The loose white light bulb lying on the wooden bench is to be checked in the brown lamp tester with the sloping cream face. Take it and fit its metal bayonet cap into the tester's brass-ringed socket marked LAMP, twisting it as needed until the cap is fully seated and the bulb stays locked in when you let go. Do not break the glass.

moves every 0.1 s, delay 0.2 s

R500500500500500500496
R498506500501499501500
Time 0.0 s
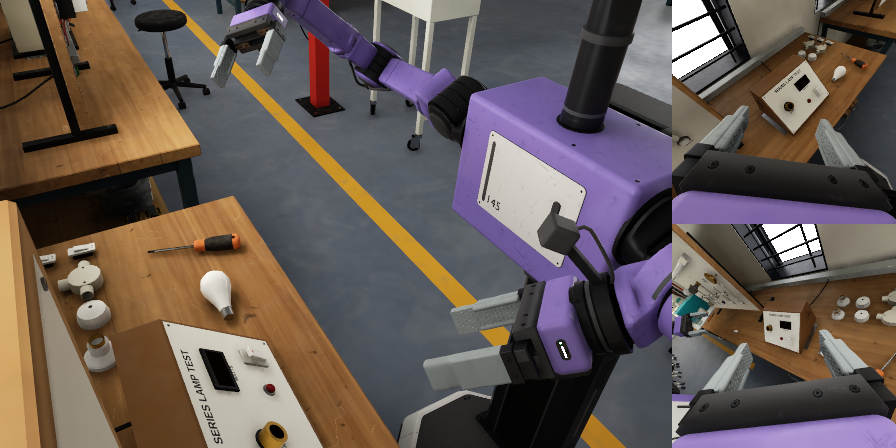C538 R462588467479546414417538541094e527616551 L529604337419554522542527587094e648611311

R495515499501497501496
R491528499503495502500
R487540498504492504496
R484551498506489505500
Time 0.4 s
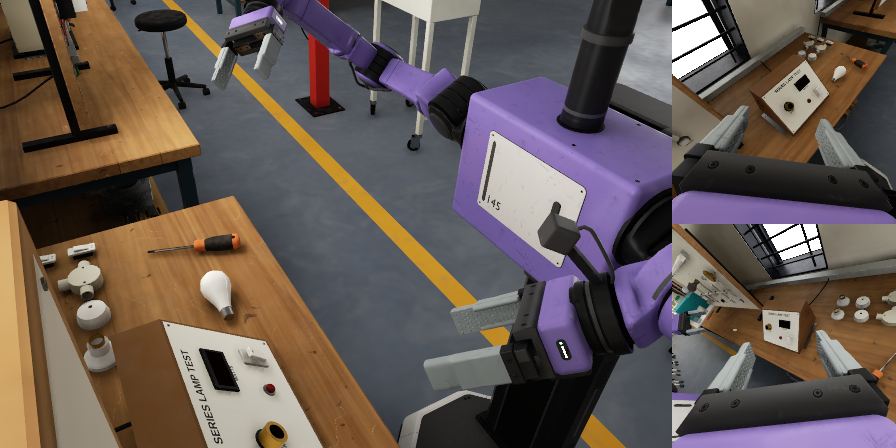C538 R461590467480547414416537540086e527616551 L529604337419554522542527587094e648611311

R481561497508486507500
R480568496510484508500
R479572496511482509500
R479574495511481510500
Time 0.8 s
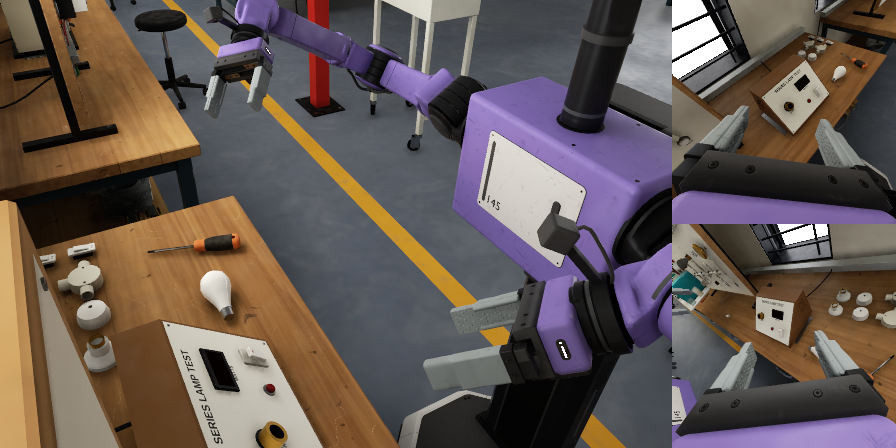C538 R456606466487551415410530532082e527617551 L529604337419554522542527587094e648611311

R479574495511480510500
R480574494512480510500
R481574493512480510500
R481574491512480510500
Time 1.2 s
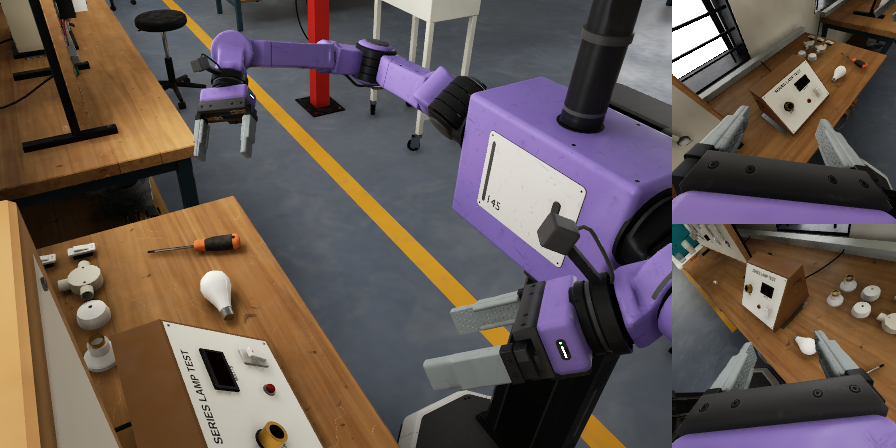C538 R450628465498560420403518515082e523613549 L529604337419554522542527587094e648611311

R482574490511481510500
R484571488510483509500
R487567487509485508500
R490558485507488507500
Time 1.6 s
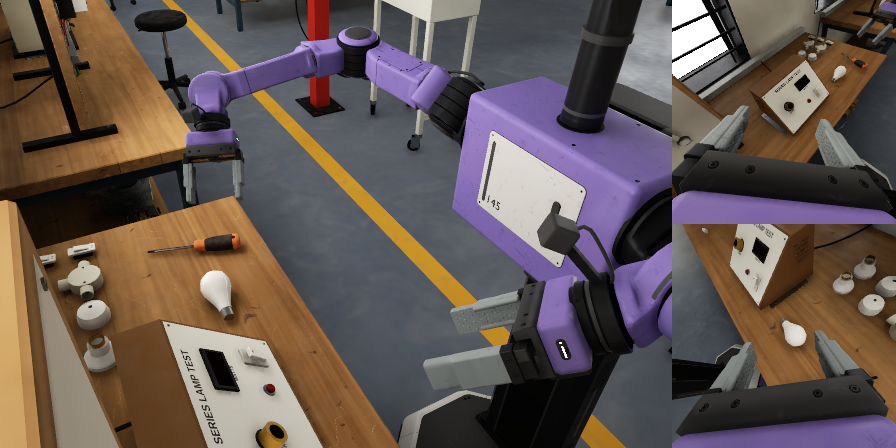C538 R444651462508570429400507496082e514605542 L529604337419554522542527587094e648611311

R493551484505491505500
R496541483
R498533484502498502500
R500523486
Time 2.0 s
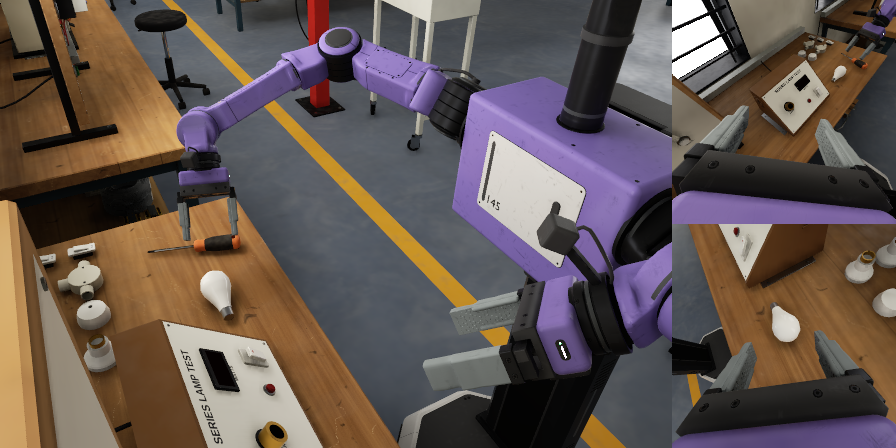C538 R441669457512575435402501483082e505602532 L529605337419554522542527587094e648611311

R501514490
hold
hold
hold
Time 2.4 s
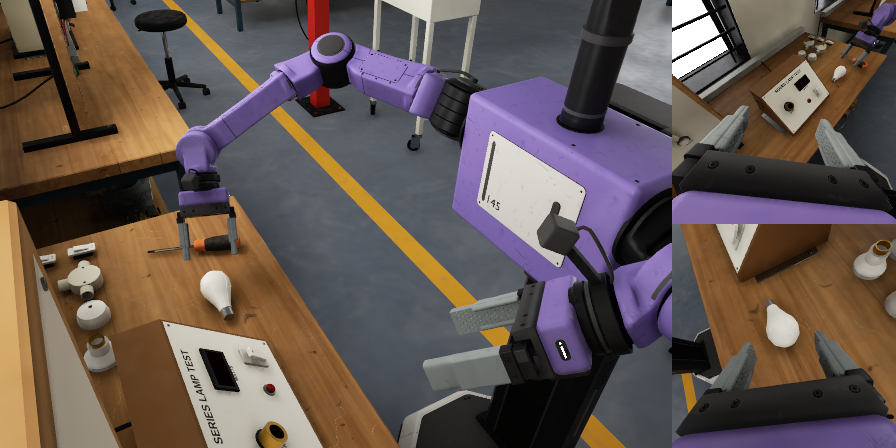C538 R440677453512576437402500482082e502604527 L529605337419554522542527587094e648611311

R500501500
hold
hold
R500501499
R502506495
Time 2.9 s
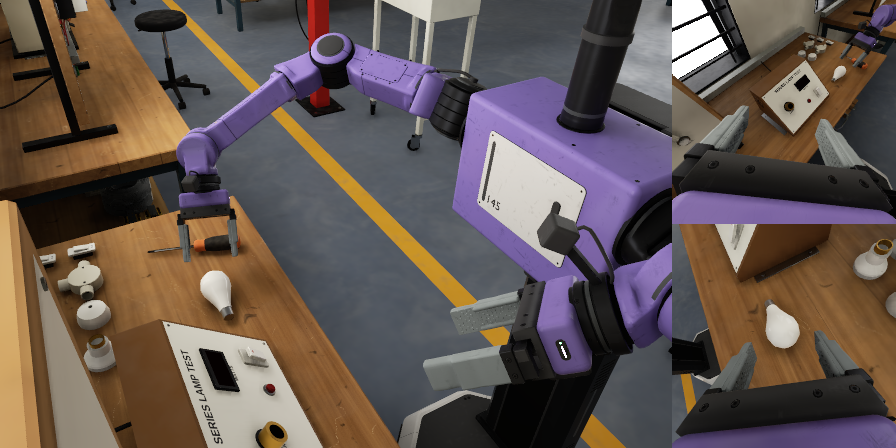C538 R440677453512576437402500482082e501604527 L529605337419554522542527587094e648611311

R503513489500499500500
R505521483
R505526479500499500497
R505527478
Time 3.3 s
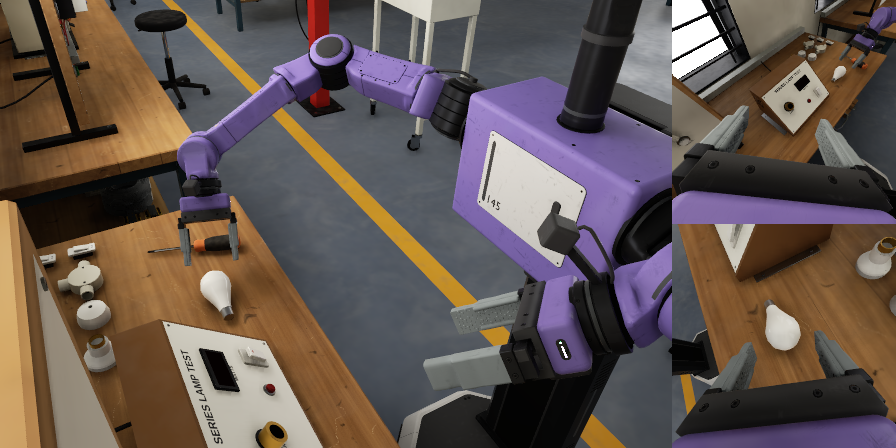C538 R441679451512576437402500481082e501604526 L529604337419554522542527587094e648611311

R504525480500500500497
R503521484
R503516487499500500497
R502510491
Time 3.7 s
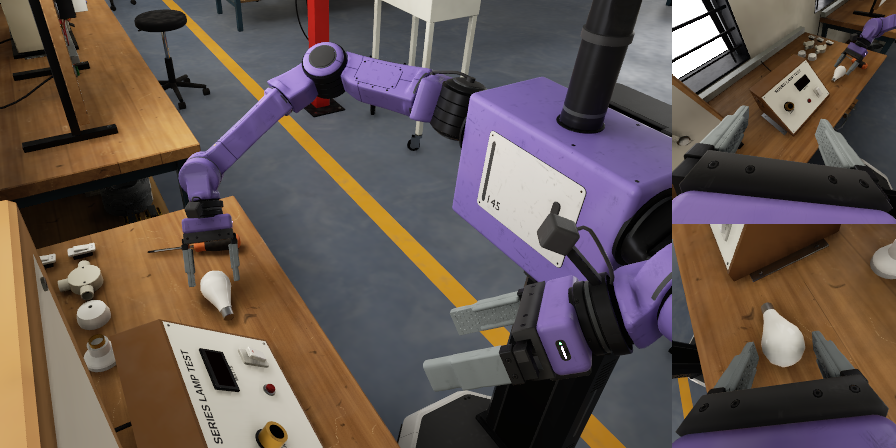C538 R442688445513576437402500481076e498607522 L529605337419554522542527587094e648611311

R501505495500500500497
hold
R500501500500500500497
hold
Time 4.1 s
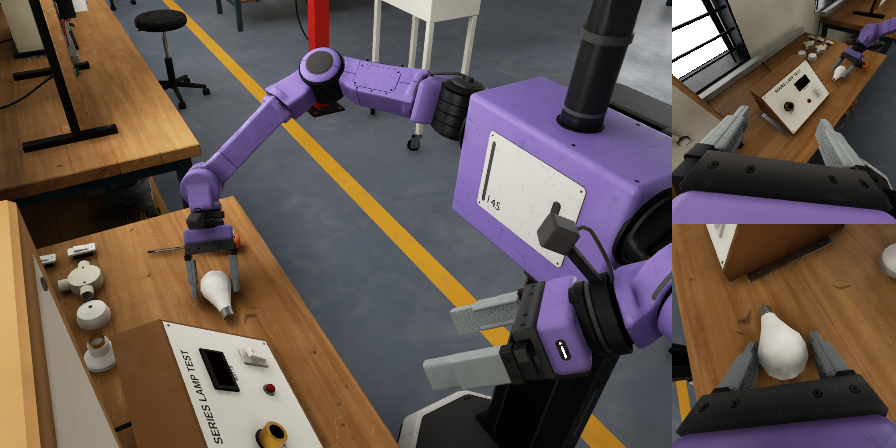C538 R443691442513576436402500481070e496609519 L529605337419554522542527587094e648611311

R500500500500500500497
hold
R500499500500500500497
hold
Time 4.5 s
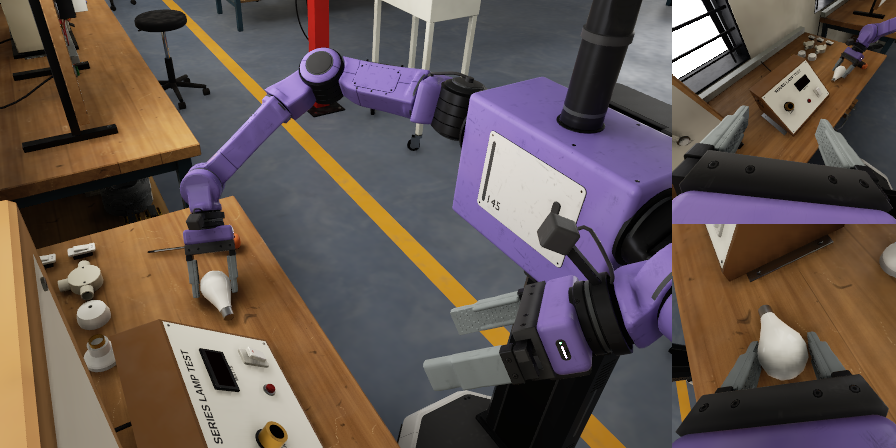C538 R443691442513576436402500481064e496609519 L529605337419554522542527587094e648611311

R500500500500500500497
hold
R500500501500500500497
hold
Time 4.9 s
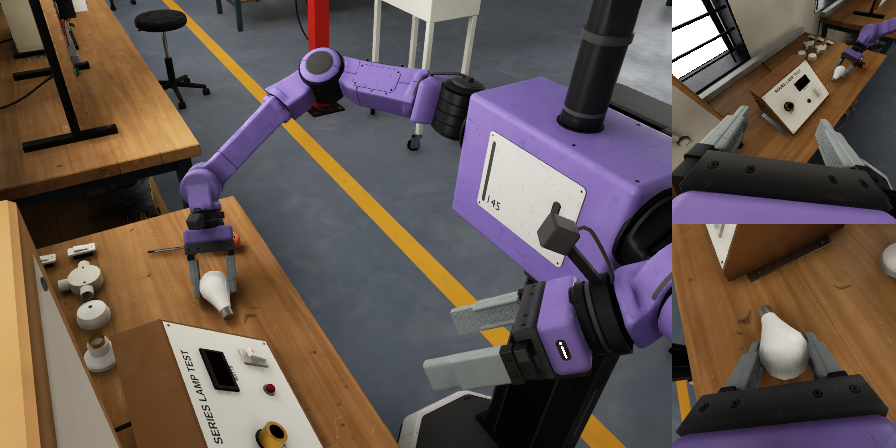C538 R443691442513576436402500481059e496609519 L529605337419554522542527587094e648611311

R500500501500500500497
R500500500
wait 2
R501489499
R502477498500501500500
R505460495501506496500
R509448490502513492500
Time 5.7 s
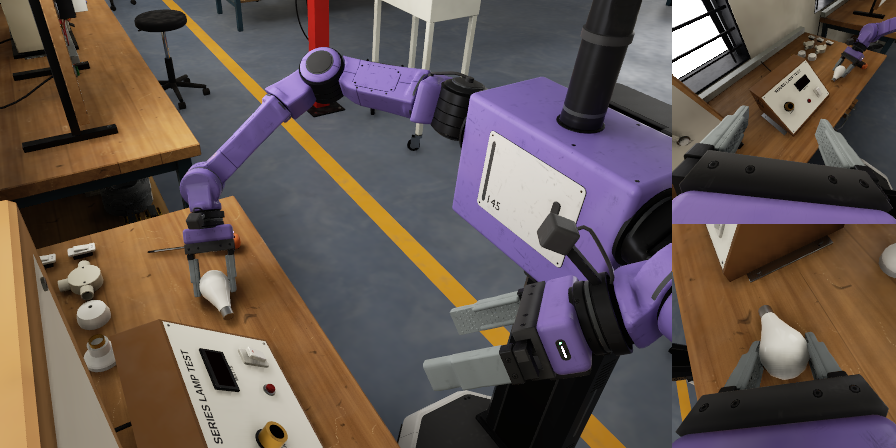C538 R443690442513576437402500481059e496609519 L529605337419554522542527587094e648611311

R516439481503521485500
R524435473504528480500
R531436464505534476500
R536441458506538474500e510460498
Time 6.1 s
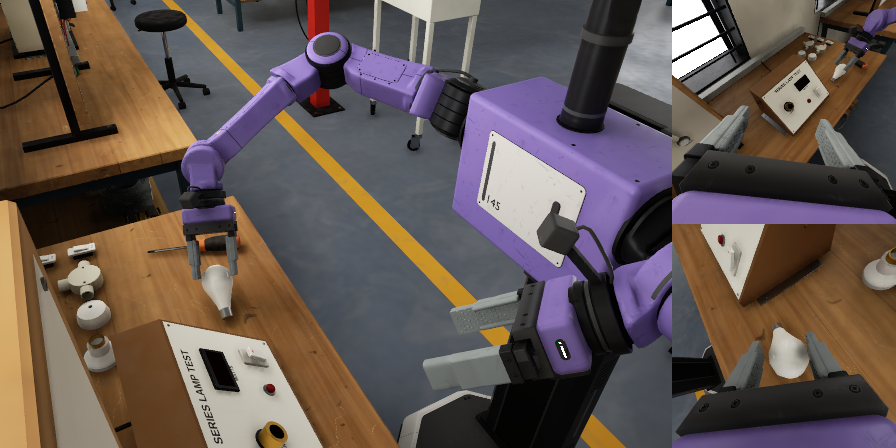C538 R446674439511576436401510495060e499602523 L529604337419554522542527587094e648611311

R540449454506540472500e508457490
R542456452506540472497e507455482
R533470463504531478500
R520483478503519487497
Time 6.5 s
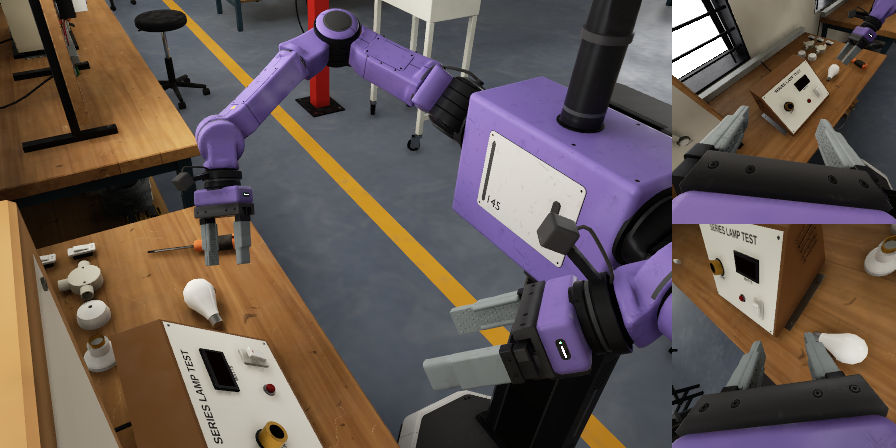C538 R456656426507578438412534534055e502591524 L529604337419554522542527587094e648611311

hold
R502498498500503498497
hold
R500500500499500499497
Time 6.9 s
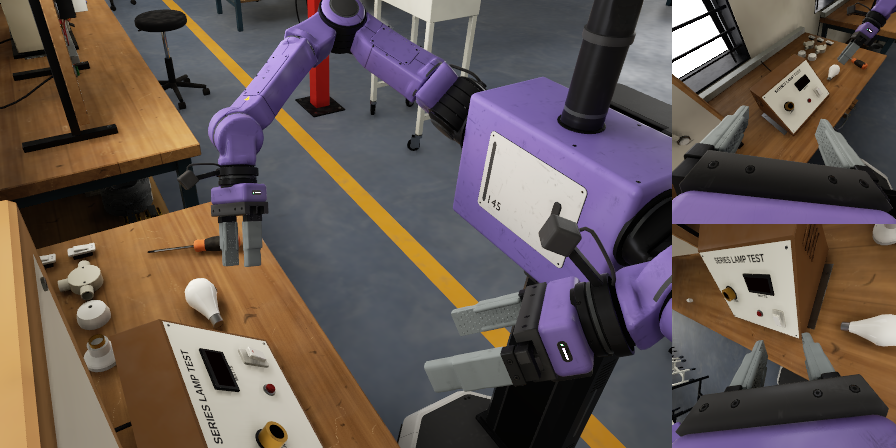C538 R463650418505579439428545553047e504582519 L529605337419554522542527587094e648611311

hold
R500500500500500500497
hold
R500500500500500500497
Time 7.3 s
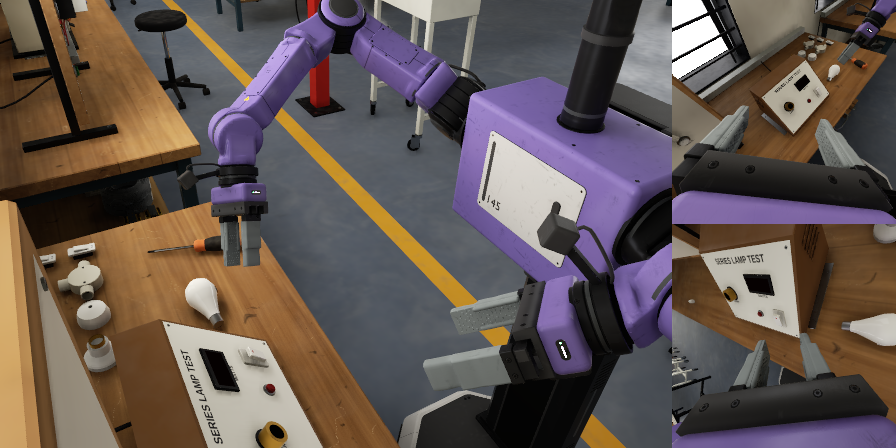C538 R463650418505579438428546553041e504582519 L529605337419554522542527587094e648611311

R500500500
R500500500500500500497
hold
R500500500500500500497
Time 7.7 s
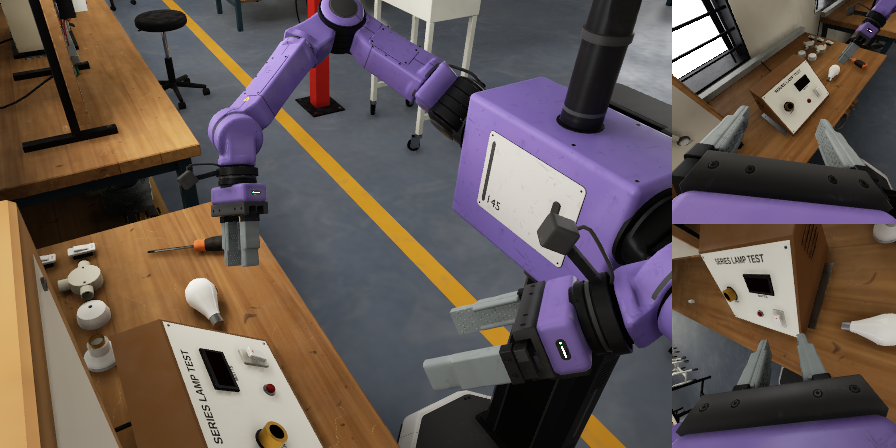C538 R463651418505579438428546553035e504582519 L529604337419554522542527587094e648611311

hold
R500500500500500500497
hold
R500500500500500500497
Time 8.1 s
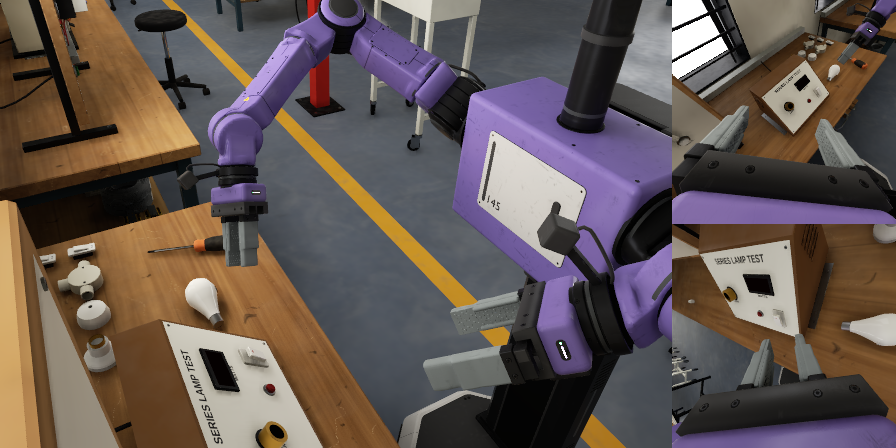C538 R463651418505579438428546553029e504582519 L529605337419554522542527587094e648611311

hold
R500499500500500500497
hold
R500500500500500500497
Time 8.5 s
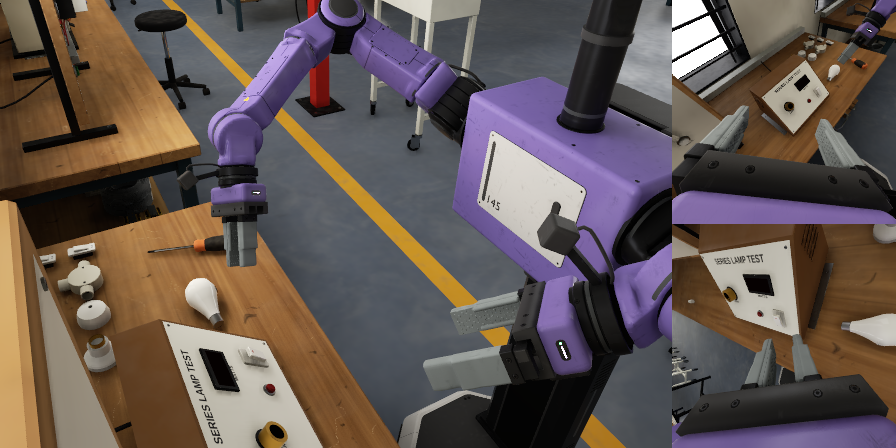C538 R463651418505579439428546553023e504582519 L529605337419554522542527587094e648611311

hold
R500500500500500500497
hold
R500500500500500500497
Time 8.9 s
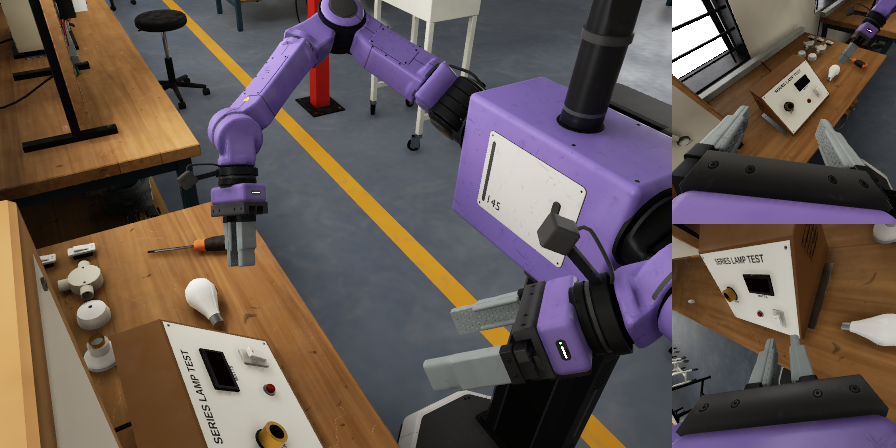C538 R463651418505579439428546553017e504582519 L529605337419554522542527587094e648611311

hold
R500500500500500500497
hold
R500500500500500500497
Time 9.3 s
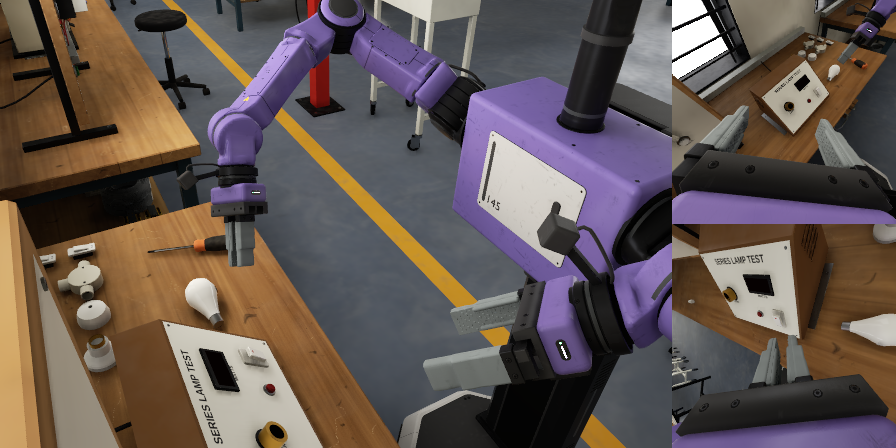C538 R463651418505579439428546553011e504582519 L529605337419554522542527587094e648611311

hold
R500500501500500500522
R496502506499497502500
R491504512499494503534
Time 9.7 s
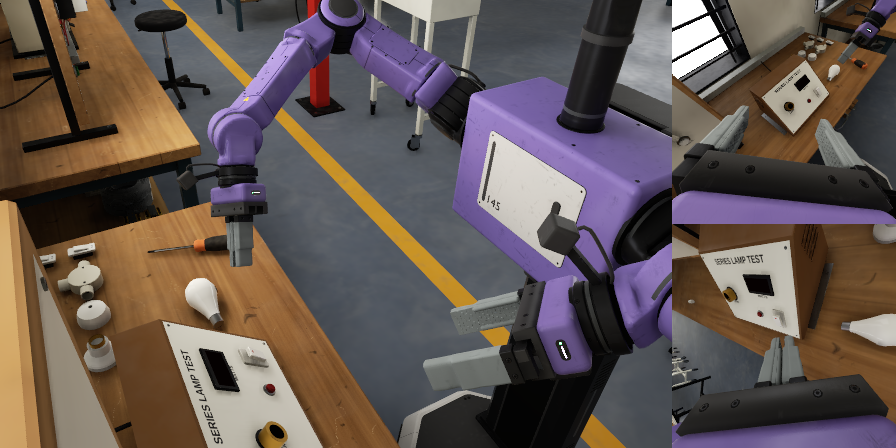C538 R463651418505579439428546553007e504582519 L529605337419554522542527587094e648611311

R485507518498490506500
R480509523498487508528
R477511526497484510500
R475512527497481511500
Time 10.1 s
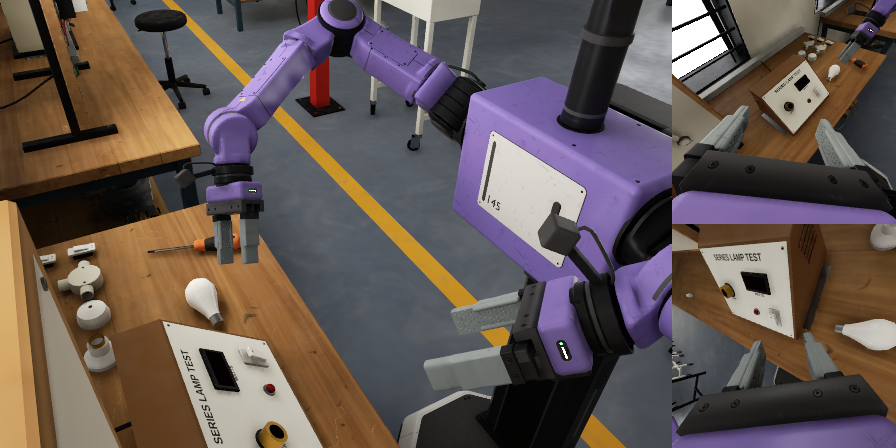C538 R460652422506578438423544547069e504584521 L529605337419554522542527587094e648611311

R475513528497480512500
R476514528497479513500
R476514527497478513500
R477514526496478513500
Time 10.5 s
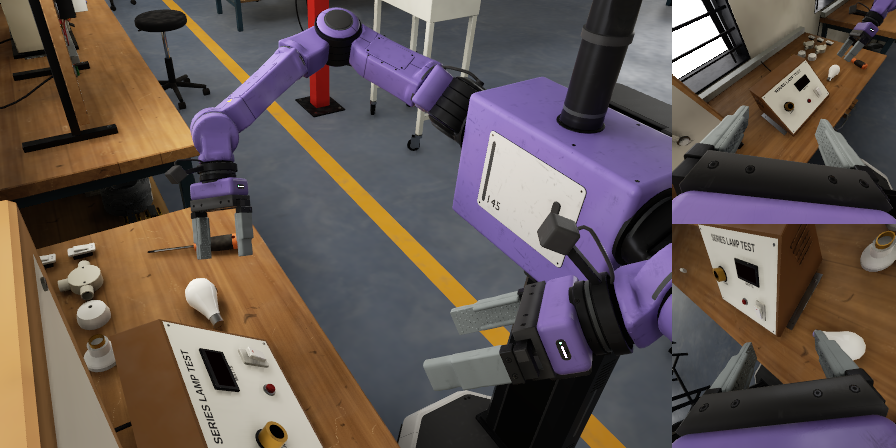C538 R453655430509577437411535530082e503590524 L529604337419554522542527587094e648611311

R476514526496478513500
R477516525496478513500
R476517525497479513500
R476519524497479513500
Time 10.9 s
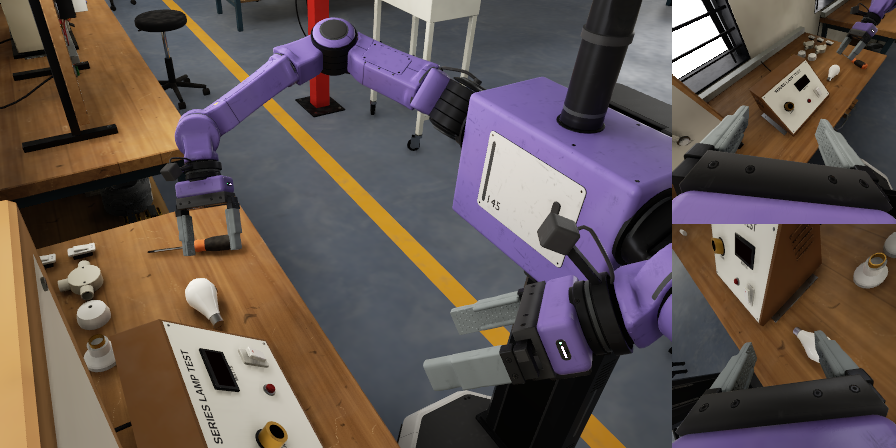C538 R445660438514576437403523507082e501595524 L529604337419554522542527587094e648611311

R477520523497480512500
R478522521497481511500
R481524516497483510500
R483526512498486509500
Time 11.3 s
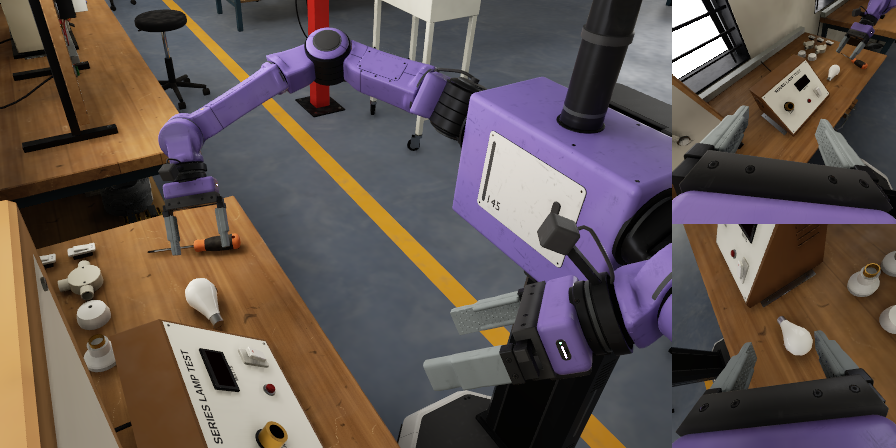C538 R438666445518576438402510484082e498599521 L529604337419554522542527587094e648611311

R489526504
R494524498499495504500
R498518495
R500512495
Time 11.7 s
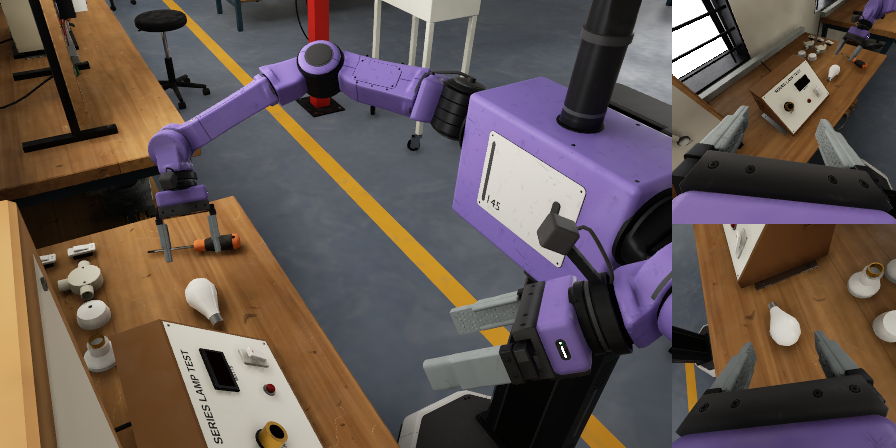C538 R433673449520576438405501470082e495604515 L529605337419554522542527587094e648611311

hold
hold
hold
hold
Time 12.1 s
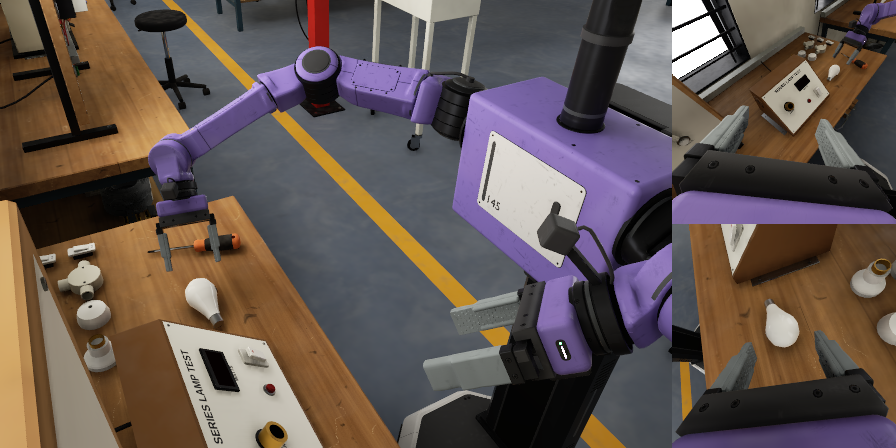C538 R433677448520576438405500469082e494606513 L529605337419554522542527587094e648611311

R502507494
R504514488
R507522482
R508526478500500499497
R508526478
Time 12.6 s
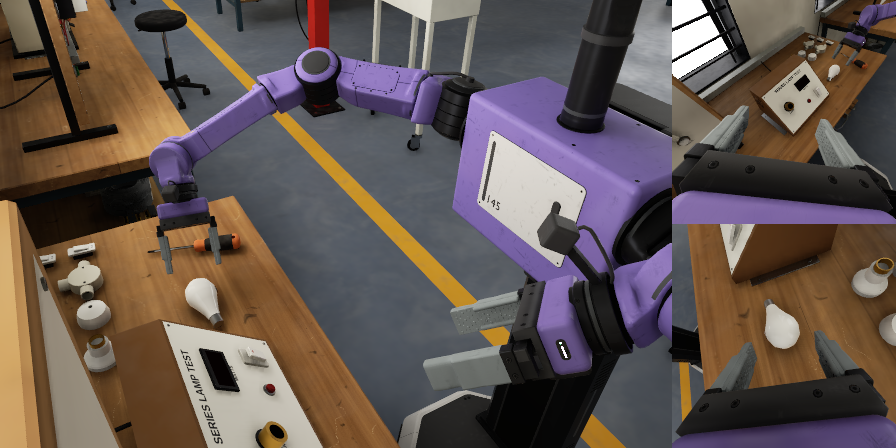C538 R433679446520576438405500469082e494607513 L529604337419554522542527587094e648611311

R507524479500500500497
R506520484
R505516487500500500497
R503510492
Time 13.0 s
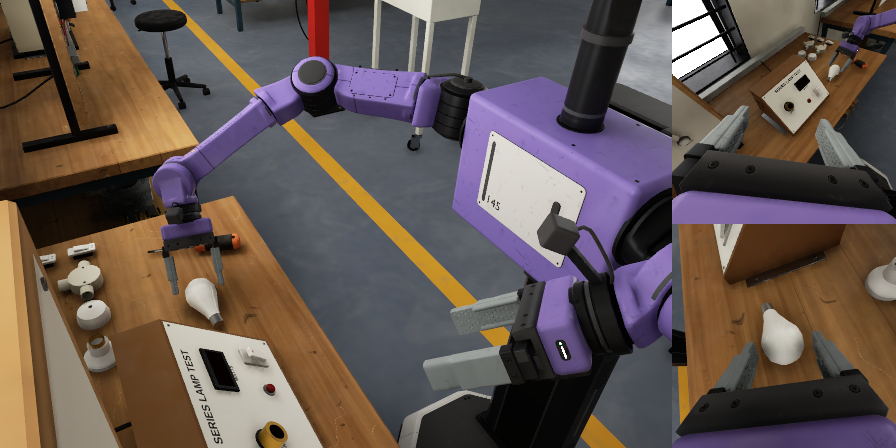C538 R436687440520576438405500469076e492610509 L529605337419554522542527587094e648611311

R502506496500500500497
hold
R500500499500500500497
R500500500
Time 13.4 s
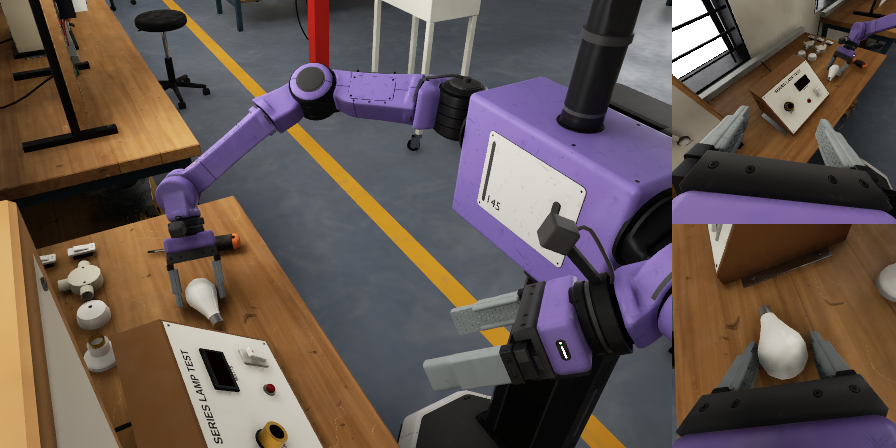C538 R437691436520576438405501469070e492612507 L529605337419554522542527587094e648611311

R500500500500500500497
R500500500
R500500500500500500497
hold
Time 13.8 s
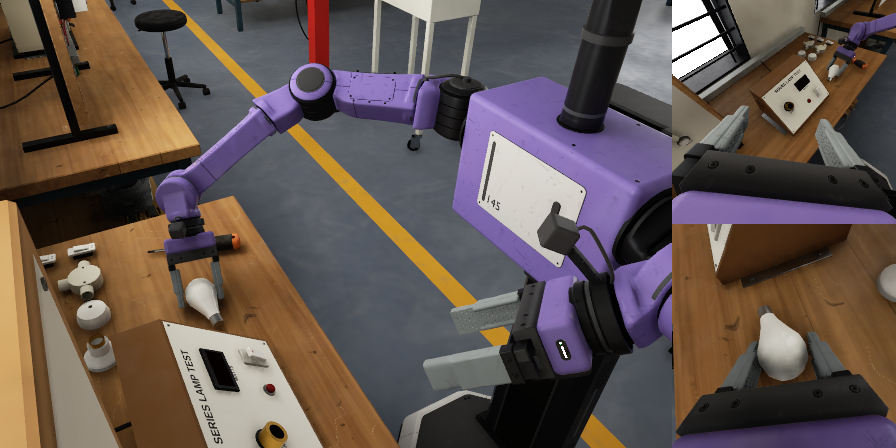C538 R437691436520576438405501469064e492612507 L529605337419554522542527587094e648611311

R500500500500500500497
hold
R500500500500500500497
hold
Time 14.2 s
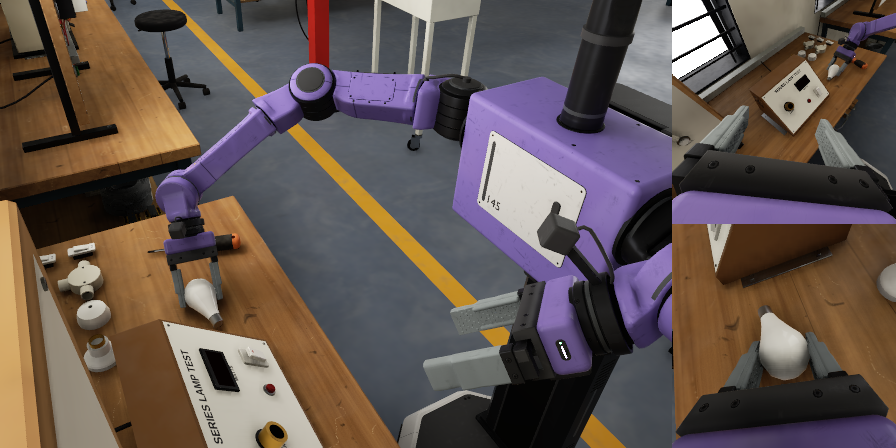C538 R437691436520576438405500469059e492613507 L529605337419554522542527587094e648611311

R500500500500500500497
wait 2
R501489500e501490502 Le500500499
R501477499500501500500
R503461497501505497500
R507449494502511493500
R513439489504519487500
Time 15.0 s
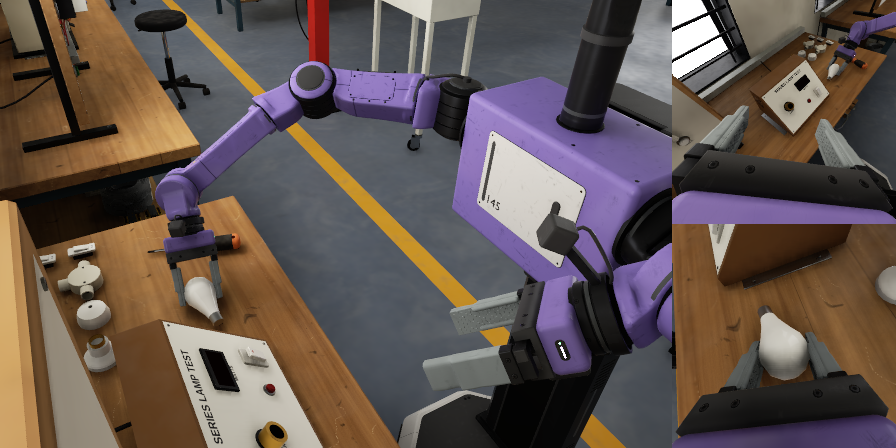C538 R437689436520576438405500469059e492611507 L529605337419554522542527587094e648611311

R519432483505526482500
R527431476506532478500
R533433470507536476500
R538440465507538474500e516459508
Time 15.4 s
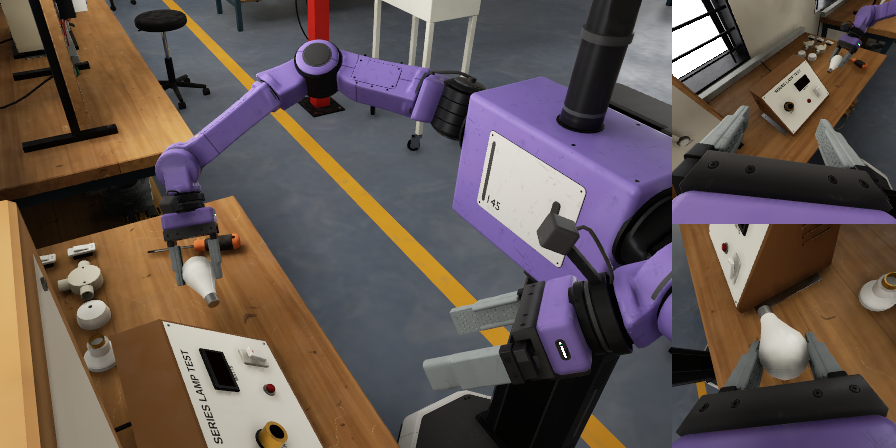C538 R440672433518576438402511485059e494601513 L529605337419554522542527587094e648611311

R542447461507539474500e516458501
R544455459507539473500e515457493
R545462457507540473500
R546468456507540473500
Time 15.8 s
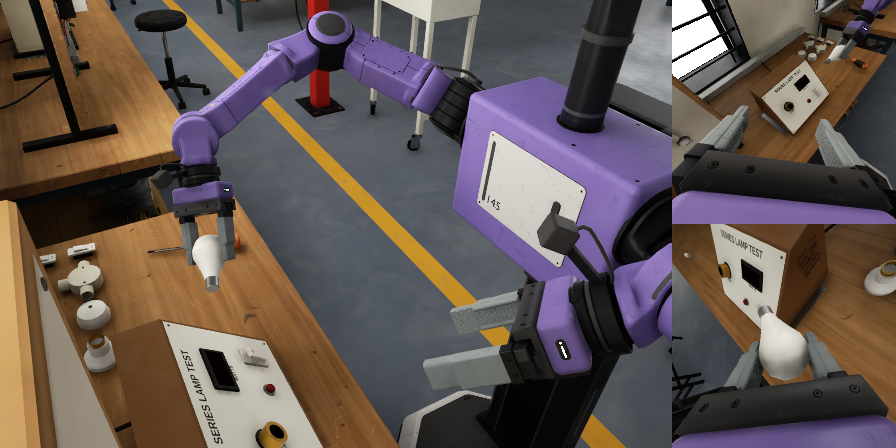C538 R450653423513577437410535524059e499588516 L529605337419554522542527587094e648611311

R547473455507540473500
R548478454507540473500e512464471
R548482452507540473500e510470468
R548486450507540473500e508475464
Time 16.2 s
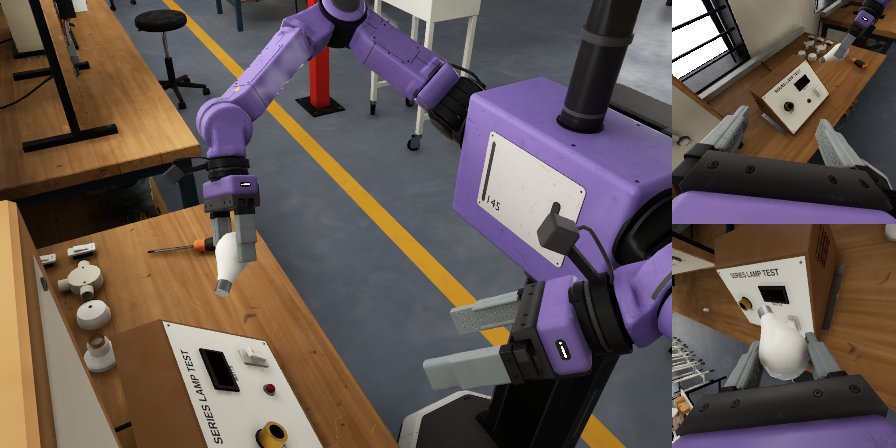C538 R464642410509578438441554560059e504575511 L529604337419554522542527587094e648611311

R549490447507540473500e507478458
R550495444507540473500e508479450
R550500441507540473500e509483444
R547507439507539474500e508489439
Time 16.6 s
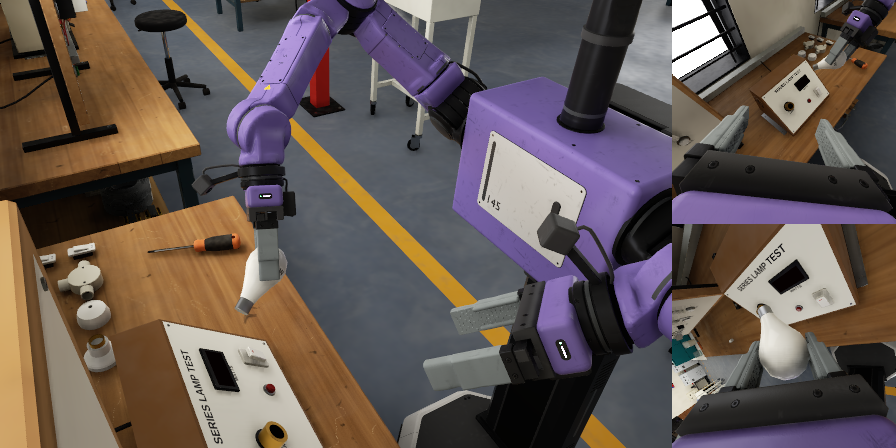C538 R479637395506581442487559580059e507566500 L529605337419554522542527587094e648611311

R543514438506537475500e508496436
R534522441505533478500e503506438
R524527447504528481500e501513442
R512530456503522486500e498518450
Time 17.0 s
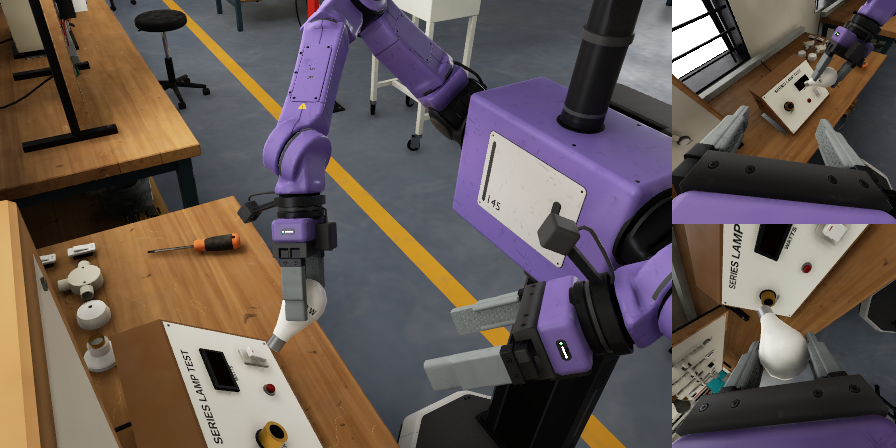C538 R494638376505584446536549579059e509562482 L529605337419554522542527587094e648611311

R501531465502516490500e497520459
R494528475501510494500
R490524484
R490516491
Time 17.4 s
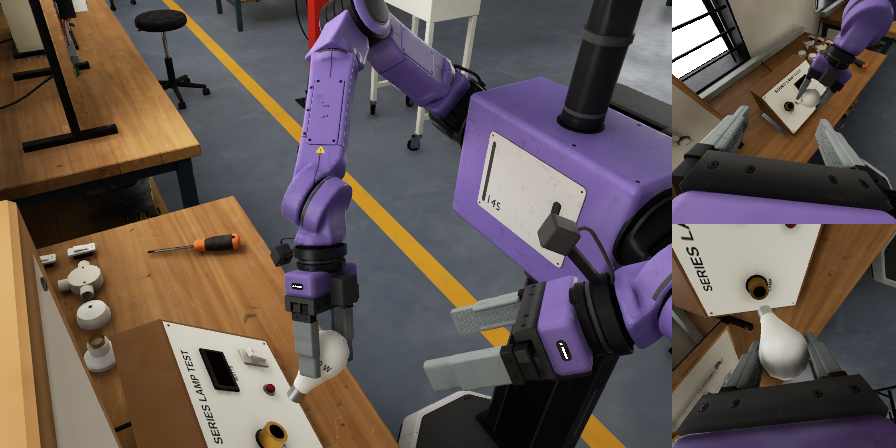C538 R499646361506585448563537568059e510566465 L529605337419554522542527587094e648611311

R492510496
hold
hold
hold
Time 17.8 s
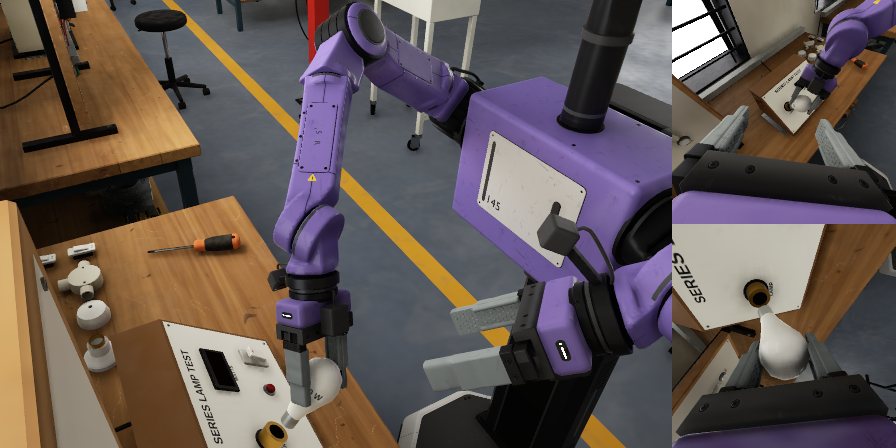C538 R497653357506586449567535565059e508571460 L529605337419554522542527587094e648611311

R500500500
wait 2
R499501500500500500492
R498502501500499500500
R497504503
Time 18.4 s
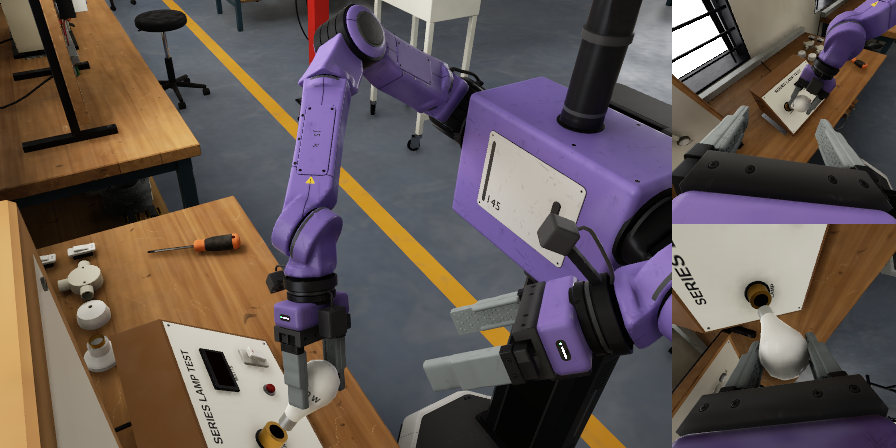C538 R496653357506585448567535565059e508571460 L529605337419554522542527587094e648611311

R496505503
R495505501
R495506500
R495506498
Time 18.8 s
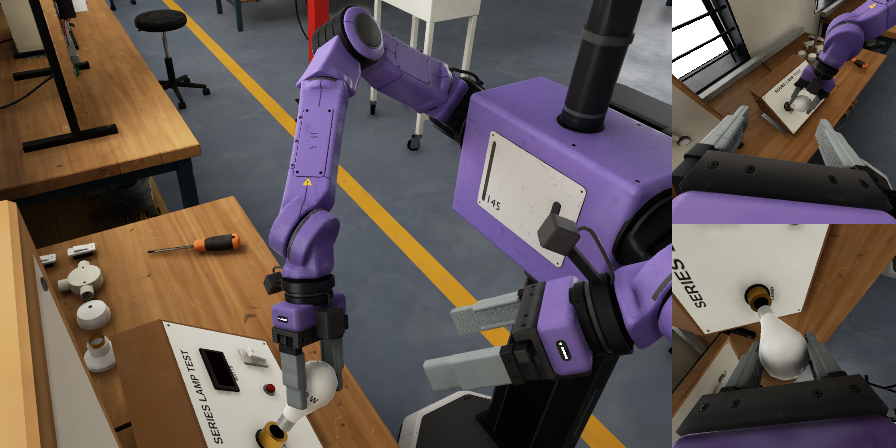C538 R495655357506585448567535566058e507572460 L529605337419554522542527587094e648611311

R495506498
R495506498
R495506498
R495505498499502499500
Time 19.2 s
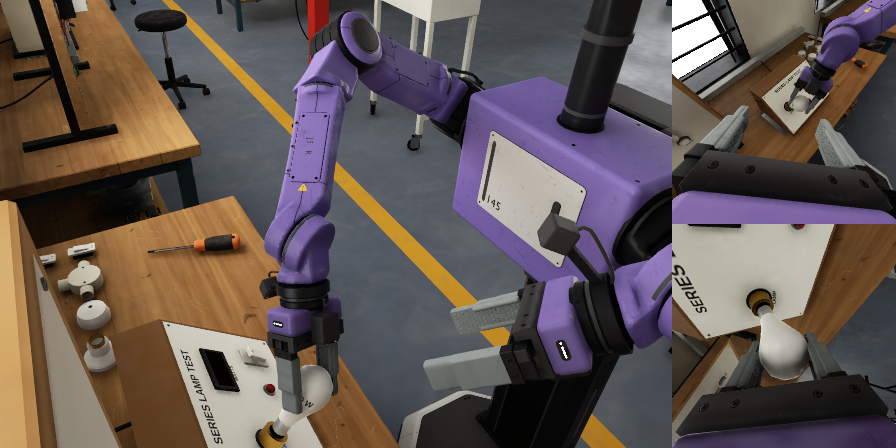C538 R494656357506585448567535566058e506574460 L529605337419554522542527587094e648611311

R496505497497505498500
R496505497493509496500e493506507
R496504497490513495500e492505510
R495503497487517493500
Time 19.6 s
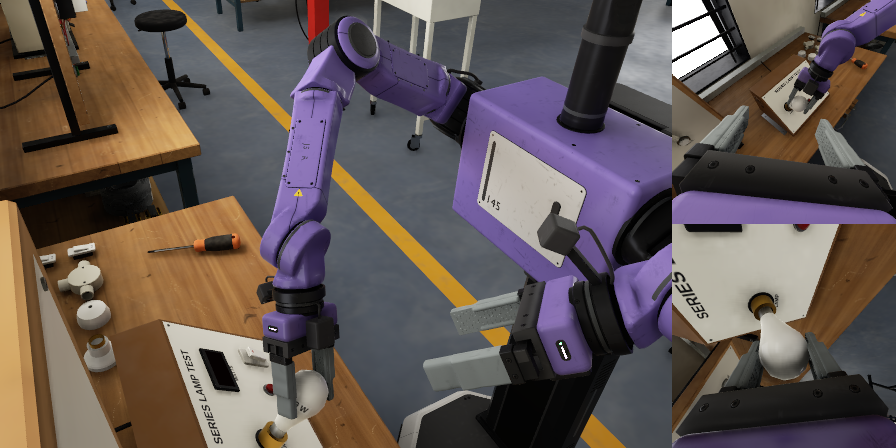C538 R492658356506585447569535564058e505575459 L529605337419554522542527587094e648611311

R495502497486519493500
R496502498488516494500
R498500498492510496500
R499500500496505498500
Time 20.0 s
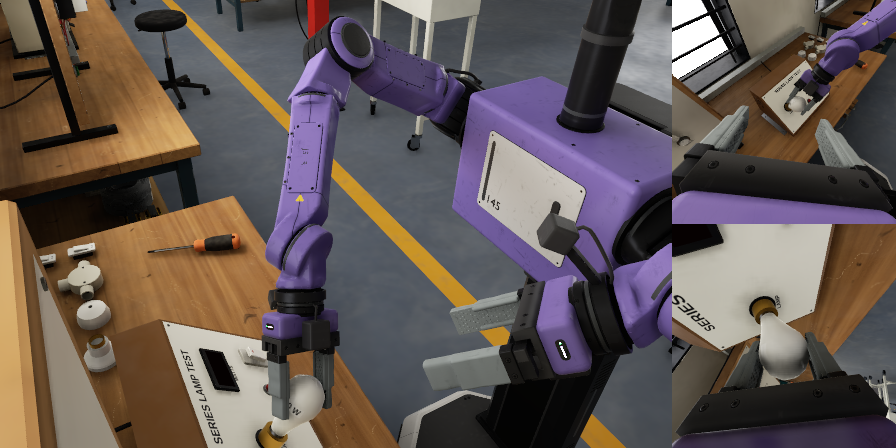C538 R491659355501577436581537546058e503576462 L529605337419554522542527587094e648611311

hold
hold
hold
hold
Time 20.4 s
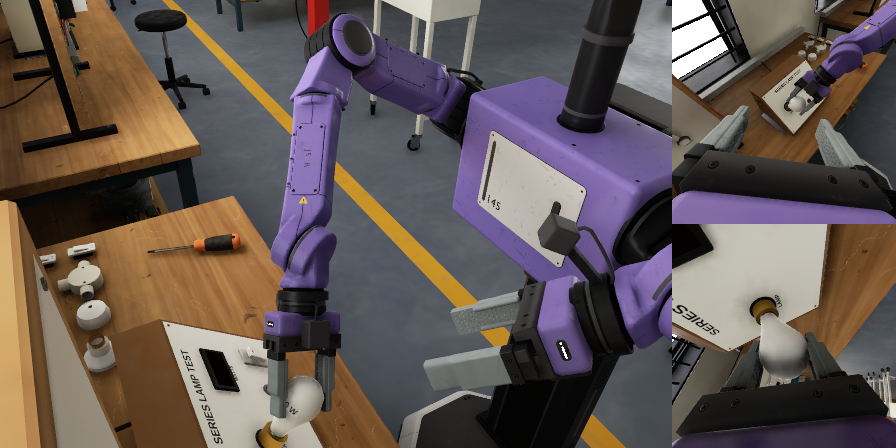C538 R491659355499573432584537539058e504575462 L529605337419554522542527587094e648611311

R499501499
R497503498
R496505498
R495507497
R493508497
R492510496
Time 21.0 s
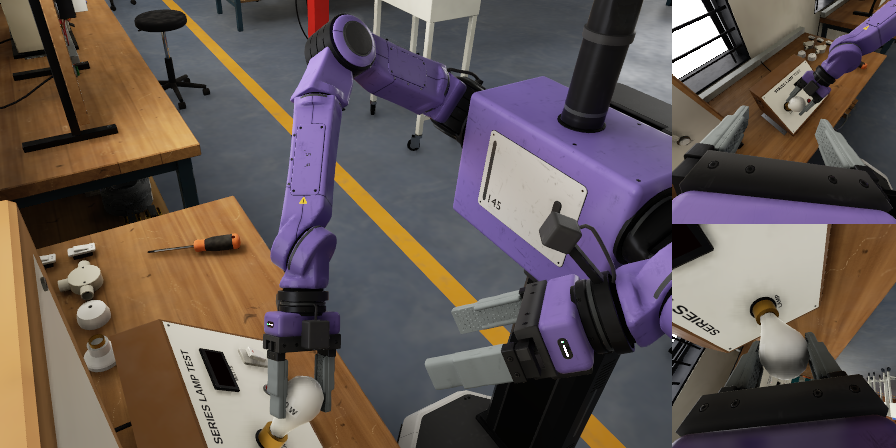C538 R490660355499573432584537539058e504576462 L529604337419554522542527587094e648611311

R491511495
R490512495
R489513495
hold
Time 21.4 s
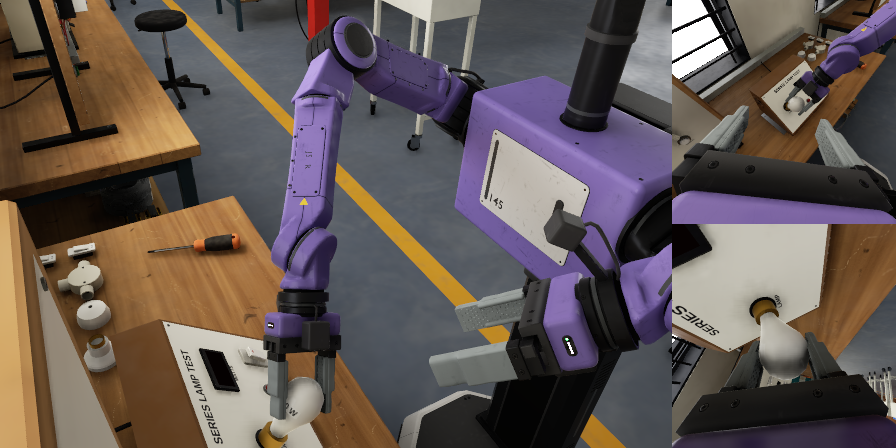C538 R491660354498573432584537538058e503577462 L530604338419554522542527587094e648611311

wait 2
R490513496
R491511496
R492509497
R494507498
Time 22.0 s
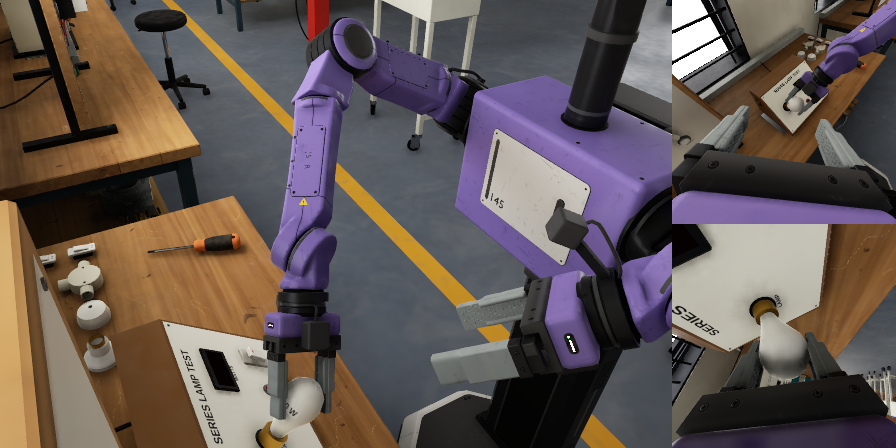C538 R491660354499573431584538538058e502577462 L531604338419554522542527587094e648611311

R495505498
R496503499
R498501500
R499500500
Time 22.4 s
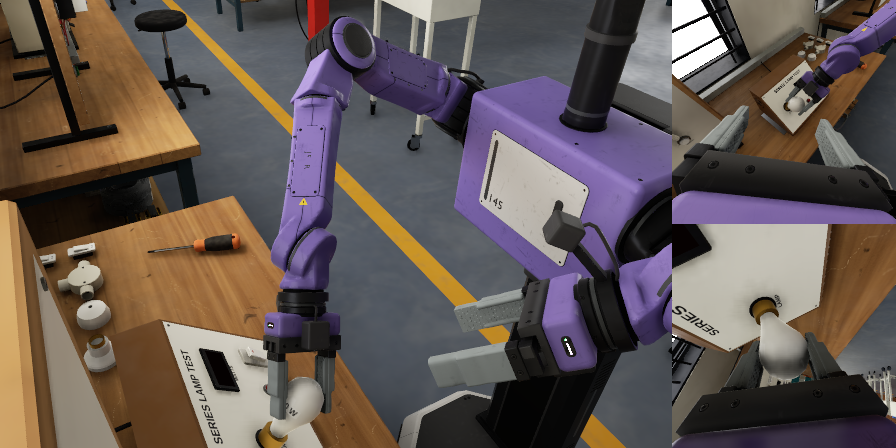C538 R491660354499573431584537538058e503577462 L530604338419554522542527587094e648611311

R500498501
hold
hold
hold
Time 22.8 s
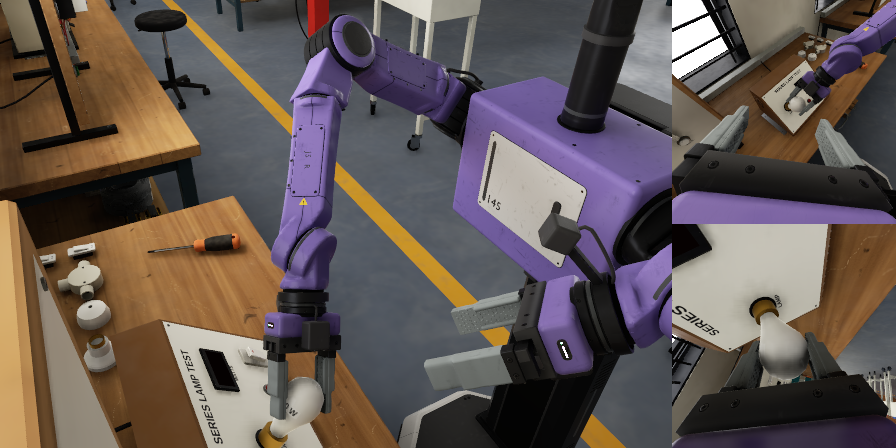C538 R491660354499573432584537538058e504576462 L529604337419554522542527587094e648611311

R500499501500500500500
hold
hold
hold
hold
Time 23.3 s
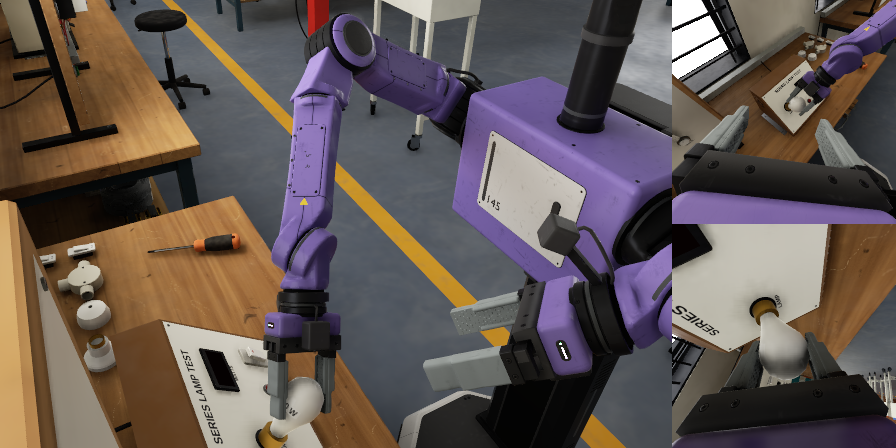C538 R491660354498573432584538538058e504575462 L529605337419554522542527587094e648611311

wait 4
R500500501500500500522
hold
hold
hold
R501497503500500500514
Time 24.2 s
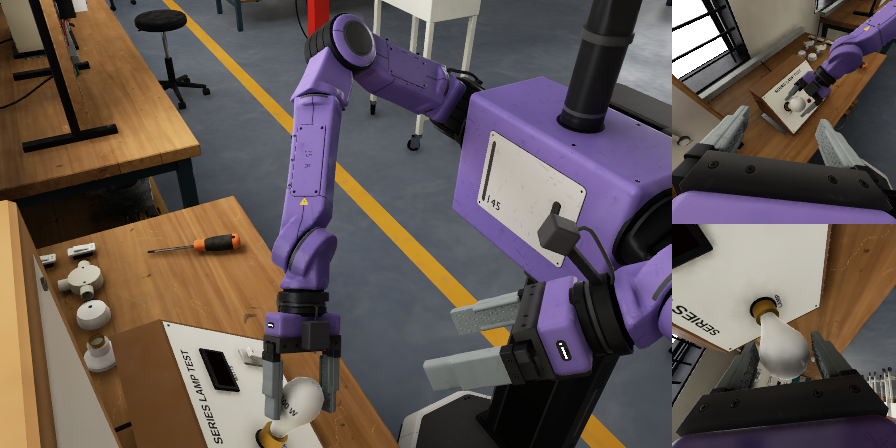C538 R490660354498573432584538538080e504575462 L529604337419554522542527587094e648611311

R501491507
R501483514
R502475522
R503468528
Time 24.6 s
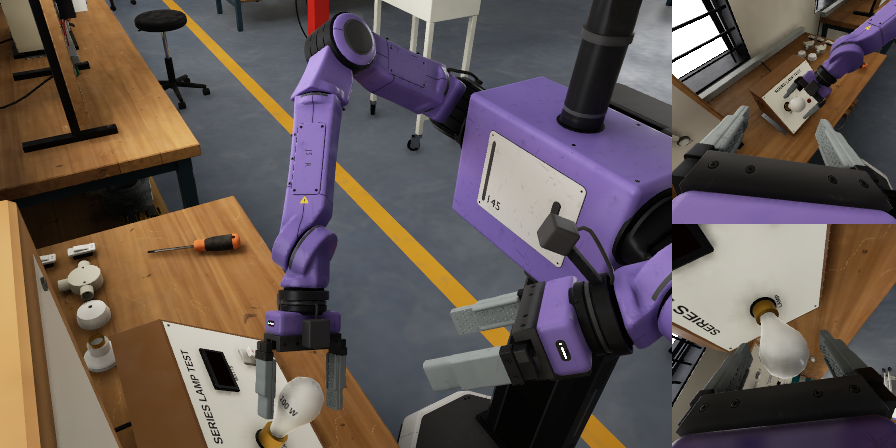C538 R491659355498573432584538538094e504574463 L529605337419554522542527587094e648611311

R505461533
R507459534
R508460532
R508465528
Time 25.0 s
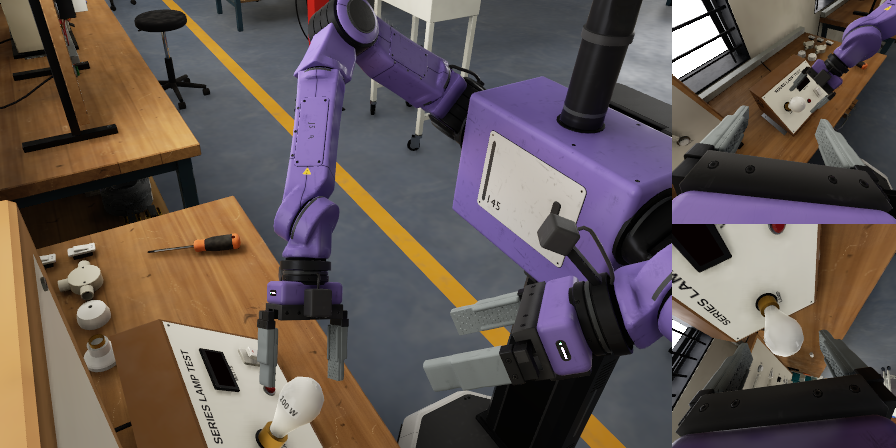C538 R491650363498573432584538538094e506568472 L529605337419554522542527587094e648611311

R507470523501499499500
R506478517
R504486510
hold
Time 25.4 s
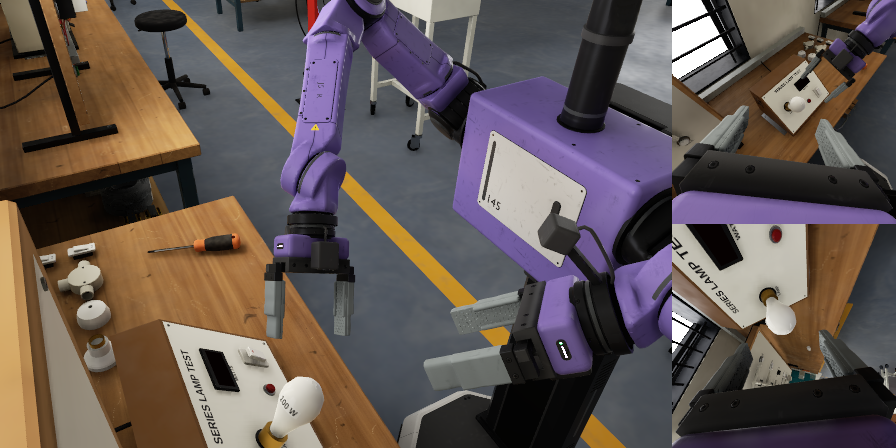C538 R494639372498573432584538538094e509562483 L529604337419554522542527587094e648611311

R501498502500500500500
hold
R500500500
hold
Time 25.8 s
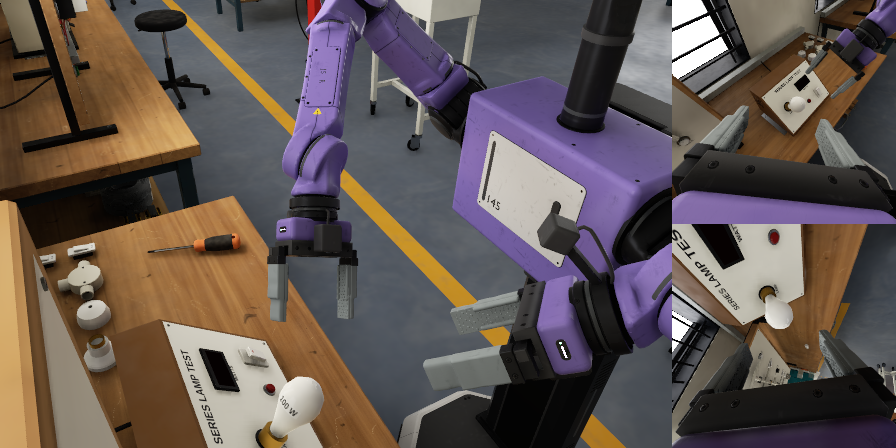C538 R495635374499573432584537539094e510561487 L529605337419554522542527587094e648611311

hold
hold
hold
hold
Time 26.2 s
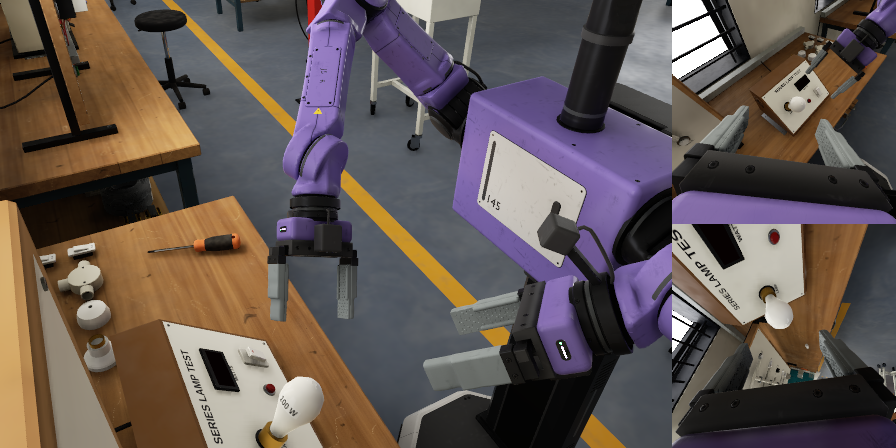C538 R495635374499573432584537539094e510561487 L529604337419554522542527587094e648611311

hold
hold
hold
hold
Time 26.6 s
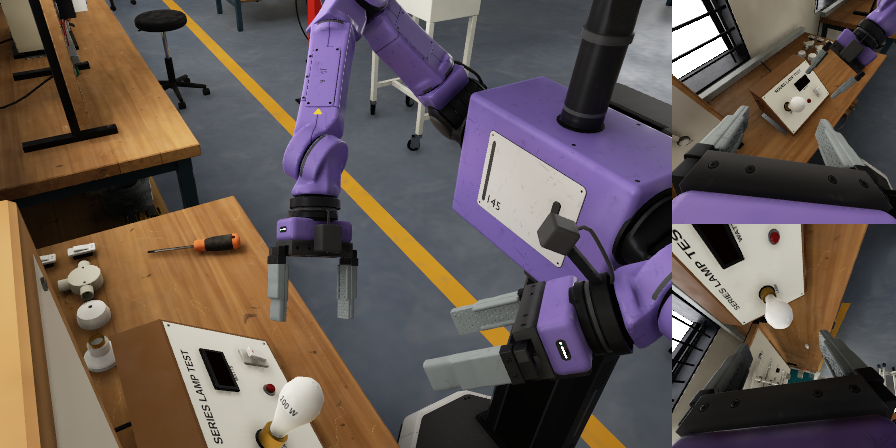C538 R495635374499573432584537539094e510561487 L529605337419554522542527587094e648611311

done
